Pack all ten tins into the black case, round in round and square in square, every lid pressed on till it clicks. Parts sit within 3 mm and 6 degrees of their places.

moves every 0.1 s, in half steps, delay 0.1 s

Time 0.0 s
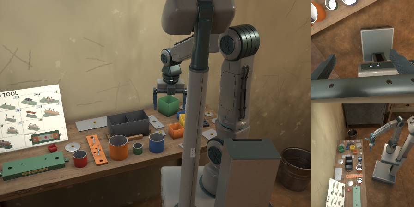C528 R517668549500600500600500503110e562572482

hold
B500500502
B502500506
B503500512
B505500518
B507500524
B508500530
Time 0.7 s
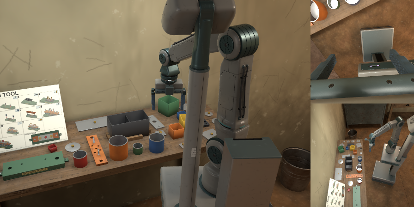C528 R514668549500600500600500506110e561572484

B510500536
R499500498 B511500541
B513501546
B514501551
B515501556
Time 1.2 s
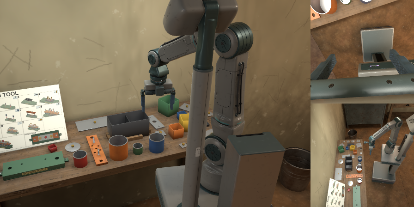C528 R503668547500600500598500519110e558572488

B516501559
B518501564
B519501568
B520501572
R499500498 B521502575
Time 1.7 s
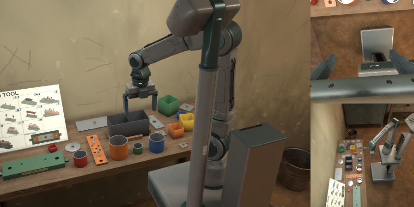C528 R485668539500600500591500541110e551572495

B522502579
B523502581
B523502582
B523502584
B524502585
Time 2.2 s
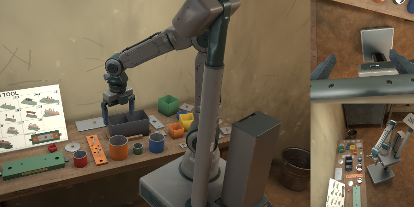C528 R464668524500600500576500565110e541572501

B524502586
B524502587
B524502588
B524502587
B524502586
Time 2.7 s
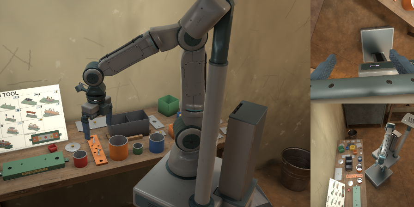C528 R446668499500600500548500588110e525572504

B524502585
B524502584
B523502582
B522502580
B522502577
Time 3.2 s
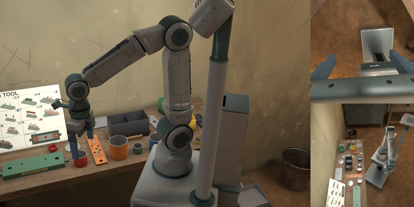C528 R438668473500600500518500598110e512572502

B521502574
B520502571
B519502567
B518502563
B516502559
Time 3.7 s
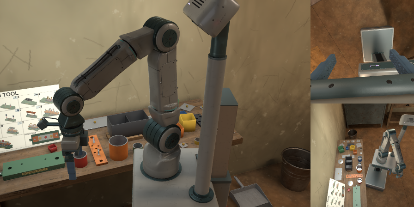C528 R438668449500600500492500600110e501572497

B515502555
B514502550
B512501544
R498500501 B511501539
B510501535
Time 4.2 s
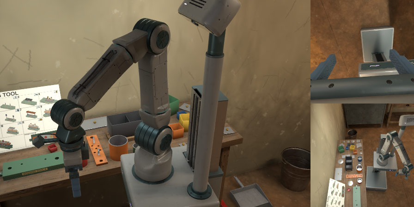C528 R442668433500600500473500596110e495572492

B508501530
B506501524
B504501519
B503501513
R498500501 B502501507
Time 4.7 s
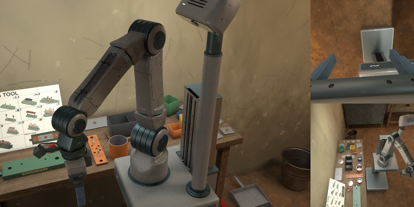C528 R445668425500600500464500593110e493572490

hold
hold
hold
R492504513500502500460 B500500500
R483508530500504500460
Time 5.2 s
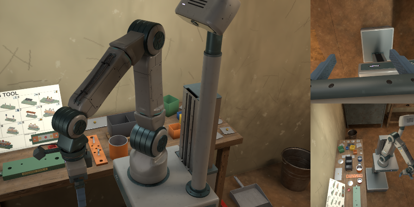C528 R445668425500600500463500593110e493572490

R471514551500506500460
R463518567500508500460
R454522582500512500462
R449524593500514500500
R450526597500512500500
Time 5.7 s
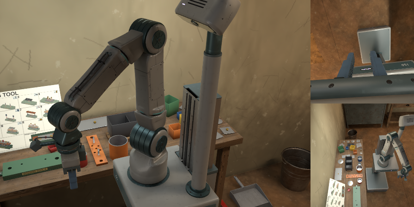C528 R437672440500600500470500595032e494572493

R453526597500512500500
R454526599501512502500
R455526601501512502500
R458524601501514502500
R462526600500514500500
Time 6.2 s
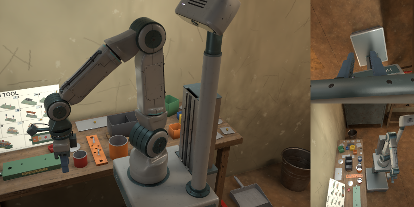C528 R424680469500600499482501598032e492572495

R466526602502512499500
R467526604503512500500
R474526606501514502500
R480526607501514502500
R487526607500512500500
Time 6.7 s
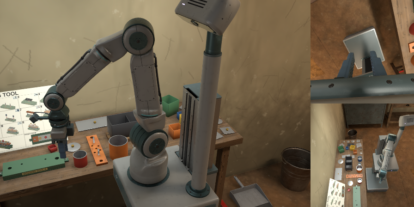C528 R417686494500600499493501600032e486573493

R494526606500512500500
R505526608501514502500
R517526607501514502500
R529526603502512499500
R540526600502512499500
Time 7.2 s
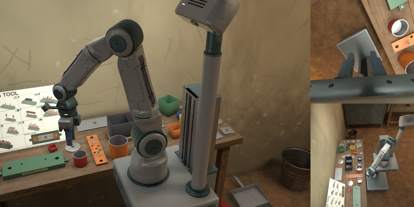C528 R417693523499600499505501600032e475575494

R552526593500512500500
R563526588501512502500
R571526582501514502500
R576526576502514499500
R583526568502512499500
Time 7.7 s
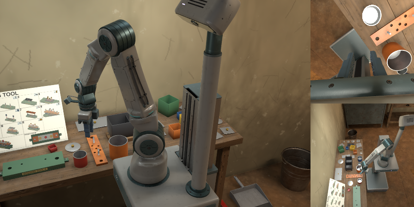C528 R435701549499600499518501598032e468577502

R588524564500512500500e488508534
R591524559500512500500
R593526555500514500500
R595526551502514499500
R596526548502512499500
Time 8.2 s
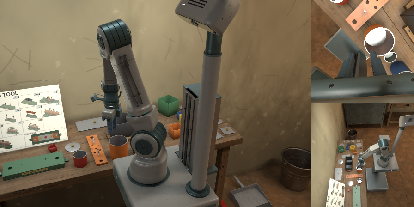C528 R459708565499600499530501595032e466579514

R598526544500512500500
R599526543500514500500
R601526542502514499500
R601526539502512499500
R600526538502512499500
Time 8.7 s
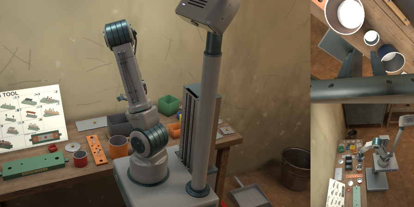C528 R486715576500600500541501591032e471584531

R602526537500512500500
R603524535500512500500
R603526535500514500500e542530566
R603526535502514499500e545534564
R602526534502512499500e550536560
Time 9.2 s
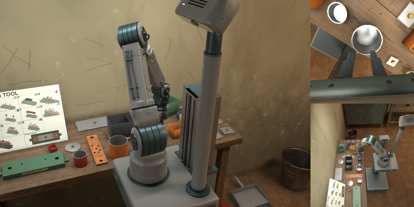C528 R511721584499600499550501587032e479590546

R603530531502512499500e554540559
R600534530500512500500e557544557
R589536526500512500500e555544551
R575532524503510500500e548540541
R554526515502506499500e536530528
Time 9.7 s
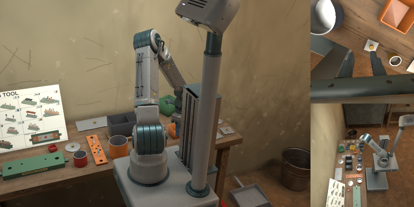C528 R538730592499600499559501580032e494601562

R534518509502504499500e523520518
R516508505e512510509
Re504504502
hold
hold
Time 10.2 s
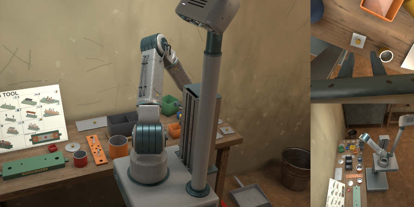C528 R546734595500600500562500578032e499606566

hold
R500500500
R497506500
R488518501
R481532502
R478546501
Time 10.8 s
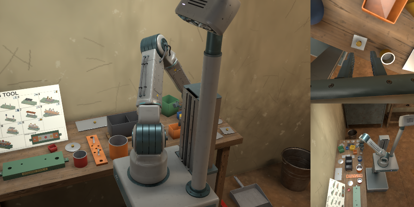C528 R545736595500600500562500578032e499607567

R484548499
R493540500
R498530501
R498524501
R500516500
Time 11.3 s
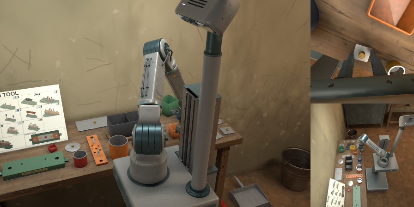C528 R542748595500600500562500578032e502613572

hold
hold
R499500498500502500468
hold
R500500500
hold
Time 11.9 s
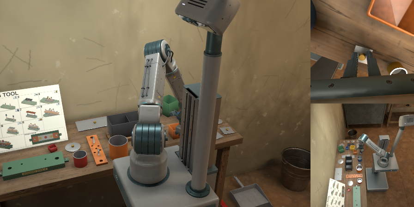C528 R542748595500600500563500578013e503614572

hold
hold
R500484500
R498464501
R494438499500498500500
R483422498
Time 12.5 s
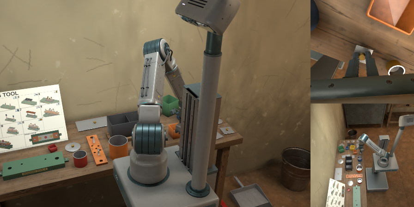C528 R542743595500600500563500578013e500609569

R458418494
R431426491498498501500e430450450
R408446491
R396464490499496498500
R389476488499496498500
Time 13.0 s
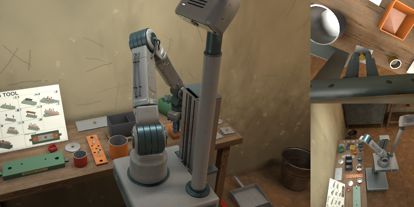C528 R525725594499600500561500579013e483596555

R386482487498496501500
R387486489498496501500
R387488489500496500500
R387486489500496500500
R389486488500496500500e441494454
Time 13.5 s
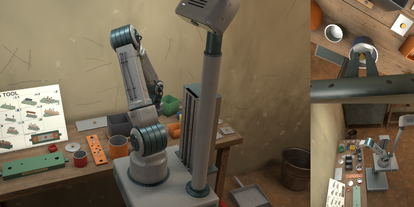C528 R495721591500600500558500581013e467591543

R389486488498496501500
R386488487
R387486489500496500500
R387488489
R387490489500496500500
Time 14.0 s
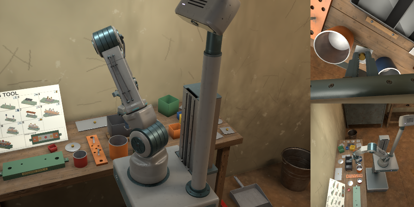C528 R465717589500600500555500583013e453591531

R387496489e452514466
R389504488500496503500e450520473
R389514488500496503500
R390520489500496500500
R390524489500496500500
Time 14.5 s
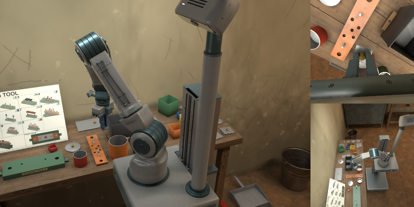C528 R438717587500600500553500585013e442595525

R389524488500496500500
R389524488501496502500
R390524489501496502500
R390524489500496500500
R390524489500496500500e450556487
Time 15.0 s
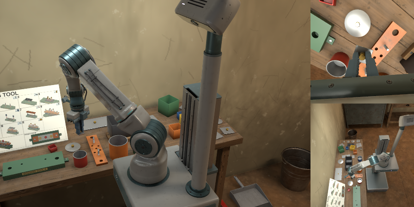C528 R405724584500600500550500587013e426609520

R390524489e453558487
R400522490500496503500e461554491
R416518490
R438512494
R459508498
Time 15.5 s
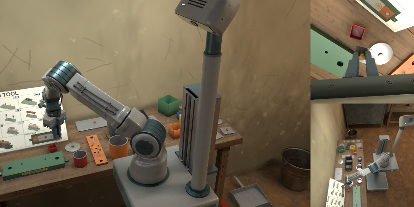C528 R381730582500600500547500588013e417621518

R480504500500498500500
hold
hold
hold
hold
R498512504500498500500
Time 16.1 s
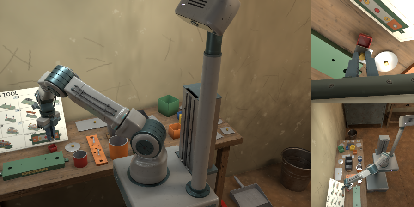C528 R375731582500600500546500589013e415624519

R496524508500496500500
R493540510500494500500
R493546508501494502500
R498542504
R500528503
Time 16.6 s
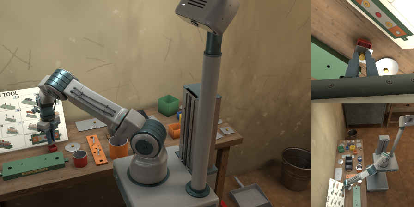C528 R374738583500600500543500590013e413630522

R500520500
R499516498
R500514500
R500512500
R500516500
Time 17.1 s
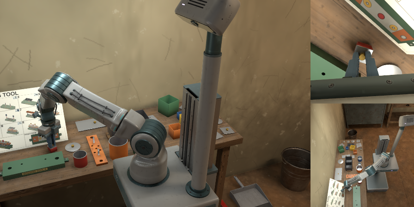C528 R374744584499600500543500590013e412633523

R500520500
R500520500
hold
hold
R502510499
R502498499
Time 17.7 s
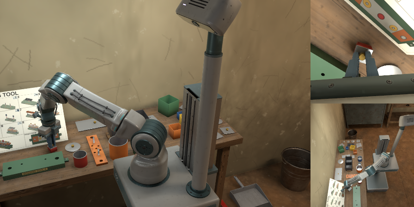C528 R374744584499600501543500590013e412633523

R502482499
R502468499
R500462500
R500468500
R500482500499498498500
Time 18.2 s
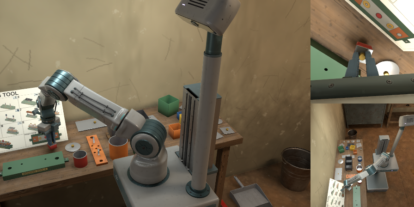C528 R374738584499600500543500590013e414629522

R500492500
R500500500500500500500
hold
hold
hold
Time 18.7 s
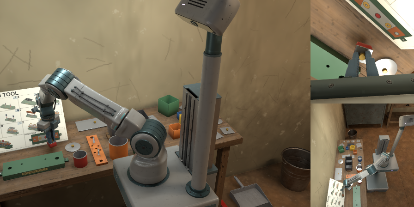C528 R374737584500600500542500591013e414628522

R501484502
R508468504
R524452512500502500500e512470493
R541444522500504500500
R562446534500504500500
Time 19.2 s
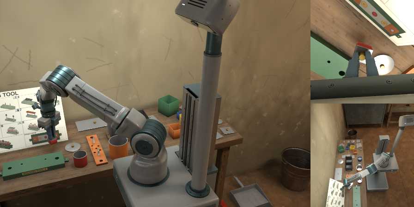C528 R376731585499600500543500590013e416624521

R581454545500506500500
R589460549499506498500
R590464550499506498500
R590464550500506500500
R589464549500506500500
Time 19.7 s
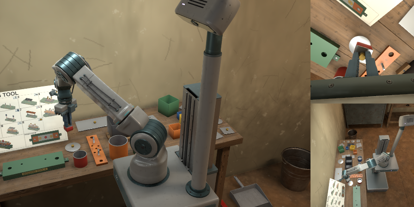C528 R396718596500600500547500588013e425613526

R579468543500506500500e529478519
R566474536500506500500
R549480526
R533486518
R517494510500502497500
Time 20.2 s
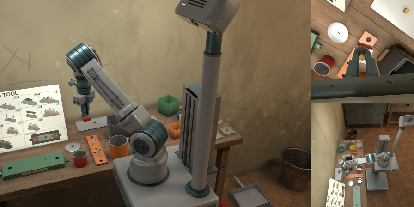C528 R417710606499600500551501586013e434606532

hold
R499500498500500500500
hold
hold
hold
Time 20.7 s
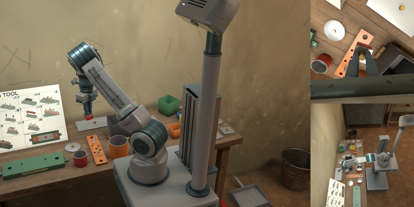C528 R418710607500600500552500586013e434606532

B498500500
B490500500
R501500502 B479500499
B468500499
B459500499
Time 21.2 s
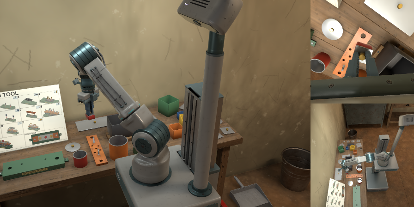C528 R423710609500600500552500586013e441606535

B450500499
B443500499
B437500499
B433500498
B432500498
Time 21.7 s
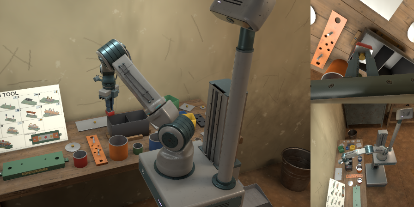C528 R451710620500600500552500585013e470606547

B432500498
B434500498
B437500498
B443500499
R499500498 B450500499
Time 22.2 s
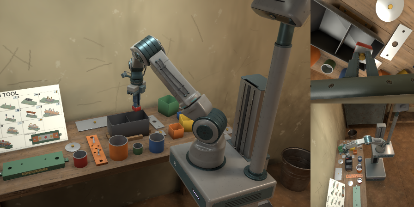C528 R485710634499600500553500585013e502606560

B458500499
B468500499
B478500500
B489500500
hold
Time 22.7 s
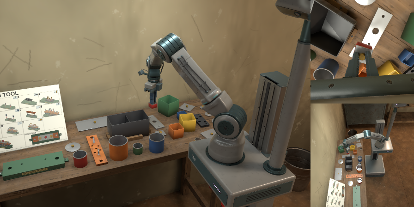C528 R502710641499600500553501585013e517606566

hold
hold
hold
hold
hold
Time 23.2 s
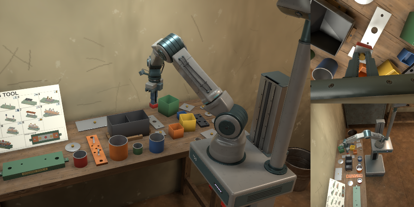C528 R502710641500600500553500585013e517606566

R512502506
R525506514500502500500
R542512523500504500500
R555516531500504500500
R570518538500504500500
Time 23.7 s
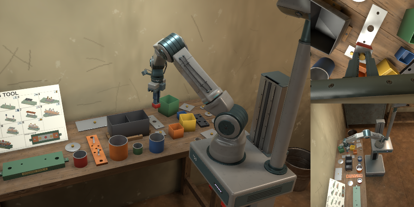C528 R508712644500600500554500584013e519607570

R579520543500506500500
R585522547500506500500
R586524548500506500500
R583528548500506500500e525524551
R579532543501506502500e524528549
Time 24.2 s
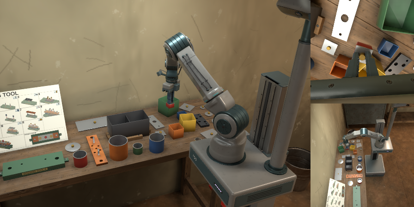C528 R528717654500600499558501581013e525610581

R567534537503504500500e523526545
R554534529502504499500
R537530520
R522522513500502500500
R511510504
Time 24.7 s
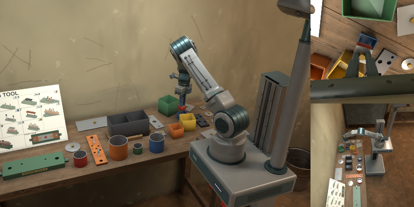C528 R545727663500600500561500579013e531617593

R503502500
hold
hold
hold
R500510503500506500500
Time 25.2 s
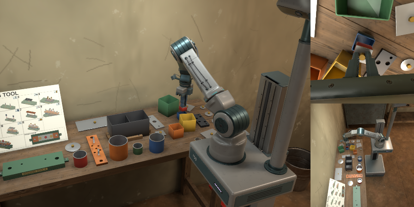C528 R546727664500600500562500579013e532617593

R498522507500510500500
R498532507500508500500
R498534501500504500500
R502532499
R502532499
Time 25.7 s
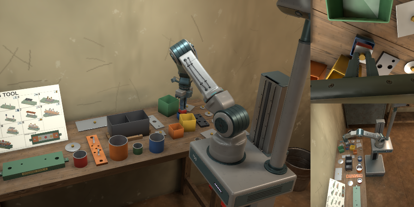C528 R545734665500600500566500575013e531622596

R500534500
R500532500
R500528500
R500520500
hold
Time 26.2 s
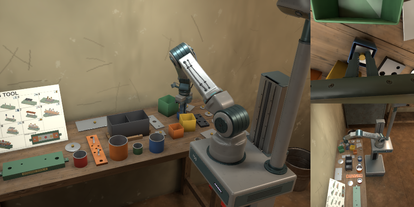C528 R545742665500600500566500575013e531626598

R500502500
hold
hold
R500502500
R499502498500500500510
R500502500500500500505
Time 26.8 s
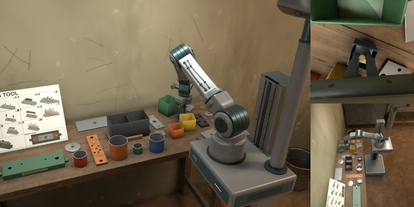C528 R545743665500600500566500575021e531627599

hold
R500502500500500500497
hold
hold
R499494498
R499486498
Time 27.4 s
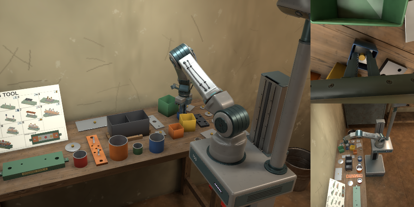C528 R545743665500600500566500575016e531627599

R500476500
R504466502500500500516
R512456509500502500500
R523454521500506500500
R545466544500510500500e522508519
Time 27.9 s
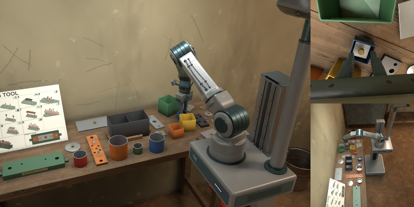C528 R546736665500600500566500575032e532623597

R565484564500514500500
R575500574500516500500
R579506576500518500500
R579508576500518500500
R576508573500518500500
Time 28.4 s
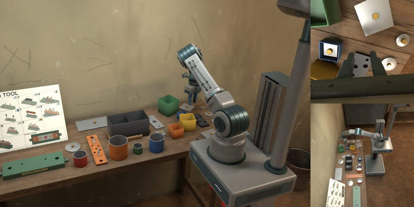C528 R565732683500600500577500564032e545634609

R569508566500516500500
R559506556501512502500
R543504541503508500500
R529502526502506499500
R514502512
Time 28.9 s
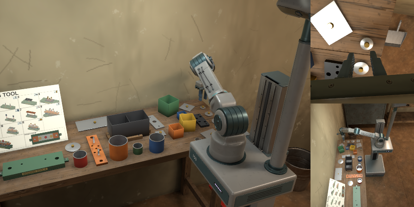C528 R580734698499600500583501555032e559646617

hold
hold
R500498500
R498500501
R498512501
R497526500
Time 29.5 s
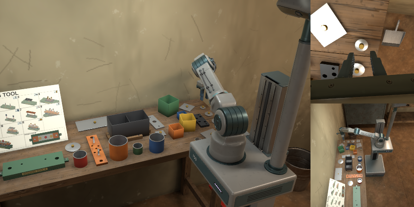C528 R582734699500600500584500554032e560647618

R497542500
R497548500
R499544498e498530504
R500532500e497524502
R498524501
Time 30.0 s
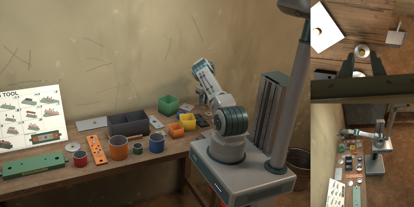C528 R581744699500600500584500554032e560654619

R500518500
hold
R500502500
hold
R500500500500502500468
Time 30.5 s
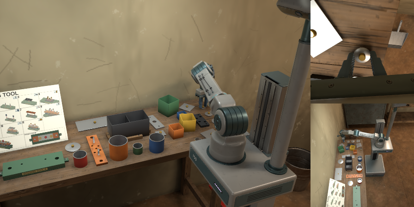C528 R581748699500600500584500555032e560657619

hold
hold
hold
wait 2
R500484500
R500464497
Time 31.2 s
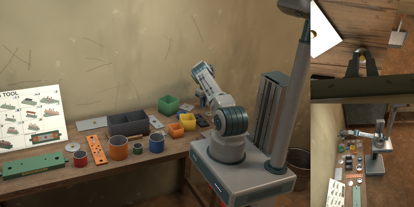C528 R581748699500600500584500554013e560656619

R499440488
R495428476
R488430447
R484446415
R480464395e443402443
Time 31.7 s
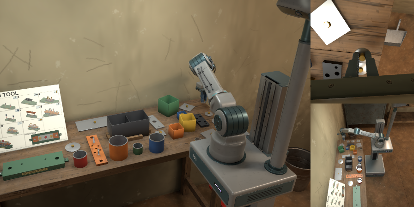C528 R580734693500600500584500554013e555641615

R479476391e449414441
R478484389e459422441
R479484388e467424439
R479486388e474430437
R479486388e481434437
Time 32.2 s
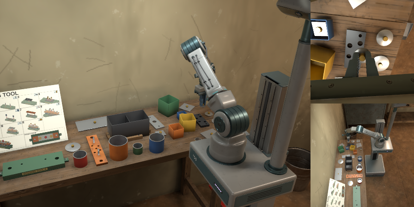C528 R573726662500600501584500554013e542613596

R479490388e485440436
R479494388e491444437
R479500388e496450441
R479504388498498501500e498454444
R479512391
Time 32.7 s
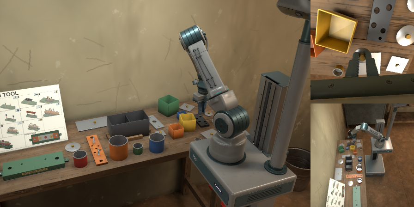C528 R567725632500600500584500554013e540598579

R480518393
R483522403
R484522418
R487518440
R493512460
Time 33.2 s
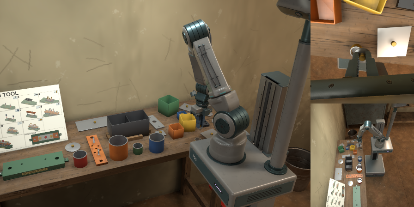C528 R562730607500600500584500554013e543592572

R497506480
hold
hold
hold
R500516503
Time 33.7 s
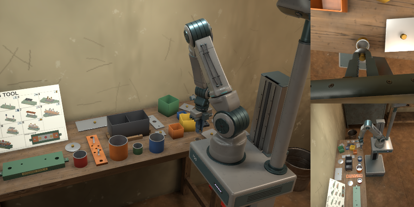C528 R561731603499600500584501554013e543592572

R498532504
R498546504
R500550503
R500540500
R500524500
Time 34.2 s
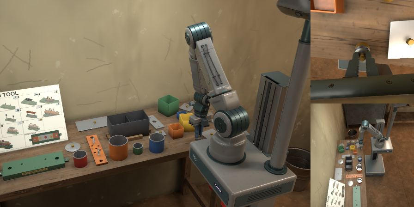C528 R561742604500600499584500554013e547598584

R500516500
R500516500
R500516500
R500518500
R500518500500500500500
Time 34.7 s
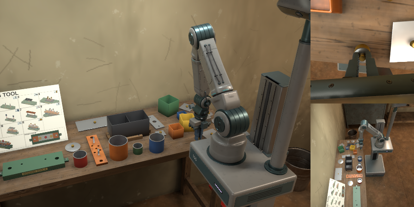C528 R561744603499600500584500554013e550600587

hold
hold
hold
R498510501
R498498501
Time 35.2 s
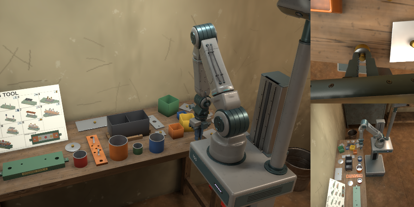C528 R561744603499600501584500554013e551599587

R498482501
R500468500
R502464499
R502470499
R500482500
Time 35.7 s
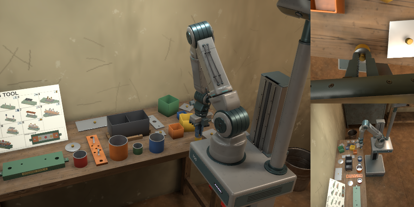C528 R561737604499600500584500554013e546595579

hold
hold
hold
R499486498
R493470498
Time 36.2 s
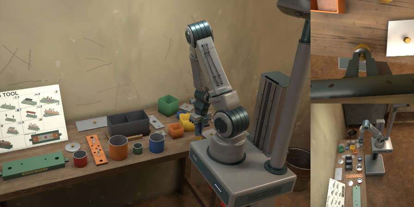C528 R561736604499600500584500554013e545595578

R477458492
R458452487499500498500
R433458480
R414468474
R405476473e454494427
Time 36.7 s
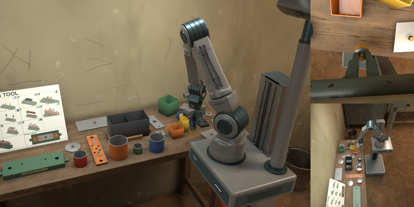C528 R547725600500600500584500554013e536588559

R403480473e456500431
R401482471
R401486471
R403490473
R403494473
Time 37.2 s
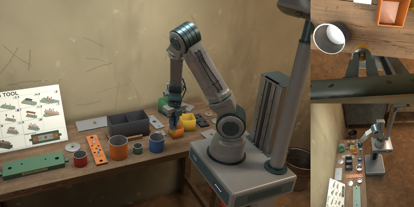C528 R521720593500600500584500554013e526589542

R401498471
R401500471
R401500471e458528457
R403500473e459530458
R414504474500500500500
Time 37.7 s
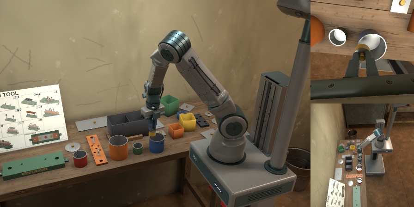C528 R494720586500600500584500554013e516596530

R430508480
R450510487
R467512492
R485508496
hold
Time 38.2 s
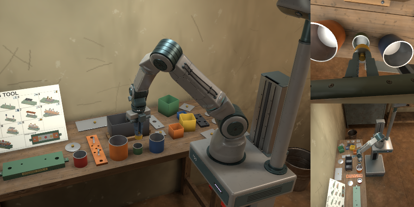C528 R482723583500600500584500554013e510601527

hold
hold
R500500500
R500508500
R497522500
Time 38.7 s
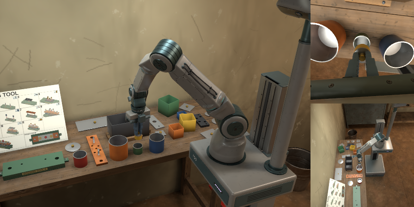C528 R482723583499600500584500554013e510601527

R497538500
R497548500
R498548501
R498540501
R500536500
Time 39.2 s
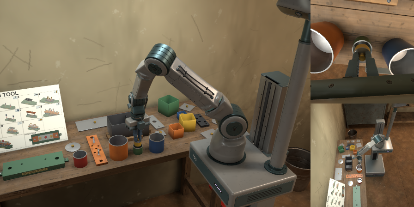C528 R482733583500600500584500554013e505606531

R500540500
R500538500
R499528498
R500516500
hold
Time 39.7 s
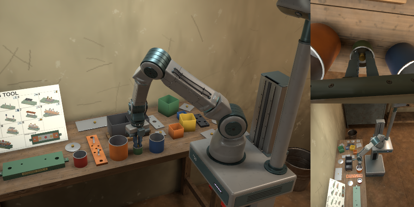C528 R482743583500600500584500554013e501612535

R500502500
hold
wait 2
R502502499500500500510
R502502499500500500505
hold
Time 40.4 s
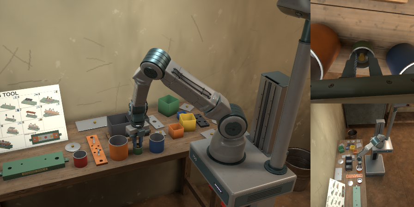C528 R482743583500600500584500554018e501612535

R500500500
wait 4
R500494500
R500486500
R500474500
R500466500500500500514
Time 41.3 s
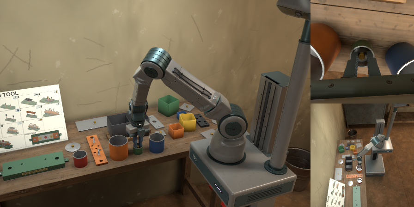C528 R482740583500600500584500554018e502610534

R501454502e516476478
R505444506500498500500e523470478
R517436522500490500500
R535440547500482500500
R548464569500474500500
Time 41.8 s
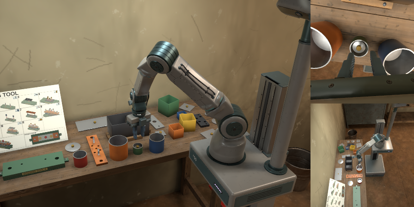C528 R485725588499600501580500560032e510601533

R556492578499468498500
R558508584500466500500
R559512586500466500500
R559516583500468500500
R557518580500468500500
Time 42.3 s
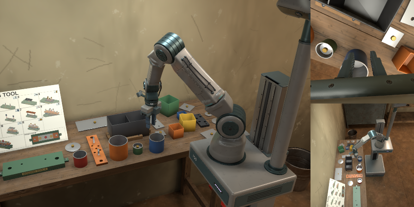C528 R501726609500600500559500581032e515601553

R551518572500472500500e513516565
R543518561501476502500
R531516542501484502500
R520510527500490500500
R510504513502494499500
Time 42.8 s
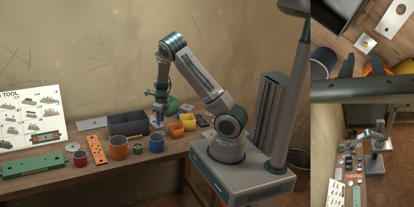C528 R512731623499600499542501591032e518605566

hold
hold
R500500500
R500502500
R500516500
R500532500
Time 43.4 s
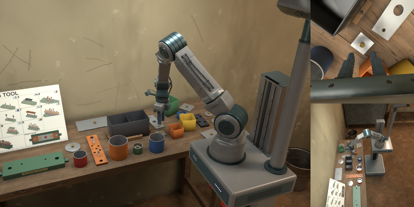C528 R512731624500600500541500591032e518606567

R498550501
R498560501
R500554500
R500542500
R500530500
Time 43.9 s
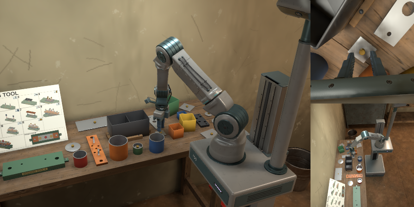C528 R512744624500600500541500591032e516612573

R500522500
R500510500
hold
hold
R500500500498500501468
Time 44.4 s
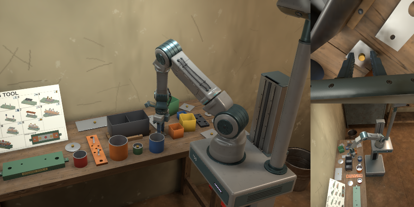C528 R512748624500600500541500591032e515615576

hold
R500500500500500500500
hold
hold
hold
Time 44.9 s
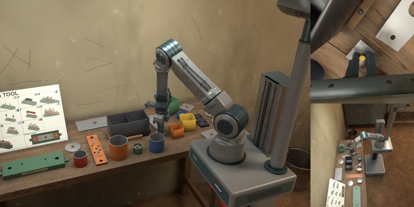C528 R512748624500600500541500591013e515615576

R500486500
R500468500
R503444500
R508428507e511460464
R519422526
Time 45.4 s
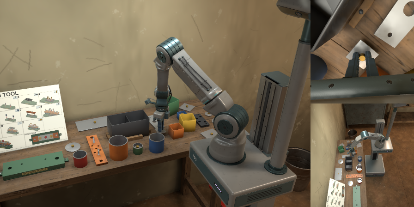C528 R512740624499600500541500591013e517609571

R533426545500498500500
R552446566500496500500
R562468576500494500500
R565484581500494500500
R565490584500496500500
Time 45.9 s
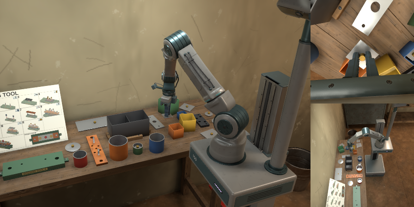C528 R524725639499600500538500593013e526606577

R566494586500496500500
R564498582502496499500
R558504571502496499500e524532549
R548508561500496500500e522532543
R535510544501496502500e518526534
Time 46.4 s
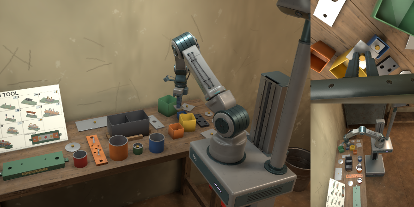C528 R541725659500600499534501594013e534613591

R523510528e511518522
R510506513e506508511
hold
hold
hold
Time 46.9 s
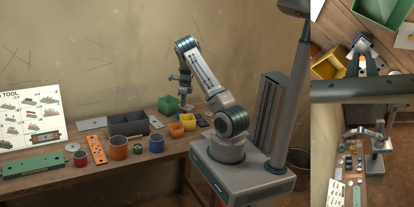C528 R545727665499600500533500594013e536616594

R500516500
R501532502500502500500
R501546502
R500550500500502500500
R500540500
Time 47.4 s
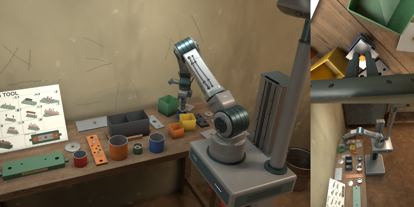C528 R545736665499600500534500594013e535621597

R500526500
R501516502
R500516500
R500516500
R499520498
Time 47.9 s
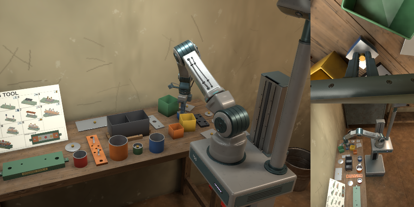C528 R545740665499600500534500594013e535623599

R500520500
hold
hold
R499510498
R499498498
R499484498
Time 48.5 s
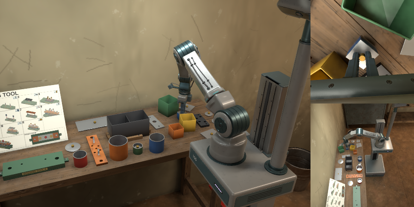C528 R545740665499600500534500594013e535623599

R500468500
R502462499
R500468500
R500482500
R500492500
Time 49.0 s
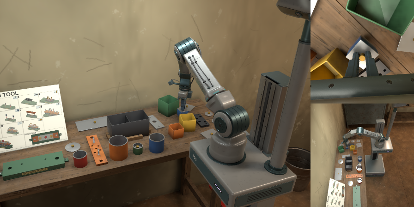C528 R545733665499600500534500594013e536619597

hold
hold
R502484499
R502466499
R499446496
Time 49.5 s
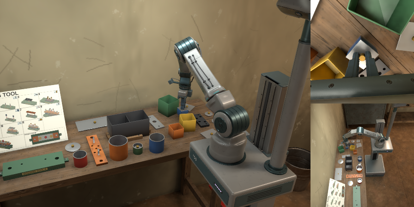C528 R545730665499600500534500594013e536616595

R496436488e495466469
R490440463e490454453
R481454434
R476474411499502498500
R472490399
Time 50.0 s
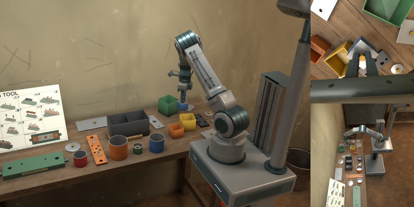C528 R543717657499600500534500594013e535607586

R470498393
R471498394
R476500403500502500500
R479500418
R484500442
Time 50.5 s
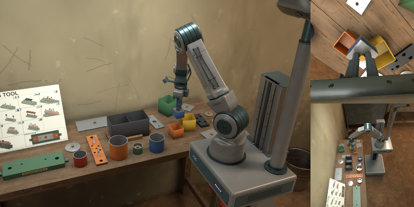C528 R535716628500600501536500593013e534593565

R490500463
R494500482
hold
hold
R500500500
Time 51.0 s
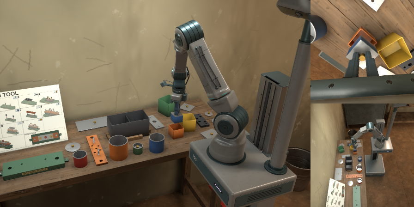C528 R533716621500600500536500593013e534591562

hold
R502506499500502500500
R502520499
R502532499500502500500
R503538500500502500500
R502540499
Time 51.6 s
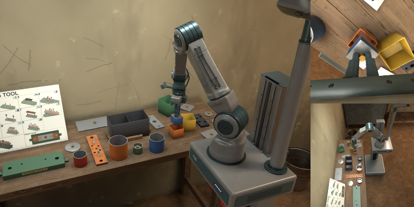C528 R533720621500600500537500593013e533593565

R500536500
R500536500
R500538500
R500540500e486526525
R498540501
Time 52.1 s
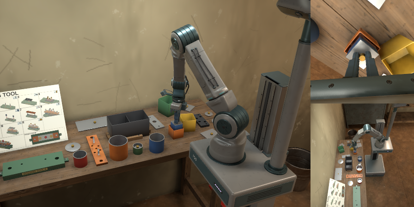C528 R533731621500600500538500593013e530600573

R500536500
R500528500
R500516500
hold
hold
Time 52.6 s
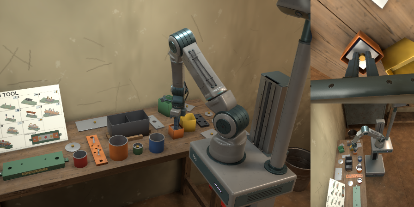C528 R533739621500600500538500593013e529604577

hold
R500500500
R499502498500498500510
R499502498500498500508
hold
hold
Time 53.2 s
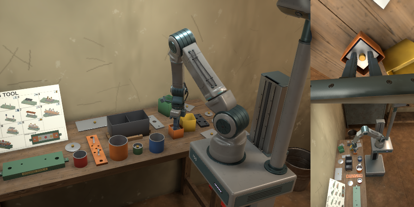C528 R533739621500600500537500593021e529604577

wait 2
R500492500
R500484500
R502476499
R503468500500500500511
R514456502500504500500
R534452505500508500500
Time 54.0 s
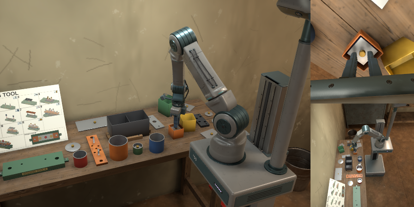C528 R533733621500600500537500593032e530599572

R563464511500516500500
R592482516500522500500
R607494520498526501500
R610500521498528501500e540502537
R610506521499528498500e537510540
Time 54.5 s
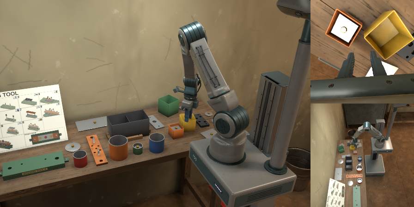C528 R552726624499600500551500586032e539595575

R607510520500526497500e542512543
R608514522502526499500e549516546
R608518522500526500500e550520547
R607520520500526500500e551524549
R606518519500526500500
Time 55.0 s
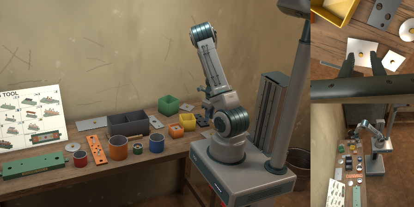C528 R584730629499600500572501569032e554600589

R595518517500524500500
R581516515500520500500
R560512510502514499500
R540506507502510499500
R520502503
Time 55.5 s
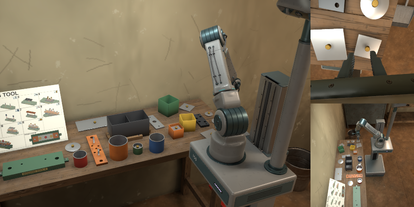C528 R605734633499600500584500555032e565606597

hold
R500500500
hold
R500502500
R499512498
R499526498
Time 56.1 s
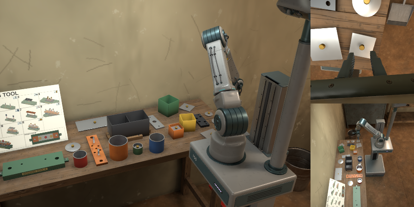C528 R607735633500600500584500554032e566606598

R500542497
R502548499
R500542500
R499532498
R500524500
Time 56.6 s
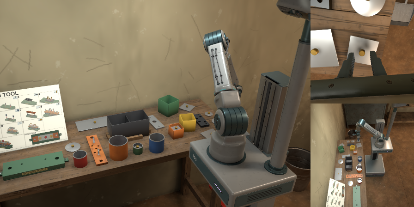C528 R607744633500600500584500554032e569612603

R500518500
R500510500
hold
R500500500
R500500500500500500468
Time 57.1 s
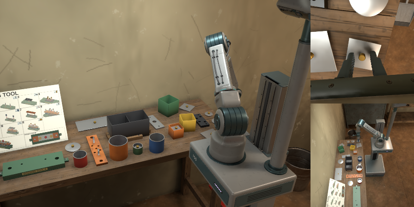C528 R607748633500600500584500554032e570614605

hold
hold
hold
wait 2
R500486500
R500470500e482484486
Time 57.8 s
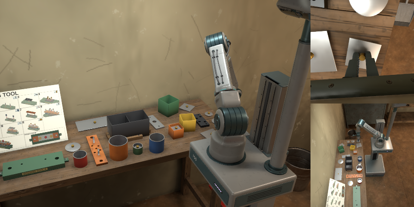C528 R607748633500600500584500554013e570613604

R494448499
R485436496
R461430491500498500500
R437434489500496500500
R416450485497494500500
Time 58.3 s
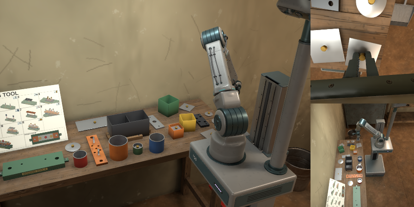C528 R603735632500600501584500554013e563605597

R405466483497494500500
R401478481500494500500
R400482482500494500500e443482453
R400486482498494501500e442488456
R398488483498494501500
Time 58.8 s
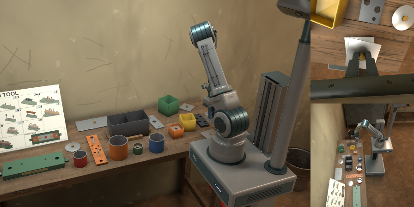C528 R578725628500600500581500559013e548597583

R400492482500494500500
R400494482500494500500
R400496482500494500500
R402496483500494500500
R412496483500494500500
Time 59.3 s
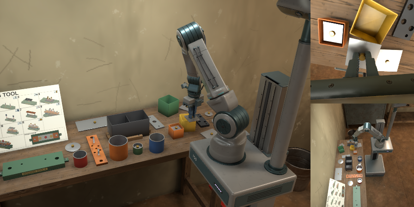C528 R551723624500600500578500563013e535596571

R426496488
R447498492498496501500e475506479
R465498493
R483500498
R494500499
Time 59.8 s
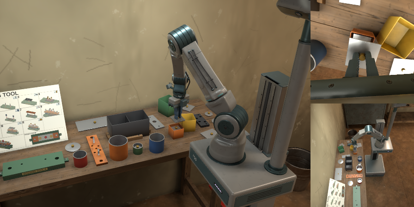C528 R533723621500600499575500566013e527597564

R500500500
hold
R500502500
R500516500
R502532499
R502544499
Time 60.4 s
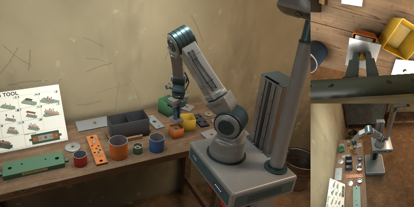C528 R533725621500600500575501566013e526599566

R502548499
R500538500
R500526500
R500518500
R500516500
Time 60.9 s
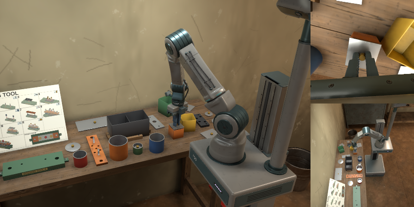C528 R533735621500600499575501566013e524604572

R500516500
R500520500
R500520500500500500500
hold
hold
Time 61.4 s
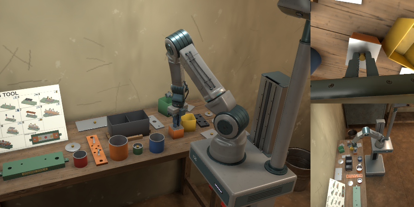C528 R533736621499600500575500566013e525604573

R500510500
R500498500
R500484500
R500468500
R499462498
R500468500
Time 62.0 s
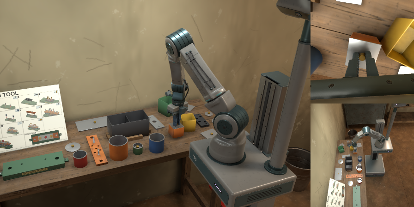C528 R533731621499600500575501566013e526601569

R500482500
hold
hold
hold
R500482500
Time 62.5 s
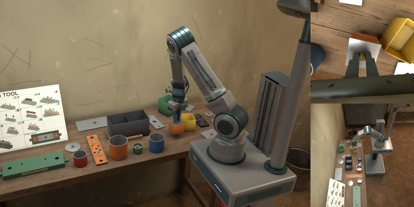C528 R533728621499600500575501566013e526599568

R501462502e502484476
R506442505500502500500
R514434515500506500500
R534438539500514500500
R555452561500522500500
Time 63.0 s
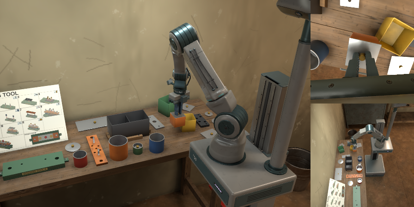C528 R535716624499600500577501563013e528594562

R561474569500526500500
R558490564500524500500
R543496548500518500500
R529496533502512499500
R515498516502506499500
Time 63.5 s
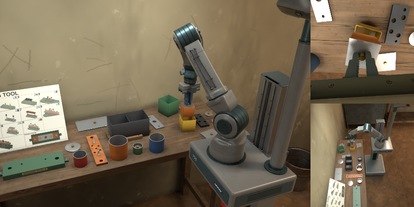C528 R550710639499600500589501546013e533597572

hold
hold
hold
R499510498500502500500
R500524497500504500500
R500532497
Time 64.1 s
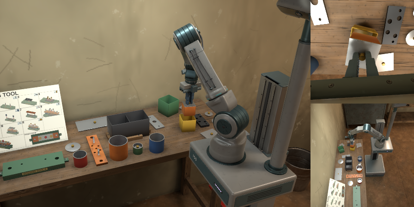C528 R550712640500600500589500545013e532599573

R500530500
R500530500e489520516
R500532500
R500536500
R500536500
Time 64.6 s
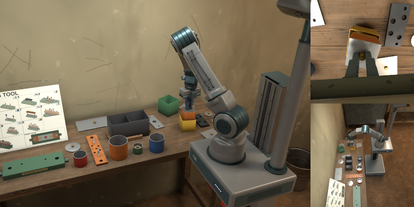C528 R550721640500600500590500544013e530603578

R500536500
R500536500
R500536500
R500532500
R499526498
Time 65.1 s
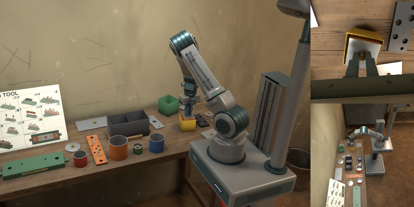C528 R550731640500600500590500544013e529608583

R500518500
R500510500
hold
hold
hold
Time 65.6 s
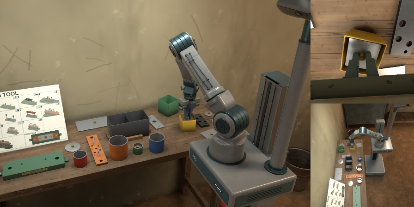C528 R550735640500600500590500544013e529610584

R502498499
R500498497
hold
R500500500500500500510
R500500500500500500508
hold
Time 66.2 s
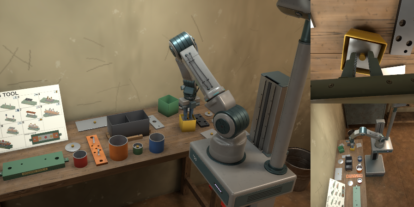C528 R550734640500600500590500544022e529610584

hold
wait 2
R500494500
R500486500
R500476500
R501468502500500500511
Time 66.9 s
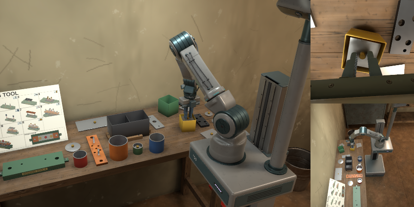C528 R550732640500600500590500544021e530608583

R502456513500498500500
R504450532
R505464564500496500500
R508480594500492500500
R508496608500492500500e508556561
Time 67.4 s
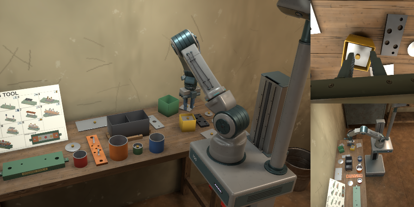C528 R552722652500600500588500547032e532609585

R509500610500492500500e512564566
R509502610500492500500e520568567
R511506612500492500500
R508518608501492502500
R507528604501492502500
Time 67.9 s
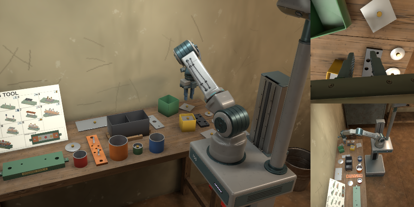C528 R554723679500600499585500553032e536624600

R508540588503492500500
R507548570
R502542546501498502500
R501530529501498502500
R501516514
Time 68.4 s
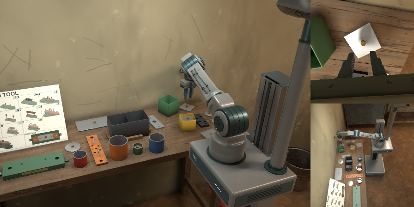C528 R556734698500600499582501557032e548648615

hold
hold
hold
R499512498
R499528498
R499542498
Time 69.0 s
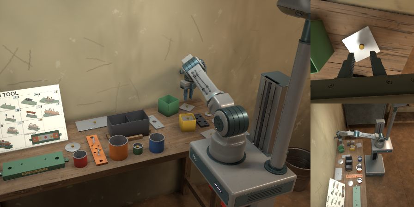C528 R556735699499600500582500558032e548649615

R498548501
R498542501
R500534500
R502524499
R502518499
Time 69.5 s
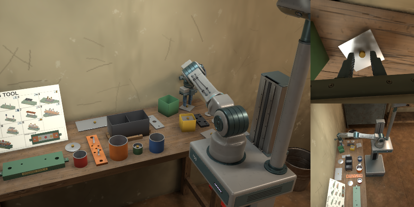C528 R555746699499600500582501558032e549656616

R500510500
hold
hold
R500498500500500500468
hold
hold
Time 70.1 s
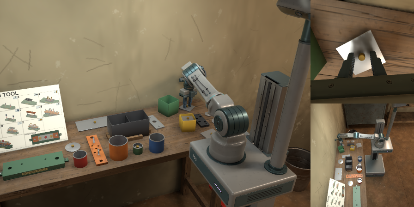C528 R556749699499600500582501558032e549658617

hold
R499500498
hold
hold
hold
R500484500
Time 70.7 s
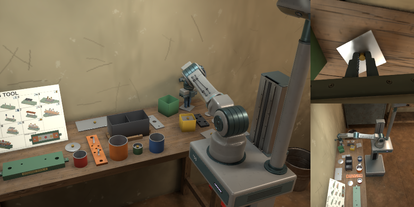C528 R556749698499600500582500558013e549657617

R500468500
R500444500
R500428497e489458488
R500408493500502500500
R500404483500508500500
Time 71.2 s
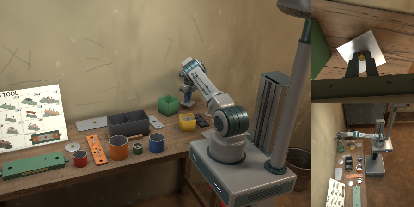C528 R556735698499600500582500557013e547647614

R496420458500518500500
R496448431499528498500
R492472416499534498500
R493486413497536500500
R494496412497536500500
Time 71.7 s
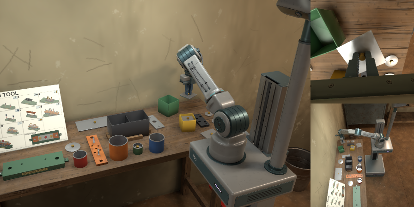C528 R554720683499600501593500538013e537626601

R494498412499536498500e458452444
R493496413499538498500e461458444
R493496413499538498500e467460445
R494498415498536501500e472460446
R494498415498536501500e477462445
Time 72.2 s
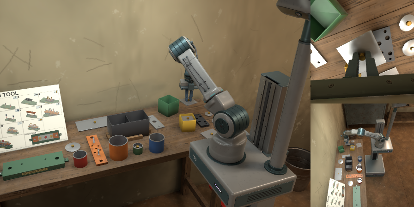C528 R552719660500600501600500504013e528613586

R495496419499534498500
R494496425499530498500
R495498444499524498500
R497500462498516501500
R500500483500508500500
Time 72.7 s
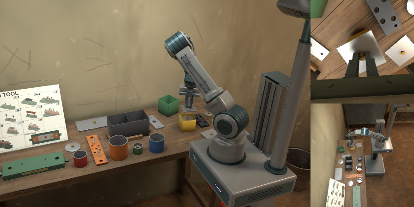C528 R550718641500600501597500477013e524606575

hold
hold
hold
R499516498
R499532498
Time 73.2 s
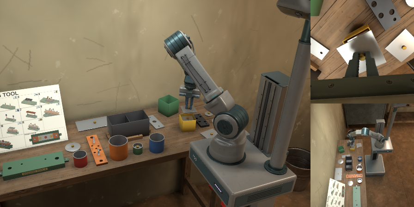C528 R550718640500600501597500475013e524606575

R499546498
R498548501
R500540500
R500526500
R499518498
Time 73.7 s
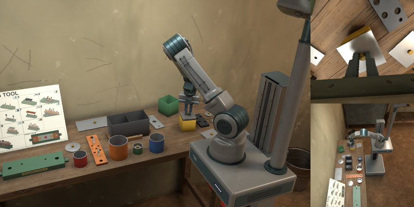C528 R550730640500600500597500475013e523612580

R500516500
R500516500
R500522500
hold
hold
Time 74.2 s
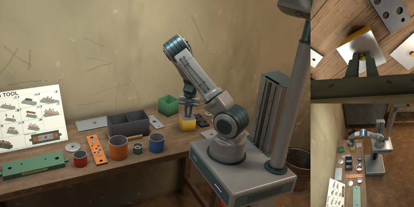C528 R550731640500600501597500475013e523612581

hold
R500512500
R500500500
R500484500e496496491
R500468500
R500462500
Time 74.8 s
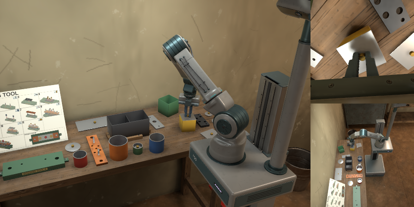C528 R550730640500600500597500475013e522612580

R500468500
R500480500
hold
hold
hold
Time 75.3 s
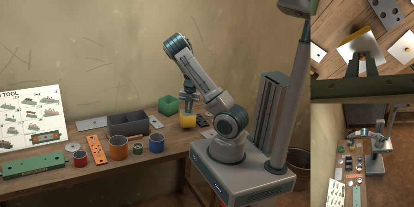C528 R550724640500600501597500475013e523609577

R498482501
R496464505
R488446521500494500500
R479438538500486500500
R467436559500478500500
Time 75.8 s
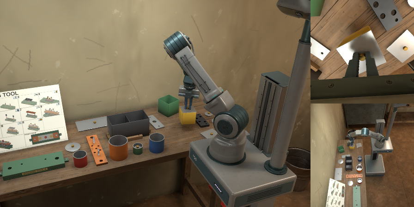C528 R548716643500600501598500478013e524606574

R457444577500472500500
R450456587500468500500
R446466592501466502500e502540546
R448476594501466502500
R448486594501466502500
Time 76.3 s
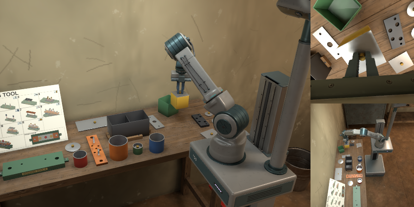C528 R536703665500600500600500506013e525614585

R452494586501468502500
R458496574501474502500
R468496554501480502500
R479496535503486500500
R490498517
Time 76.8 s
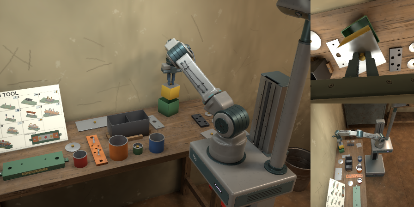C528 R526702684500600500595500530013e529627598

hold
R500498500
hold
R500500500
R499512498
R499526498500498500500
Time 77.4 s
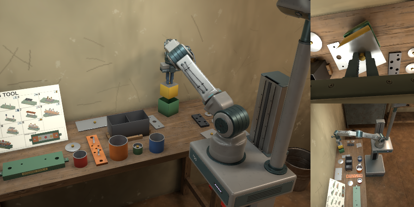C528 R525702685500600501595500531013e529628598

R499534498
R500534497
R500536497
R499538498
R500542500
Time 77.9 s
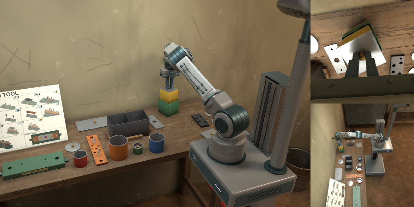C528 R525712685500600501595500532013e528632599

R500542500e489526506
R502542499e489526506
R500540500e496522508
R500540500
R500538500
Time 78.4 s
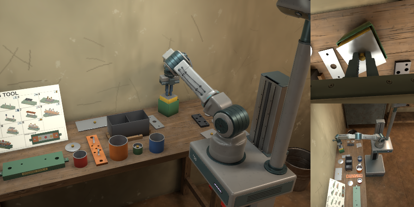C528 R525722685500600500595500532013e527637600

R499532498
R502522499
R502510499
hold
hold
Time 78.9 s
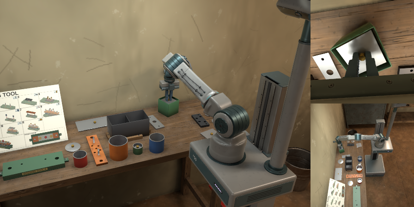C528 R525730685500600501595500532013e526641602

hold
R500500500
R500502500500500500510
R500502500500500500508
hold
hold
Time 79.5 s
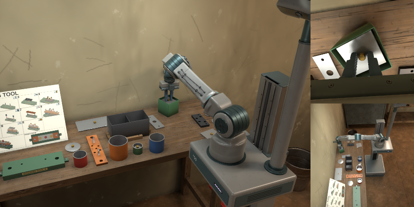C528 R525730685500600501595500532021e526641602

hold
hold
R500500497500500500479
hold
hold
R500500500
R500498500
hold
R500496500
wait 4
R503496500500502500500
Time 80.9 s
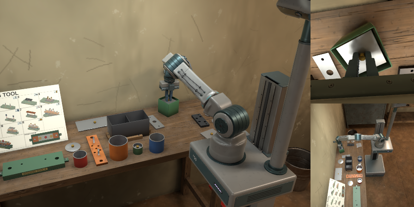C528 R525730685500600501595500532013e526641602

R503498500
R500498500500500500510
R499500498500500500508
hold
hold
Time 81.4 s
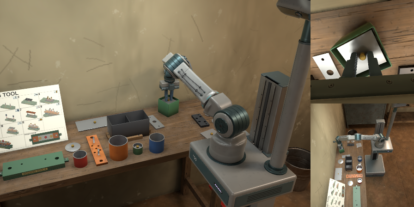C528 R525730685500600500595500531021e526640602

hold
R500500500
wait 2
R500492500
R500484500
R500474500
R504468499500500500511
R518458497
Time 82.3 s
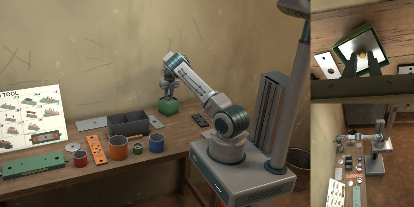C528 R525726685500600501595500531021e527638601

R538456497
R568472494
R596496491
R610512491e531480512
R610518491e534488515
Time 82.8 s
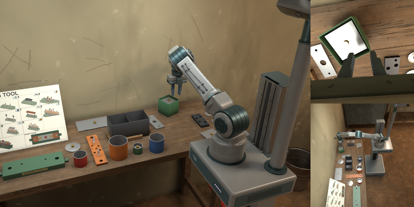C528 R541720683500600501595500531032e533629601

R610526491e539492519
R608530492e544498522
R607534490e546502525
R604538490e546508525
R596534491500500500500e545510524
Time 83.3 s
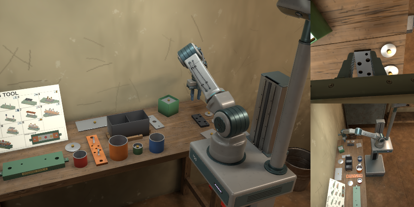C528 R571728680500600500595500531032e545629607

R581530492
R559522496
R538514497
R519506498
hold
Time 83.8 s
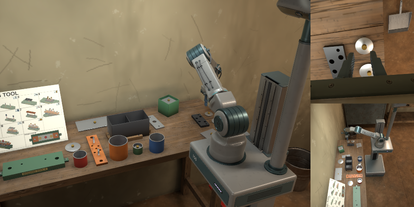C528 R587734679500600500595500531032e552631610

hold
hold
R500512500
R500528500
R500542500
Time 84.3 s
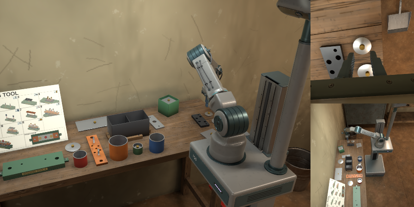C528 R588737679500600500595500531032e552633611

R498548501
R500542500
R502532499
R500522500
R500518500
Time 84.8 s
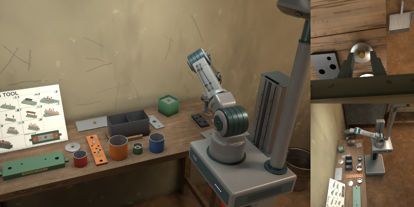C528 R588747679500600500595500531032e553639614

R499512498
hold
hold
R500498500500500500468
hold
hold
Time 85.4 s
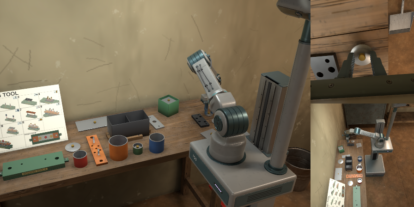C528 R588748678500600500595500531013e553639614

R500500500
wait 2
R500484500
R499466498
R492444493
R482430483e478450474
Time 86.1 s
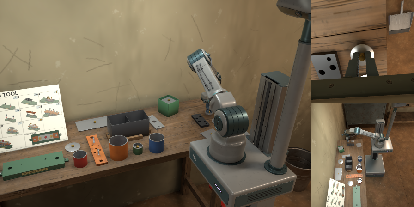C528 R587745679500600500595500531013e553637613

R461434464e461440461
R440450443e449438451
R426470430e444444445
R422484426e445452443
R421490424e449456441
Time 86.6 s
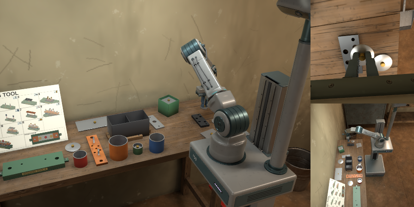C528 R573730666500600501595500531013e540619599

R418490424e451458441
R418490424e455462439
R420492425e458466437
R421492424e460468435
R421490424e463470433
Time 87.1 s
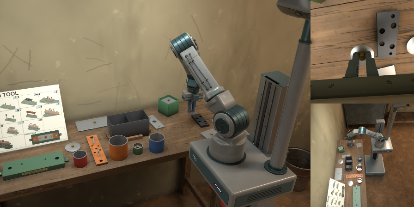C528 R551728646500600500595500531013e528609582

R420490425e466472433
R420492425e469476431
R421490424e470478430
R421490424
R420490425
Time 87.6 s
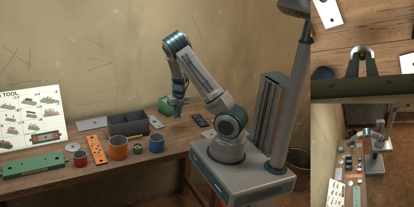C528 R530725626500600501595500531013e519602563

R420492425
R421492424
R421490424
R421492424
R420492425e479500428
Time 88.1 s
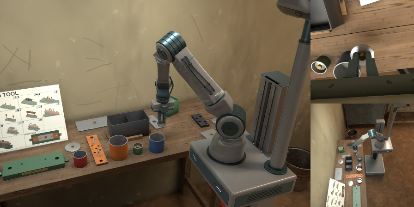C528 R508723606500600501595500531013e514599545

R420490425
R422490426
R430492432
R440494443
R455496459
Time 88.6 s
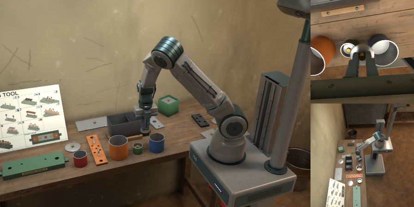C528 R487721588499600501595500531013e511600528

R471498474
R486498488
hold
hold
hold
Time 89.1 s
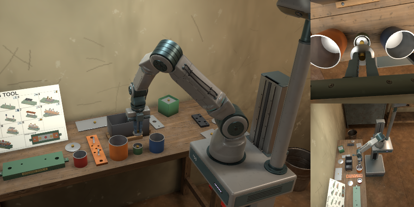C528 R482720583499600500595501531013e510600525

R500516500
R499534498
R499552498
R500560500e469536515
R500560500
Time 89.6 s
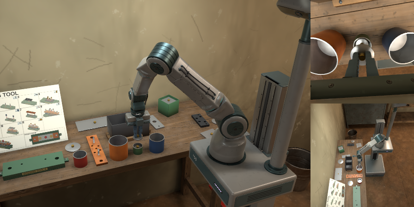C528 R482729583499600500595500531013e507604527

R500552500
R500536500
R500522500
R500516500
R500514500
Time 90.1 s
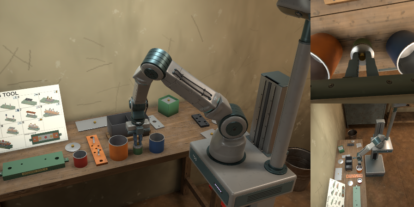C528 R482739583499600501595501531013e501611531

R500516500
R500520500
R500520500
hold
hold
R500510500
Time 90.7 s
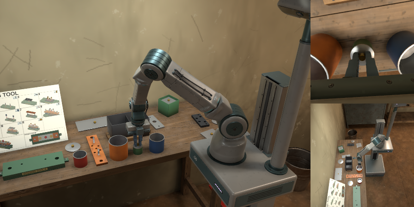C528 R482740583499600501595501531013e501611532

R500498500
R500482500
R500468500
R502462499
R502468499
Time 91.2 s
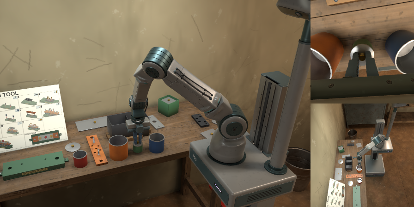C528 R482735583499600501595501531013e504608530

R500482500499500498500
R500494500
hold
hold
R500486500
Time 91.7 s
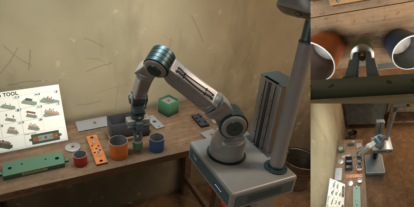C528 R482732583500600500595500531013e505607529

R500468500
R500448500
R497436500
R482430493e526474468
R465434486e518484464
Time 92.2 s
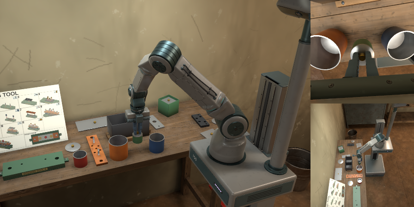C528 R481720582499600500595501531013e509601526

R437452475e499502466
R416474468
R403492463
R400498462
R401500464
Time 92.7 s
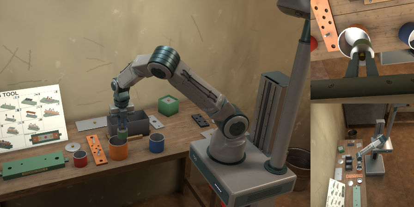C528 R461712575500600500595500531013e508603517

R401500464
R401504461
R401510461e462560489
R404516464
R407522465
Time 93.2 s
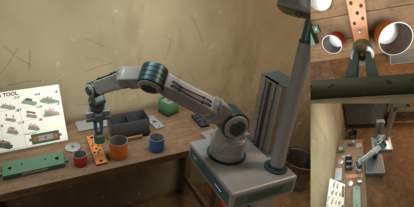C528 R434713565500600500595500531013e498617514

R417524469
R431522474
R448518481
R467512489
R485504496500500500500
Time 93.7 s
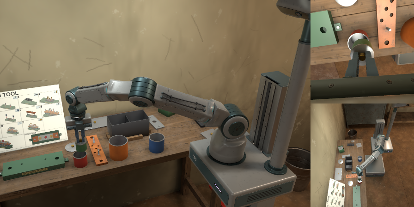C528 R415719558500600500595500531013e489634517

hold
R500500500
hold
R500502500
R497510500
R496522501
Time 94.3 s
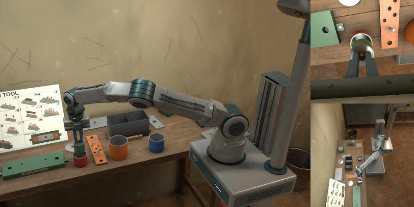C528 R414719558500600500595500531013e489635518

R497530500
R500532500
R500532500
R500534500
R500536500
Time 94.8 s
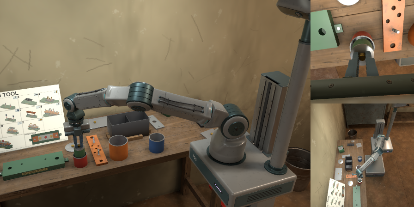C528 R414727558500600500595500531013e487640518

R500536500
R500534500
R500532500
R502526499
R500520500
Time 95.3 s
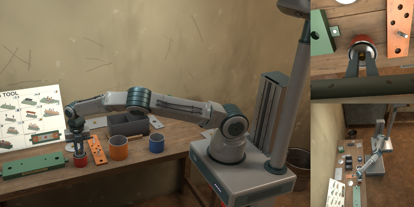C528 R414737558500600500595500531013e486644519

R500510500
hold
hold
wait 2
R500500500
R500502500500500500510
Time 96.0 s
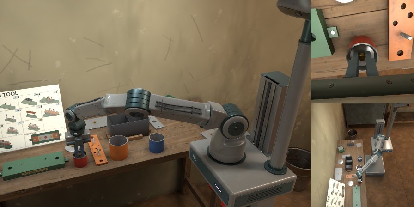C528 R414739558500600500595500531013e485645519

R500502500500500500508
hold
hold
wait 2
R500494500
R500486500
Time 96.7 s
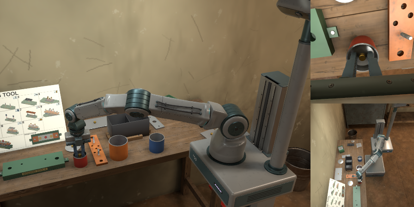C528 R414739558500600500595500531021e485645519

R500474500e506488491
R503466500500500500511
R512454506
R526446515
R554452532
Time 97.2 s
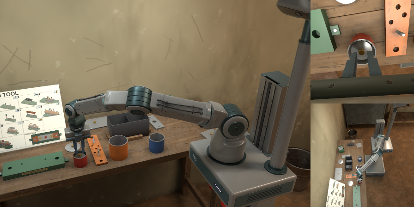C528 R415732558500600500595500531021e487641518

R578466544
R593478551
R598486554e530440503
R599492556e528448507
R598498554
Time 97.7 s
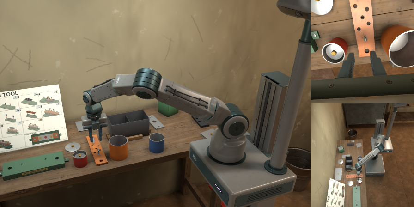C528 R435723570499600500595501531032e494623518

R597498557
R597500557500500500500
R599500556
R598500554
R598502554e521474535
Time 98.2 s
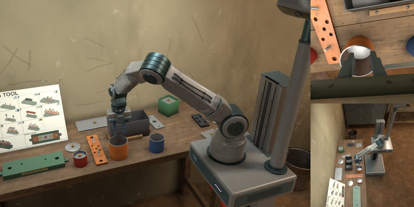C528 R462723584499600500595501531032e501611525

R596504556
R596504556
R597506557
R599508556
R599510556
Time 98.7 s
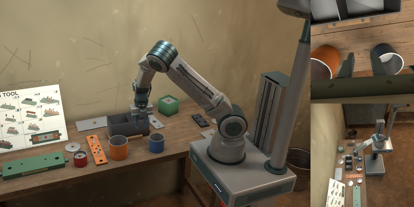C528 R491724600499600500595501531032e509603541

R598510554
R596510556e524496559
R596508556e525498561
R599508556e528500564
R599508556e532502566
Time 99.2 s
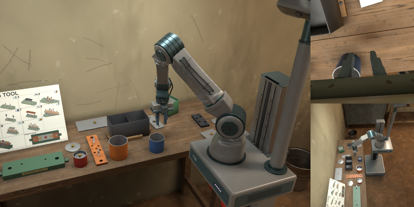C528 R515726613500600500595500531032e515602554

R599510556501500502500e534506567
R596510556e537508567
R596510556
R596510556
R599510556
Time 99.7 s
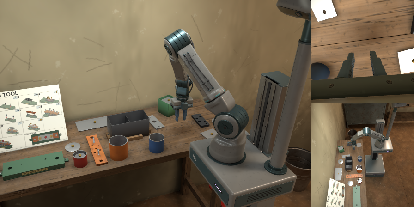C528 R541729628499600500595501531032e525603572

R599508556
R599508556
R596510556
R596510556
R596510556e546532555
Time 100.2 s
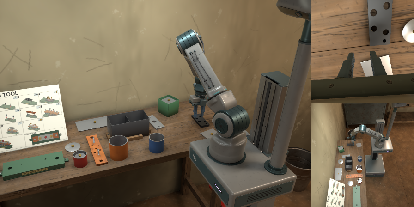C528 R570732643499600500595501532032e541610592

R598508554e547536553
R589508549
R577506543
R555504531
R535504521
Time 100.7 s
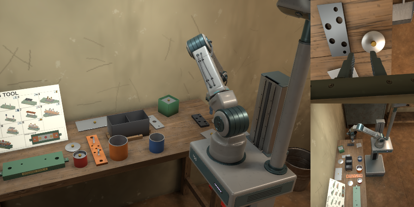C528 R592734655499600500595501532032e551617602

R516502511
hold
R500500500
hold
R500502500
R499512498
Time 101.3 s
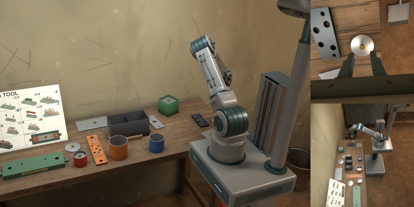C528 R597734658499600500595501532032e554619605

R499526498
R500540500
R500546500
R502542499
R500532500
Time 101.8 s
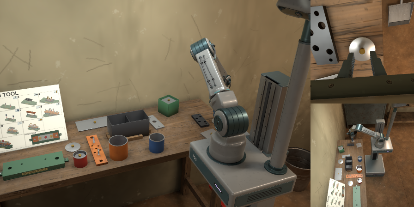C528 R597743658499600500595501531032e556625608

R500524500
R500518500
R500510500
hold
hold
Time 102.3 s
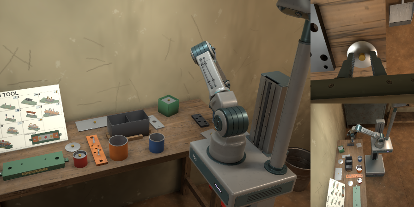C528 R597748658499600500595501532032e556627610

R502500499500500500468
hold
hold
hold
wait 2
R500482500
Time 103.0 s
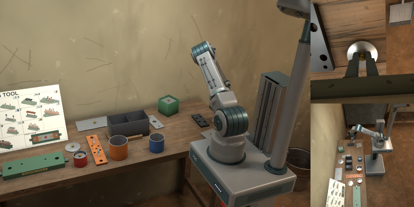C528 R597748658499600500595501532013e557627610

R497464500
R490442493
R476428485e471452464
R450434473
R423452457
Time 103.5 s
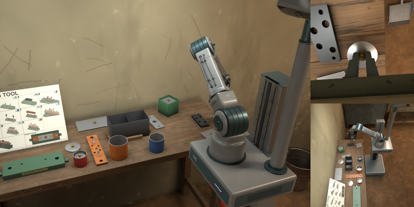C528 R595737656499600500595501532013e553619605

R406472448
R404484444
R401490444
R401490444e443474440
R403490443
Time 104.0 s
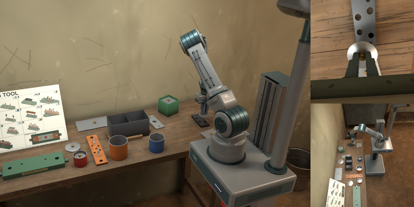C528 R568729642499600500595500532013e536606586

R403490443
R401490444
R401490444
R401490444
R403492443e456494431
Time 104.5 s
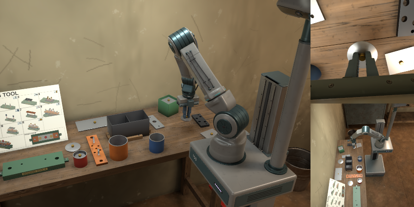C528 R542726628499600500595500531013e525601569

R403490443e458498429
R403490443499500498500e464498432
R402490446e468498434
R402490446e470500435
R402490446e472504436
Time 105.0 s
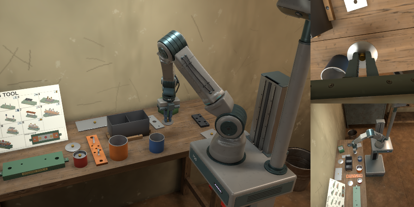C528 R515724613500600500595500531013e515601551

R404490444e475506439
R404492444e476510441
R401490444e477512442
R403492443e477516445
R403492443
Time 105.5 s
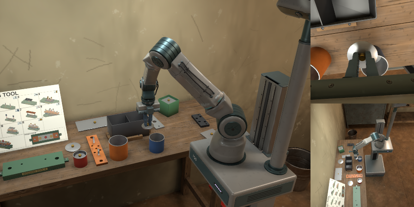C528 R488721599500600500595500531013e508604534

R402494446
R402496446
R401498444
R403500443
R404500444500500500500e473540463
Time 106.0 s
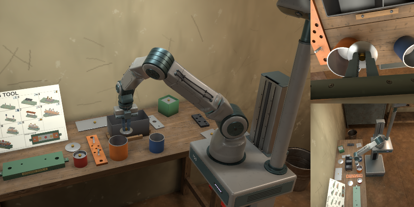C528 R464720586500600500595500531013e503609525

R402500446e472544466
R401502444e473546473
R402502446e473548480
R402504446
R403506447
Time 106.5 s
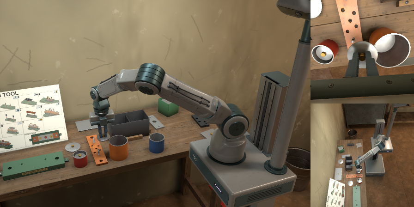C528 R435720570500600500595500531013e494624517

R411508451
R425508459
R446506471
R463504480
R483500490
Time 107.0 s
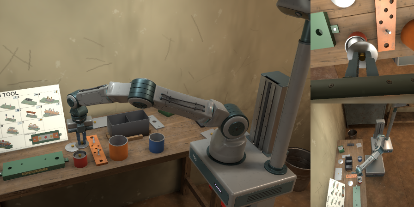C528 R416722559500600500595500532013e489635517

R495500496
hold
hold
R498516501
R498532501
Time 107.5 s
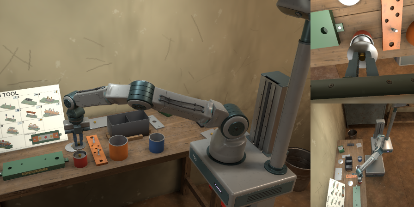C528 R414724558499600500595501532013e488637518

R498546501
R498550501
R500540500
R500526500
R502516499
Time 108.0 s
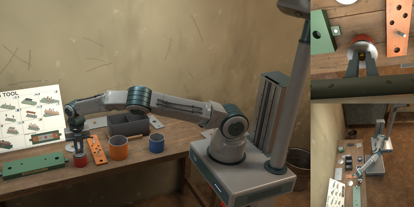C528 R414734558500600500595500532013e486643519

R500516500
R500516500
R500520500
R500522500
hold
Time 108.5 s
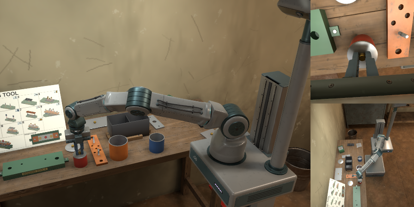C528 R414736558499600500595501532013e486644519

hold
R500510500
R500498500e500502493
R500482500
R500466500
R501460502
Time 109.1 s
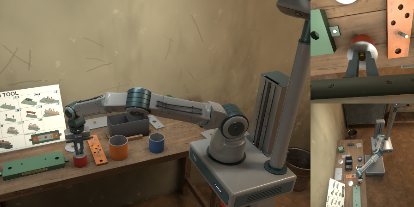C528 R414735558500600500595500532013e486643518

R500468500
R500482500
hold
hold
hold
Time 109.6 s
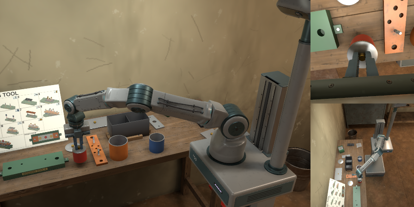C528 R414728558499600500595501532013e487640518

R503484500
R507466502
R522448506
R540438513
R561436522
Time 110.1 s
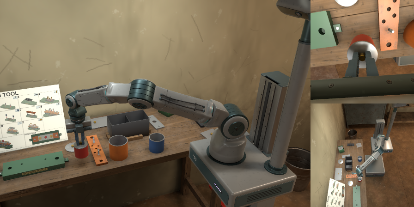C528 R417720559499600500595501532013e489635517

R581444529
R594456532e544426485
R598466534e543434488
R599478536
R602488537
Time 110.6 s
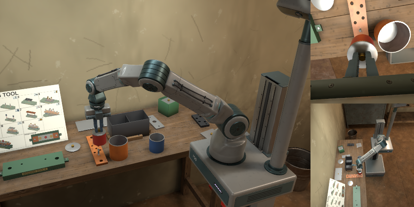C528 R442708568499600500595501532013e502611514

R605496537
R605500537
R603500538
R603500538e535462517
R602500537
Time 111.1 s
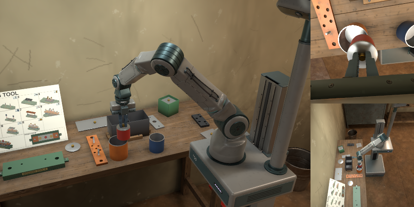C528 R467707576499600500595501531013e511600517

R601502535
R602506537
R600508538
R589508533
R576508528
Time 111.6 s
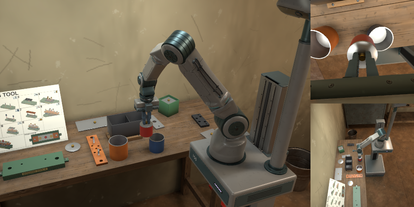C528 R495709586499600500595501531013e520592524

R555506521
R537504513
R518502504
R506500501
hold
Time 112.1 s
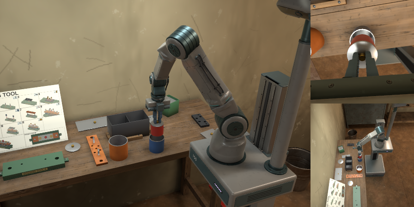C528 R506710589500600500595500531013e525589530

hold
R498512501
R497524502e480514507
R497530502e477518509
R500532500e480516513
R502532499e482514516
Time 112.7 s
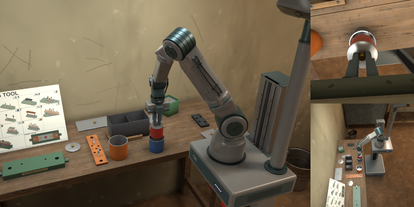C528 R505715590500600500595500531013e521591531

R500532500e482516516
R498534501e483518518
R500536500e482518519
R500536500e481518522
R500536500e481518522
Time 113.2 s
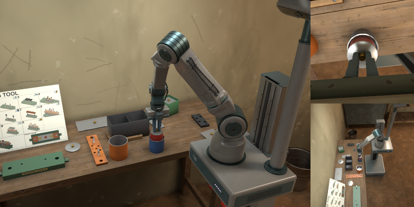C528 R505725590500600500595500531013e515597537

R500536500e483520520
R500532500e487518520
R500526500e489514516
R500518500e492510513
R502510499e495506506
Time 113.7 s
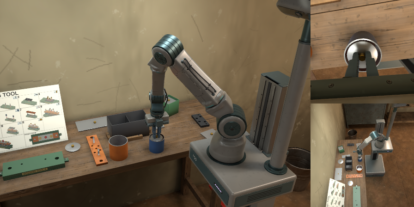C528 R505733590500600500595500531013e511601542

Re498502501
hold
hold
R500500500
R500502500501500502510
R500502500501500502508
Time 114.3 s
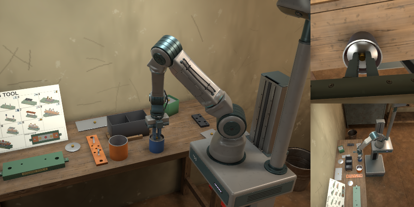C528 R506734590500600500595500531013e511601542

hold
hold
hold
hold
R500492500
R500484500
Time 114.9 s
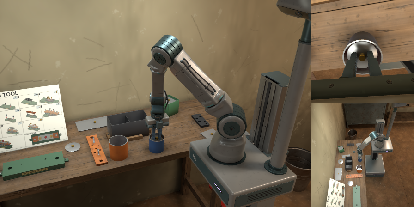C528 R506734590500600501595500531021e512601542

R500476500
R503468500499500498511
R514460505
R530456513500500500500
R558472524
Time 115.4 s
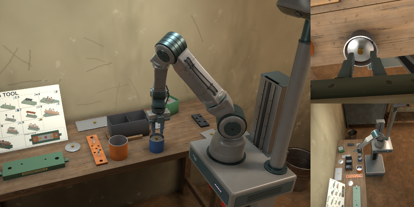C528 R508725591500600500595500532032e517595539

R583492535
R594506542e529492559
R598514544e528498564
R598516542500500500500e530502570
R598516542e534502572
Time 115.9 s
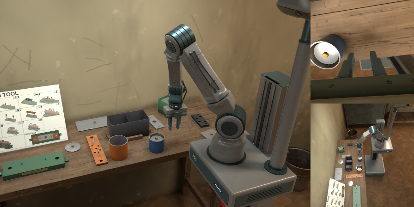C528 R530726600500600500595500532032e524593550

R598516542e538506571
R597516543e541510572
R597516543e542512571
R598516544e547514570
R598516542e547516567
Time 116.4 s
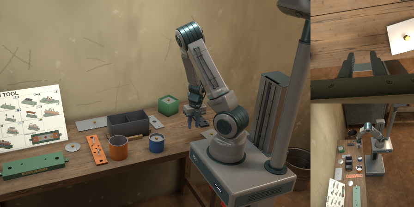C528 R559731612500600500595500532032e537595573

R597514540e548518561
R586514536e545518554
R573512531e538518544
R552508523e528514531
R535504517503500500500e520508520
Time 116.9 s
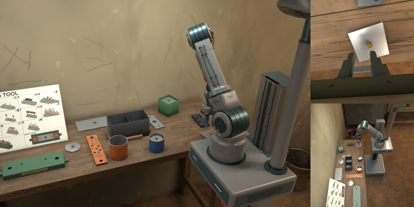C528 R581734620500600500595500532032e548600587

R518502507e509504508
Re502502503
hold
hold
R500514500
R499528498
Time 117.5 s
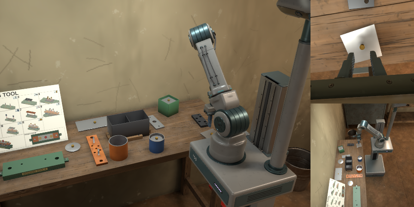C528 R583734621500600501595500532032e550601589

R500540500
R500546500
R500542500
R500532500
R500522500
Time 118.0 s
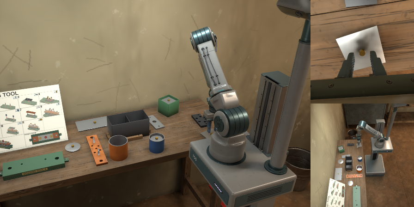C528 R583744621500600500595500531032e553607595

R500518500
hold
R500504500
hold
R500500500500500500468
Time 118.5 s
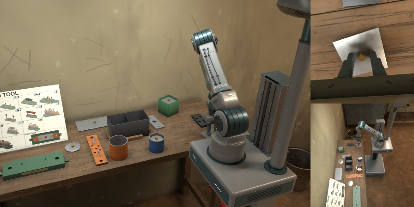C528 R583748621500600500595500532032e555609598

hold
hold
hold
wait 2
R499484498
R500468500
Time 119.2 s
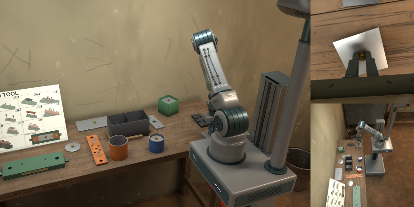C528 R583748621500600500595500532013e554608597

R497448502
R488436511
R471432531499498498500
R454438549497496500500
R439454563498494501500
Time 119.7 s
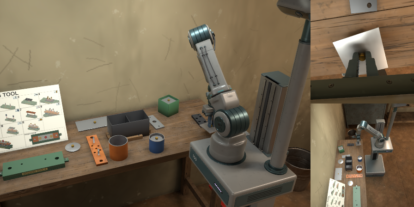C528 R579733626500600500595500533013e545601586

R434470572500494500500
R430478574500494500500e452528499
R430480574500494500500
R430480574500494500500
R432478576503494500500
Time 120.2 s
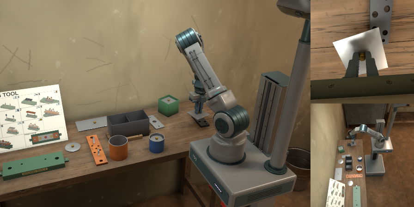C528 R563726643500600499593500537013e535606585

R430478574503494500500
R430480574500494500500
R430480574500494500500
R432478576501494502500
R430478574501494502500e487550527
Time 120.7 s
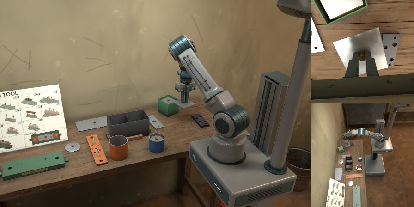C528 R542720665500600500590500543013e528618591

R434480572500494500500
R440482564500494500500
R451484554501496502500
R463488540501496502500
R476492528
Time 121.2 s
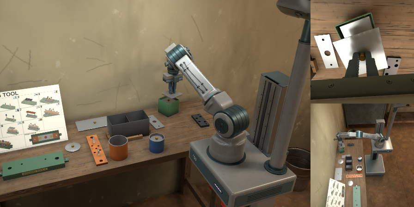C528 R527715683500600500588500547013e528631599

R488496514
hold
hold
R500512500
R500526500
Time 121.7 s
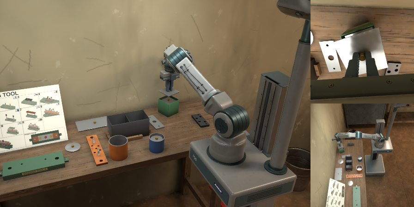C528 R525714685500600500588500548013e529633600

R502540499
R502544499
R500540500
R500530500
R499520498
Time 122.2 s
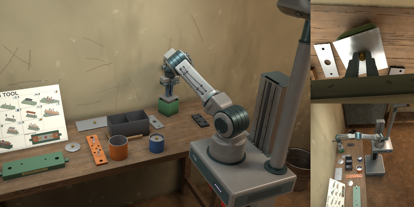C528 R525724685500600500588500548013e528637602

R500514497
R500514500
R500514500
R500518500
R500522500
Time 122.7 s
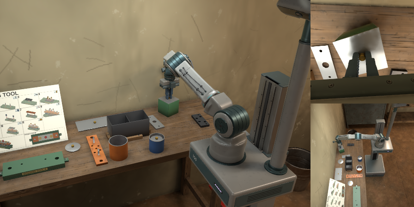C528 R525727685500600500588500548013e528638602

R500522500500500500500
hold
hold
R500510500
R500500500
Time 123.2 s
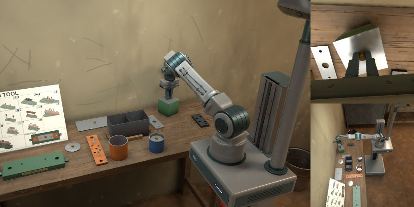C528 R525727685500600501588500548013e528638602

R500484500
R500468500
R500458500e498484494
R500462500
R498476501
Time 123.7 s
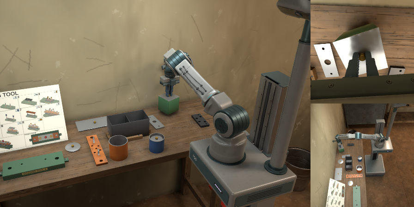C528 R525721685500600500588500548013e528635601

hold
hold
R502498499
R502494499
R500482497
R495466494
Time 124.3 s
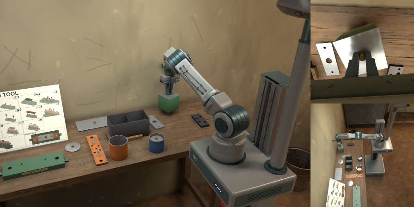C528 R525719685500600500588500548013e528634600

R485448479500504500500
R473438463500506500500
R457440442500510500500
R446446428500512500500
R439452421500512500500
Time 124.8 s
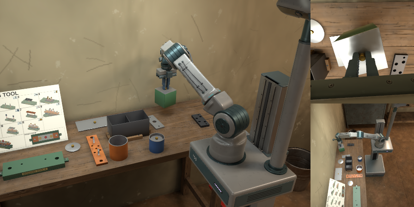C528 R518706676499600500590500543013e524625592

R438454419500514500500e462456426
R438460416499514498500
R437464415499514498500
R437472415500514500500
R437478415498514501500
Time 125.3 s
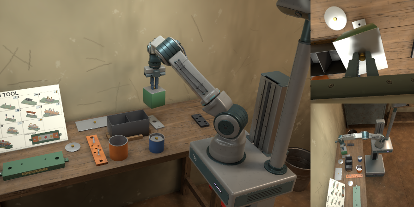C528 R499695652500600501596500529013e514610568

R436486413498514501500
R434492414500516500500
R442494421500514500500e478492437
R450494433499510498500
R464496452499508498500
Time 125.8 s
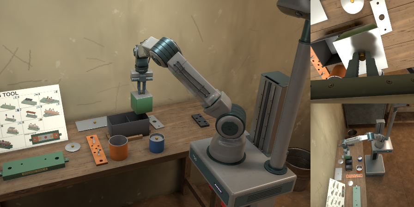C528 R482693631500600500599500517013e509607551

R477496469500506500500
R489496486
hold
hold
hold
hold
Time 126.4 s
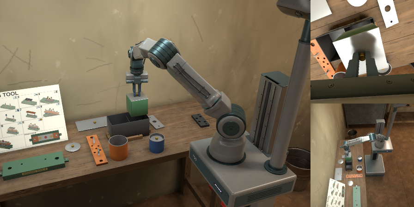C528 R479693627500600500599500515013e508606548

R498512501500498500500
R498526504
R498534504
R500534503
R502536499
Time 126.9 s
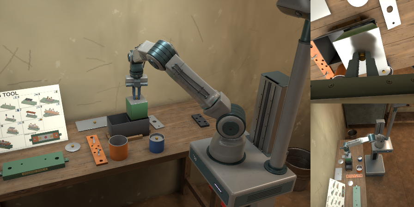C528 R478699628500600500599500516013e507608549

R502538499
R500540500
R500540500
R500540500
R500540497
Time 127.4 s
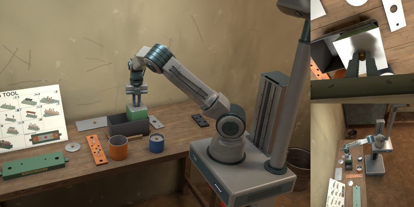C528 R478710628500600500599500515013e504613551

R502542499
R502540499
R500540500e488524507
R500538500e486524505
R500530500
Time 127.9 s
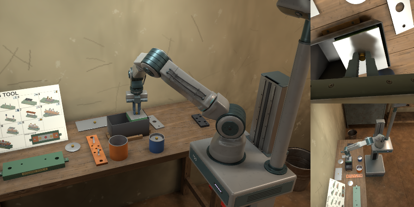C528 R479722628500600500599500516013e501618554

R502520499
R502508499
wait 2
R500498500
R501500502500500500510
R503500500500500500508
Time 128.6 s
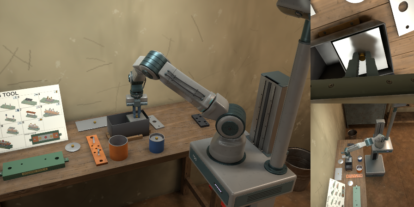C528 R479726628500600500599500515013e500621555

hold
hold
hold
hold
R500494500
R500486500
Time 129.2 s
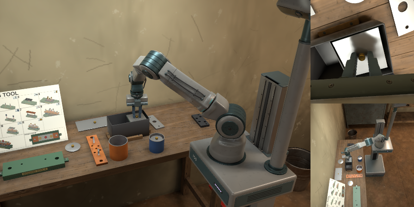C528 R479726628500600500599500515021e500621555

R500476500
R500468500500500500511
R500468500
R500474500
R500482500
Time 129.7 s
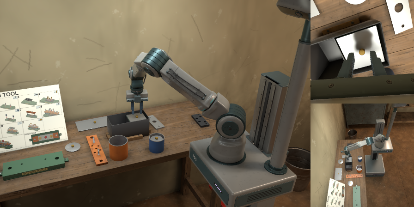C528 R479719628500600500599500515032e501618554

R500486500
R500492500
hold
hold
B501500500
B507500500
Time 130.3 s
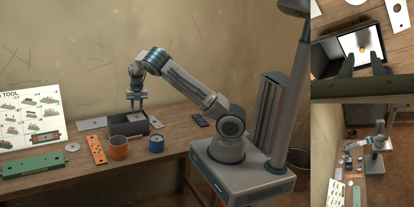C528 R479717628500600500599500515032e502616553

B518500500
B531500501
B543500502
B552500502
R499500498 B559500502
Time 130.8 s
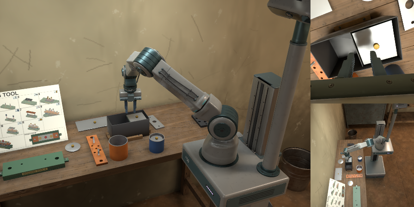C528 R468717624500600500599500515032e491616549

B563500502
B565500501
B563500501
B558500501
B550500501
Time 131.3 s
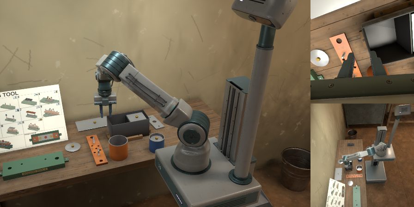C528 R436717611500600500599500516032e460616537

B540500501
B528500500
B515500500
hold
hold
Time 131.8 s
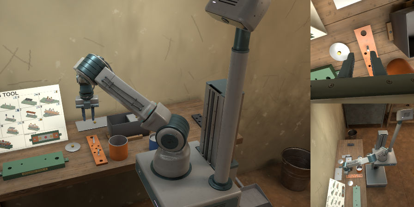C528 R418717604500600500599500516032e442616529

hold
hold
hold
R492506493 B500500500
R482516486
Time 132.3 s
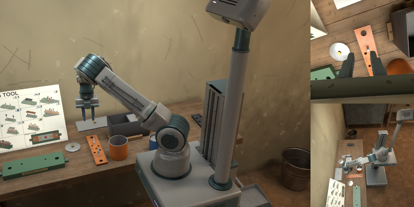C528 R419717604500600500599500516032e443616529

R468528477
R457536469
R447544462
R441548457
R446546461
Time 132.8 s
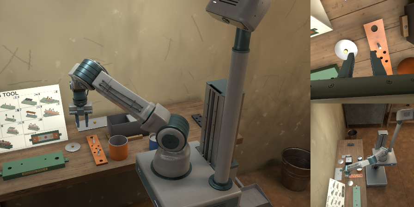C528 R409725597500600500599500516032e438621526

R453538467
R468528477
R478518484
R488510491
hold
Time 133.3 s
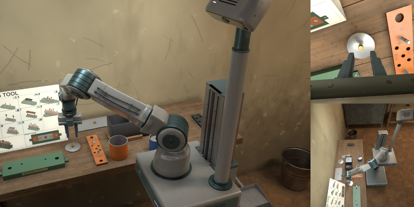C528 R398734589500600500599500516032e434629523

hold
hold
R500512500
R500526500
R502542499
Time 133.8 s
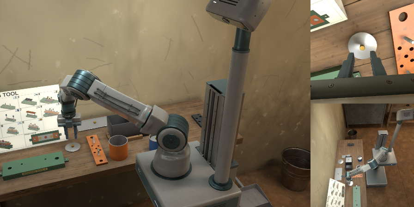C528 R398736589500600500599500516032e433629523

R500548497e488532504
R500542500
R500532500
R501524502
R500518500
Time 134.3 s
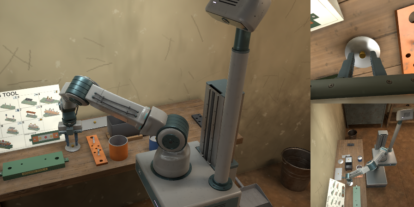C528 R398747589500600500599500516032e431637525

R499510498
hold
hold
R500500500500500500468
hold
hold
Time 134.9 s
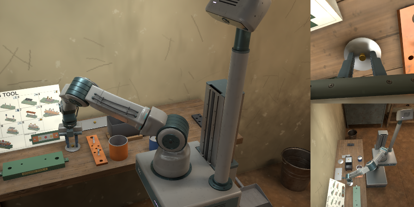C528 R398748589500600500599500516013e431638525

hold
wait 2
R500482500
R503462500
R510438500
R523424501
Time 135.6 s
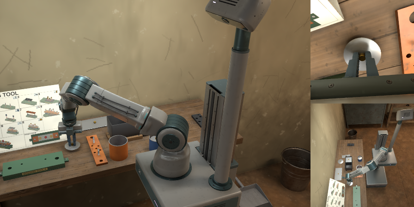C528 R398745589500600500599500516013e431635524

R547420500
R574428500e532428483
R594440502e538430487
R601450502
R606458501
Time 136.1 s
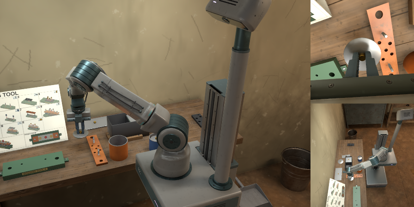C528 R416725589499600501599501516013e442613520

R608460502
R610468503
R612478504
R614490503e541462515
R614498503e540470520
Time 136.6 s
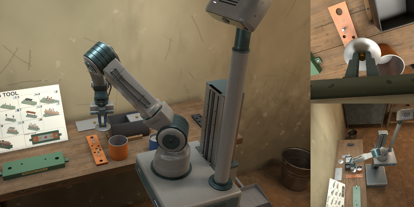C528 R445716589500600500599500516013e455599523

R613502501e542472526
R614504503e544474532
R614504503e545476534
R614504503e546480535
R611504502500500500500e547482537
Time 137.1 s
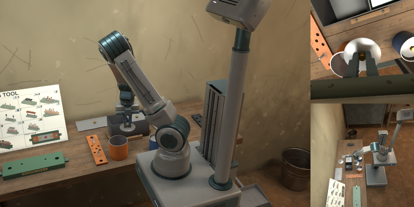C528 R472717589500600500599500516013e465593529

R611504502e547484540
R601504502
R587502503
R566502501
R543502501
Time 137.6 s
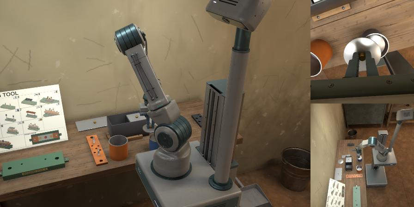C528 R500718589500600500599500516013e477590539

R520500500
hold
hold
R500500500
R500502500
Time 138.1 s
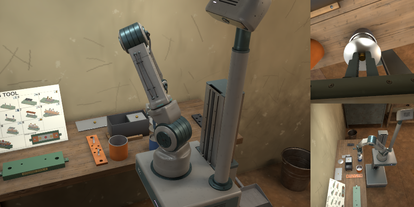C528 R506718589500600500599500516013e480589542

R502512499
R502526499
R502538499
R502546499
R502540499
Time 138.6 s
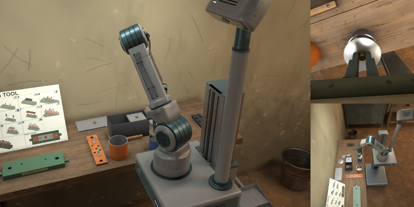C528 R506726589500600500599500516013e480593548

R500528500
R500518500
R500514500
R500512500
R500514500
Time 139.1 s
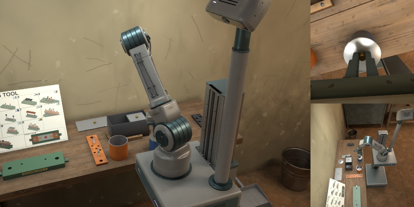C528 R506731589500600500599500516013e480596553

R500518500
R500520500500500500500
R500522500
hold
R500522500500500500500
hold
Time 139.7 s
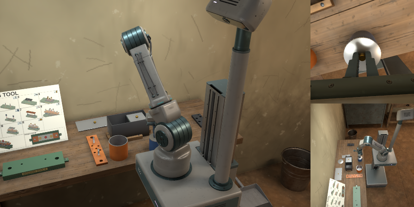C528 R506731589500600501599500516013e481596553

hold
R500510500
R500500500
R500484500
R500468500
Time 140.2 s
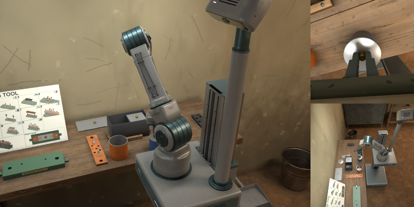C528 R506731589500600500599500516013e481595552

R500462500
R500468500
R500480500
hold
hold
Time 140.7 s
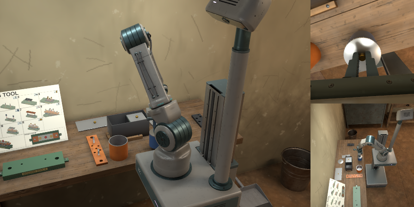C528 R506724589500600501599500516013e481591546

hold
R497484500
R493466498
R480448493e489478446
R463440487e488476430
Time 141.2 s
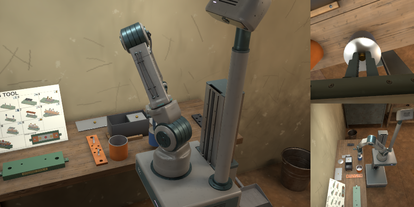C528 R504717588500600501599500516013e480588540

R437440479
R420444472499500498500
R409454471
R403466470
R400478470
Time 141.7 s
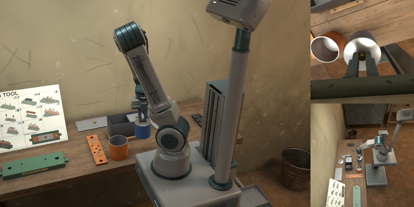C528 R483704582500600500599500516013e477583519

R400486470
R409492471e470510460
R422494476
R444496482
R463498487
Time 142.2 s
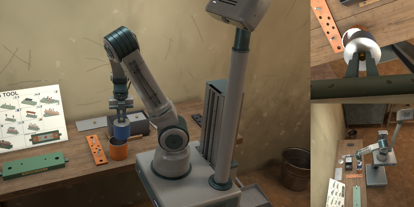C528 R461702575500600500599500516013e471585509

R482498496
hold
hold
R502500499
hold
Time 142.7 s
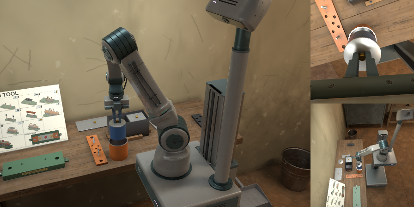C528 R458702575500600500599500516013e470585508

hold
R500510500
R502524499
R502530499
R501530502
R501532502
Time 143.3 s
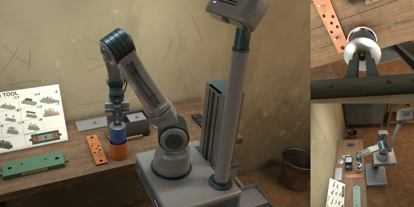C528 R459707574500600500599500516013e467588511

R500534500
R499534498
R502536499
R500538500
R500536500
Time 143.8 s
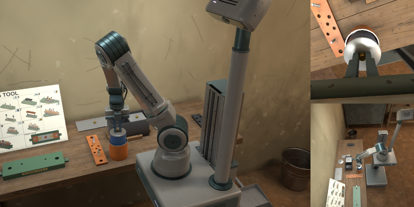C528 R459716575500600500599500516013e463591515

R500536500
R500536500
R500534500
R500532500
R500526500
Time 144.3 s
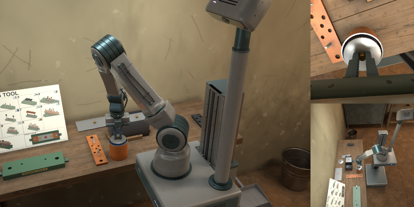C528 R459727575500600500599500516013e458597523

R500518500
R500508500
hold
hold
R500500500
R502502499500500500510
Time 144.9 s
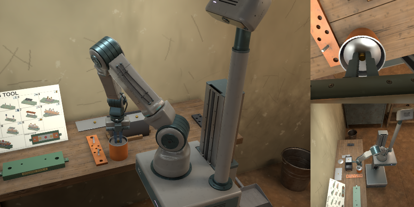C528 R459730575500600500599500516013e457598525

R502502499500500500508
hold
hold
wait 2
R500492500
R500484500
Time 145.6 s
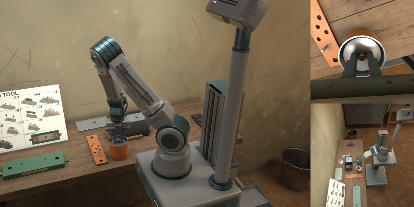C528 R459730575500600500599500516021e457598525

R500476500e506490481
R501468502500500500511e508486477
R502458513e515484479
R503452530
R508462561
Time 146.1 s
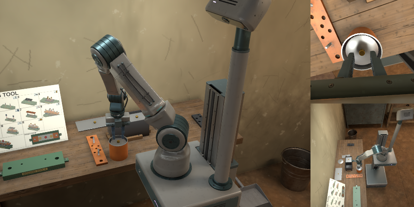C528 R459722576500600501599500516032e460594520

R511478589
R515492604
R515500608
R514502606
R514502606
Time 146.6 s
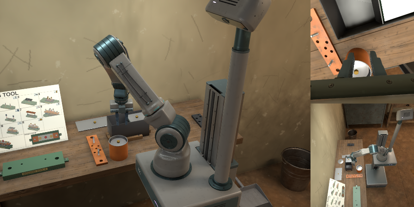C528 R462718598500600500599500516032e458600532

R515500608e495546571
R515500608e499550573
R513500608e506550572
R514502606e513552575
R514510606e517558577
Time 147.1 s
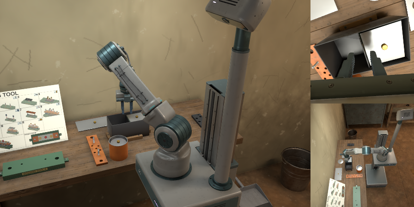C528 R467718630500600500599500516032e459615556

R515518604e521566579
R514534599
R512550590
R510556577
R507554560
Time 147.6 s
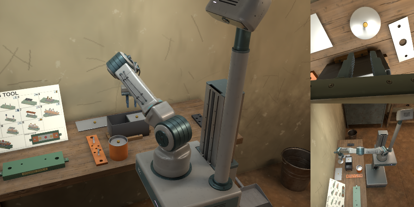C528 R471726656501600499599500516032e466635576

R504540542
R503526528
R501512514
hold
hold
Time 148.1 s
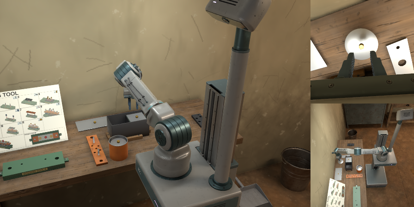C528 R473734664500600500599500516032e470644581

R499500498
hold
hold
R500512500
R499526498
R499542498
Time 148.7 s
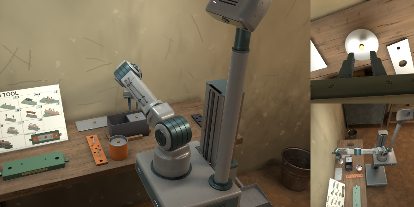C528 R472736664500600500599500516032e469645582

R497548500
R500544500
R500532500
R500524500
R500518500
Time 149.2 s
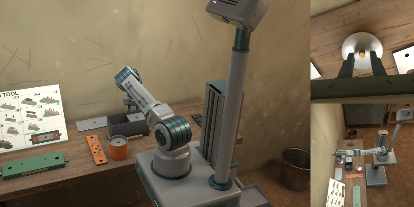C528 R472746664500600500599500516032e470650583

R500510500
hold
hold
R502500499500500500468
hold
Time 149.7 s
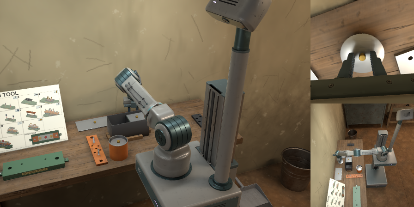C528 R472749664500600500599500516032e470652584

hold
hold
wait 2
R500484500
R500466500
R499444498e493468488
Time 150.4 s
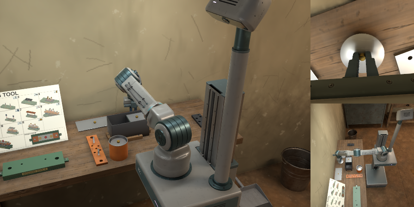C528 R472748664500600500599500516013e470651583

R499426496e492456483
R498410487e489442476
R497402475
R494410455
R492424436
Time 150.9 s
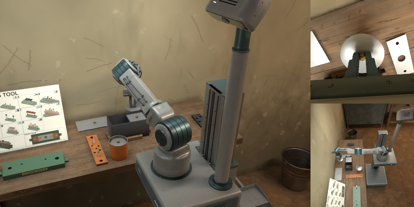C528 R471725660500600501599500516013e466633575

R488450414
R486472401
R484490395
R486496394e476444423
R486498394e481450424
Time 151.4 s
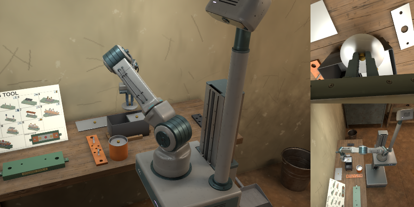C528 R468715639500600501599500516013e461617559

R486498394e487452425
R486498394
R486498394
R486498394
R485498396
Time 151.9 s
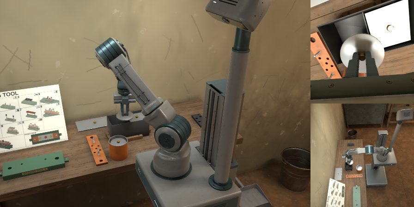C528 R464715608500600501599500516013e459601535

R485496396
R487496398e511466427
R488498407
R489500421
R493500443
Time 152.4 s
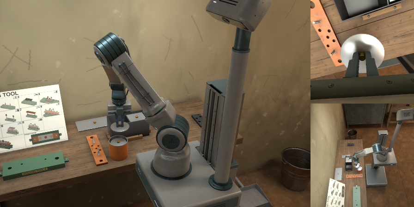C528 R459714581500600501599500516013e462592518

R495498464
R497498482
hold
R500500500
hold
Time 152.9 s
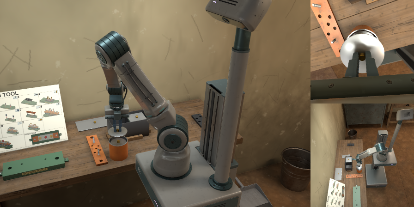C528 R458714575500600500599500516013e463590514

R500502500
R500512500
R502526499
R502540499
R500546500
R500538500
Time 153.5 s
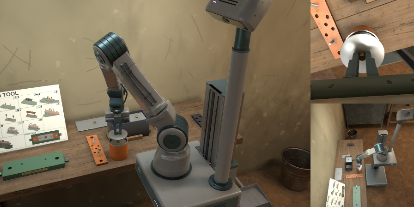C528 R459720574500600500599500516013e460594519

R500528500
R500518500
R500516500
R500514500
R500512500
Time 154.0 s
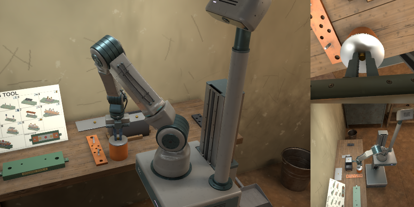C528 R459727575500600500599500516013e458597522

R500516500
R500520500
R500522500
hold
hold
R500512500
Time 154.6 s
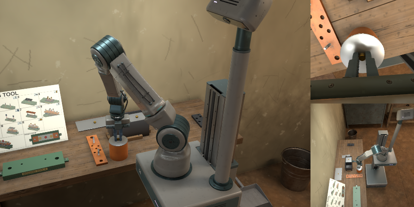C528 R459727574500600501599500516013e458597523

R500500500
R500484500
R500468500
R500462500
R500468500e511486477
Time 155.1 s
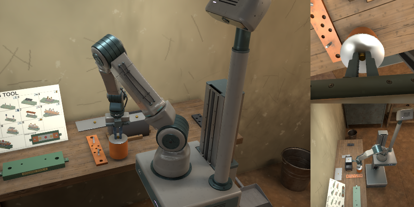C528 R459723574500600500599500516013e459595520

R500478500
hold
hold
hold
R498482501
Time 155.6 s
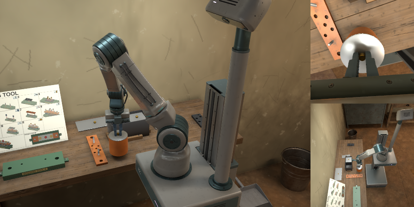C528 R459720575500600500599500516013e461593517

R500464503
R500444510
R500430517
R498422531
R496424545
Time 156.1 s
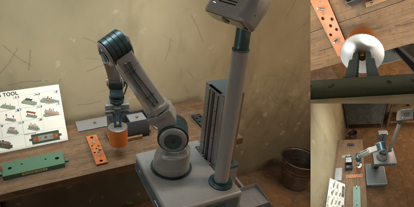C528 R458704578500600500599500516013e468587512

R492436570e496504518
R491452592e478520541
R489472606e468534561
R491486609e466542572
R492492600
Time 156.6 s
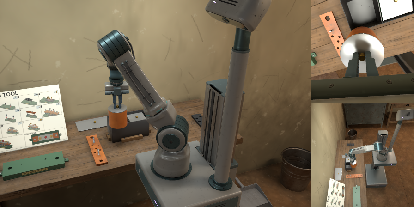C528 R457694599500600500599500516013e464591520

R492496586
R492496563
R495498541
R497498520
hold
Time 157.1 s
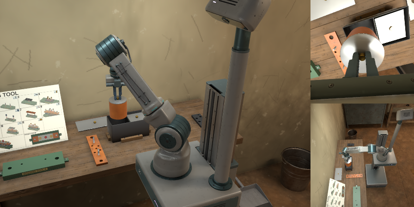C528 R455693617500600500599500516013e460600535

R502496499
hold
hold
hold
R501514502
R501528502
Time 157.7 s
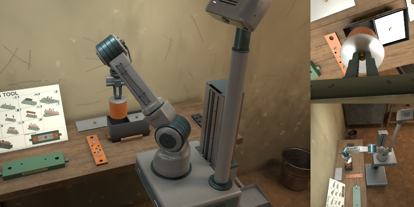C528 R455693617500600500599500516013e459600536

R501534502
R500534500
R500536500
R500538500
R502540499
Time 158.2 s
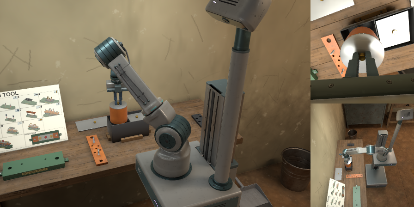C528 R455702618500600500599500516013e458603538

R502542499
R500542500
R500542500
R500540500e487524512
R502540499
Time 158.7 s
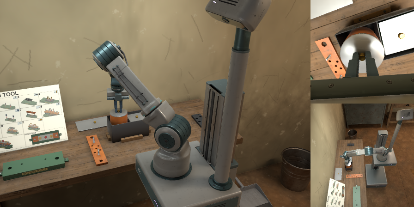C528 R455715618500600500599500516013e454610543

R500540500
R500538500
R499530498
R500520497
R502510499
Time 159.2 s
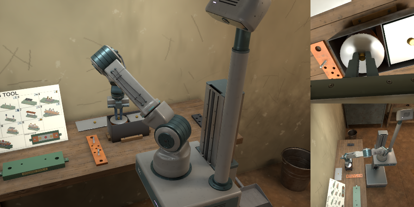C528 R455725618500600500599500516013e452614546

hold
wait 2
R499498498
R499500498500500500510
R499500498500500500508
hold
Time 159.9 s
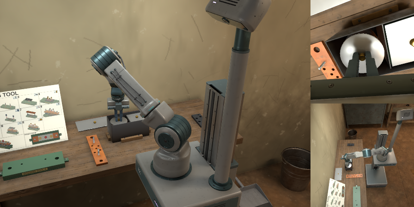C528 R455726618500600500599500516023e452615546

R500500500
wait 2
R500494500
R500484500
R500474500
R498468501500500500511
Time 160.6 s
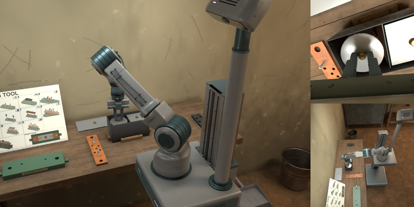C528 R455725618500600500599500516021e453614546

R487460510500498500500
R471456521500494500500
R445476541500490500500
R426502558500488500500
R416524565500486500500e475574546
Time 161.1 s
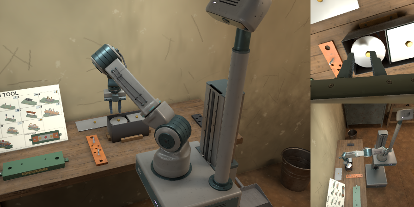C528 R447716624500600501598500521032e452616548

R416536565500486500500
R418548561500486500500
R423556560501486502500
R433556554501488502500
R443548545501490502500
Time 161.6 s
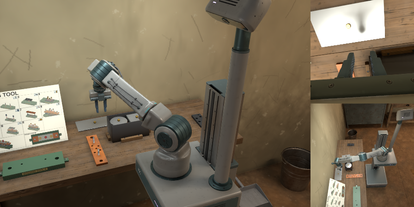C528 R426727641501600500594499533032e449641562

R458536531501494502500
R473526520501496502500
R486512511
hold
hold
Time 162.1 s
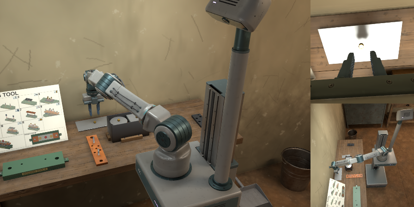C528 R418734647500600500593499538032e451652568

R500500500
R500502500
R500514500
R500526500
R499540498
R499548498
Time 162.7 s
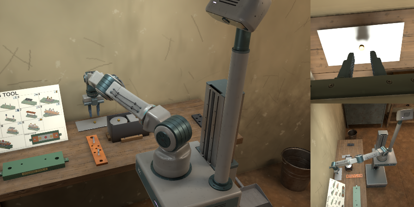C528 R417737647500600500593500538032e451654569

R500544500
R501532502
R500522500
R500518500
R500510500
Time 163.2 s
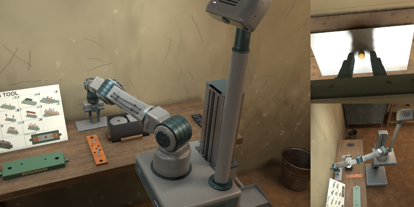C528 R417747647500600500593500538032e451660570

R500504500
hold
R499500498500500500468
R500500500
hold
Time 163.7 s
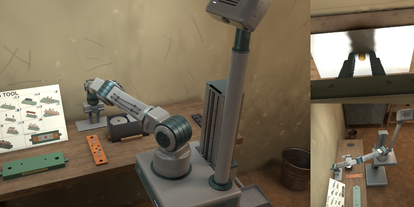C528 R417749647500600500593500538013e451661570

hold
hold
hold
R500484500
R502464499
R503440498
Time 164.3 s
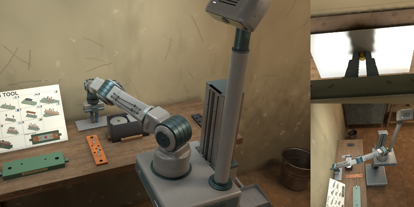C528 R417745647500600501593500538013e451659570

R509422496e492446483
R520408490
R534404482
R551408475
R565418470
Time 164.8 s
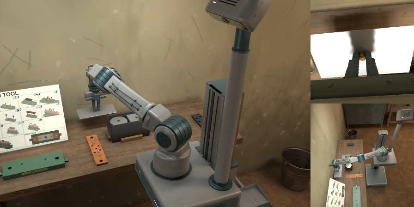C528 R424722644500600501593500538013e450638562

R575430464
R582440459
R588448457e521420457
R591452458e525428459
R591454458e530430463
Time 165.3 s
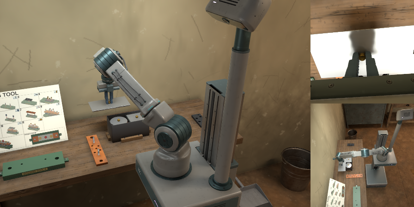C528 R444708634500600501593500537013e454618553

R589454459e534434465
R581458462e535444469
R569466466e533456473
R549476476e524468482
R534482485e516480488
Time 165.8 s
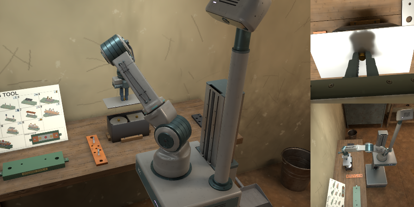C528 R465697623500600501593500537013e464600543

R517492492
hold
hold
hold
R500512500
R500528500
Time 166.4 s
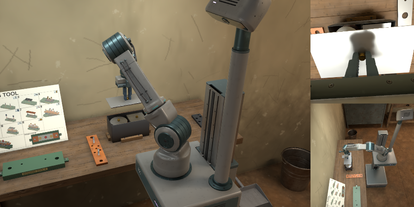C528 R467696622500600500593500537013e465599542

R500546500
R501558502
R501564502
R500566500501502502500
R500560500
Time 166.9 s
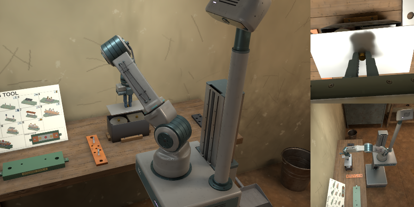C528 R467710622500600500593500537013e462606548

R500552500
R500538500
R500526500
R500516500
R499514498
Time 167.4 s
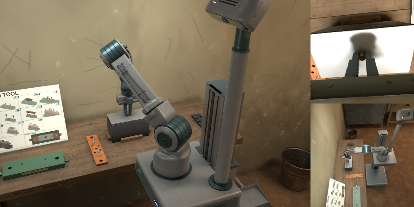C528 R468722622500600501593500537013e460610551

R500514500498500501500e492512506
R500518500e490514507
R500524500
R500528500
R500528500
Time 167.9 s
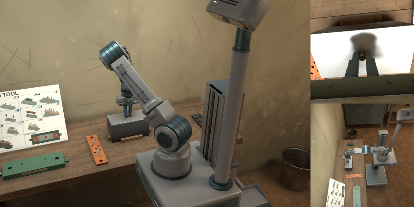C528 R468722622499600501593500537013e459611552

hold
hold
R500518500
R500510500
R500502500
R500494500
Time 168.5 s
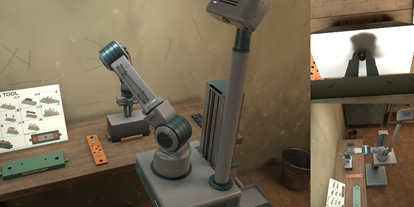C528 R468723622499600501593500537013e459611552

hold
hold
hold
R500496500
R500498500500500500519
R500500500
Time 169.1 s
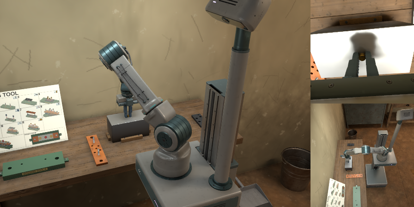C528 R467722622500600500593500537025e459611552

hold
hold
R502498499
R502486499
R500470500
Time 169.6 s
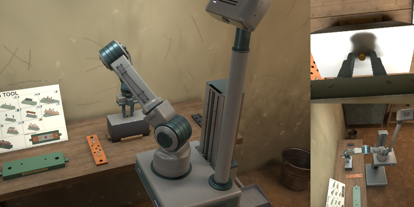C528 R468721622500600500593500537032e460610551

R499450498
R500434500
R500428500
R502430499
R502446499
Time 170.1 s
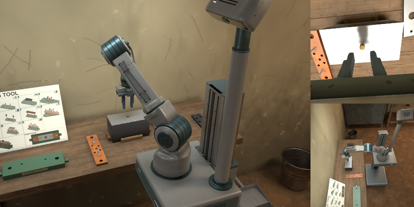C528 R467707622499600500593500537032e462604547

R500464500
R498484501
hold
hold
hold
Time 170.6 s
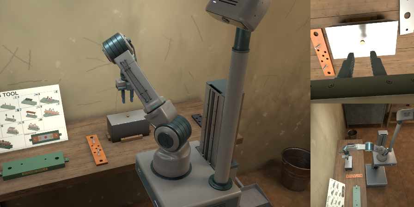C528 R468700622500600500593500537032e464600544

hold
hold
hold
hold
hold
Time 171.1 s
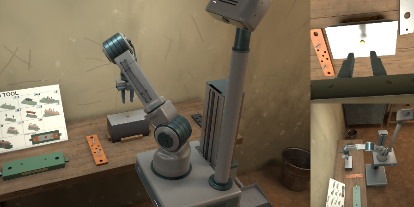C528 R467700622500600500593500537032e464600544

done
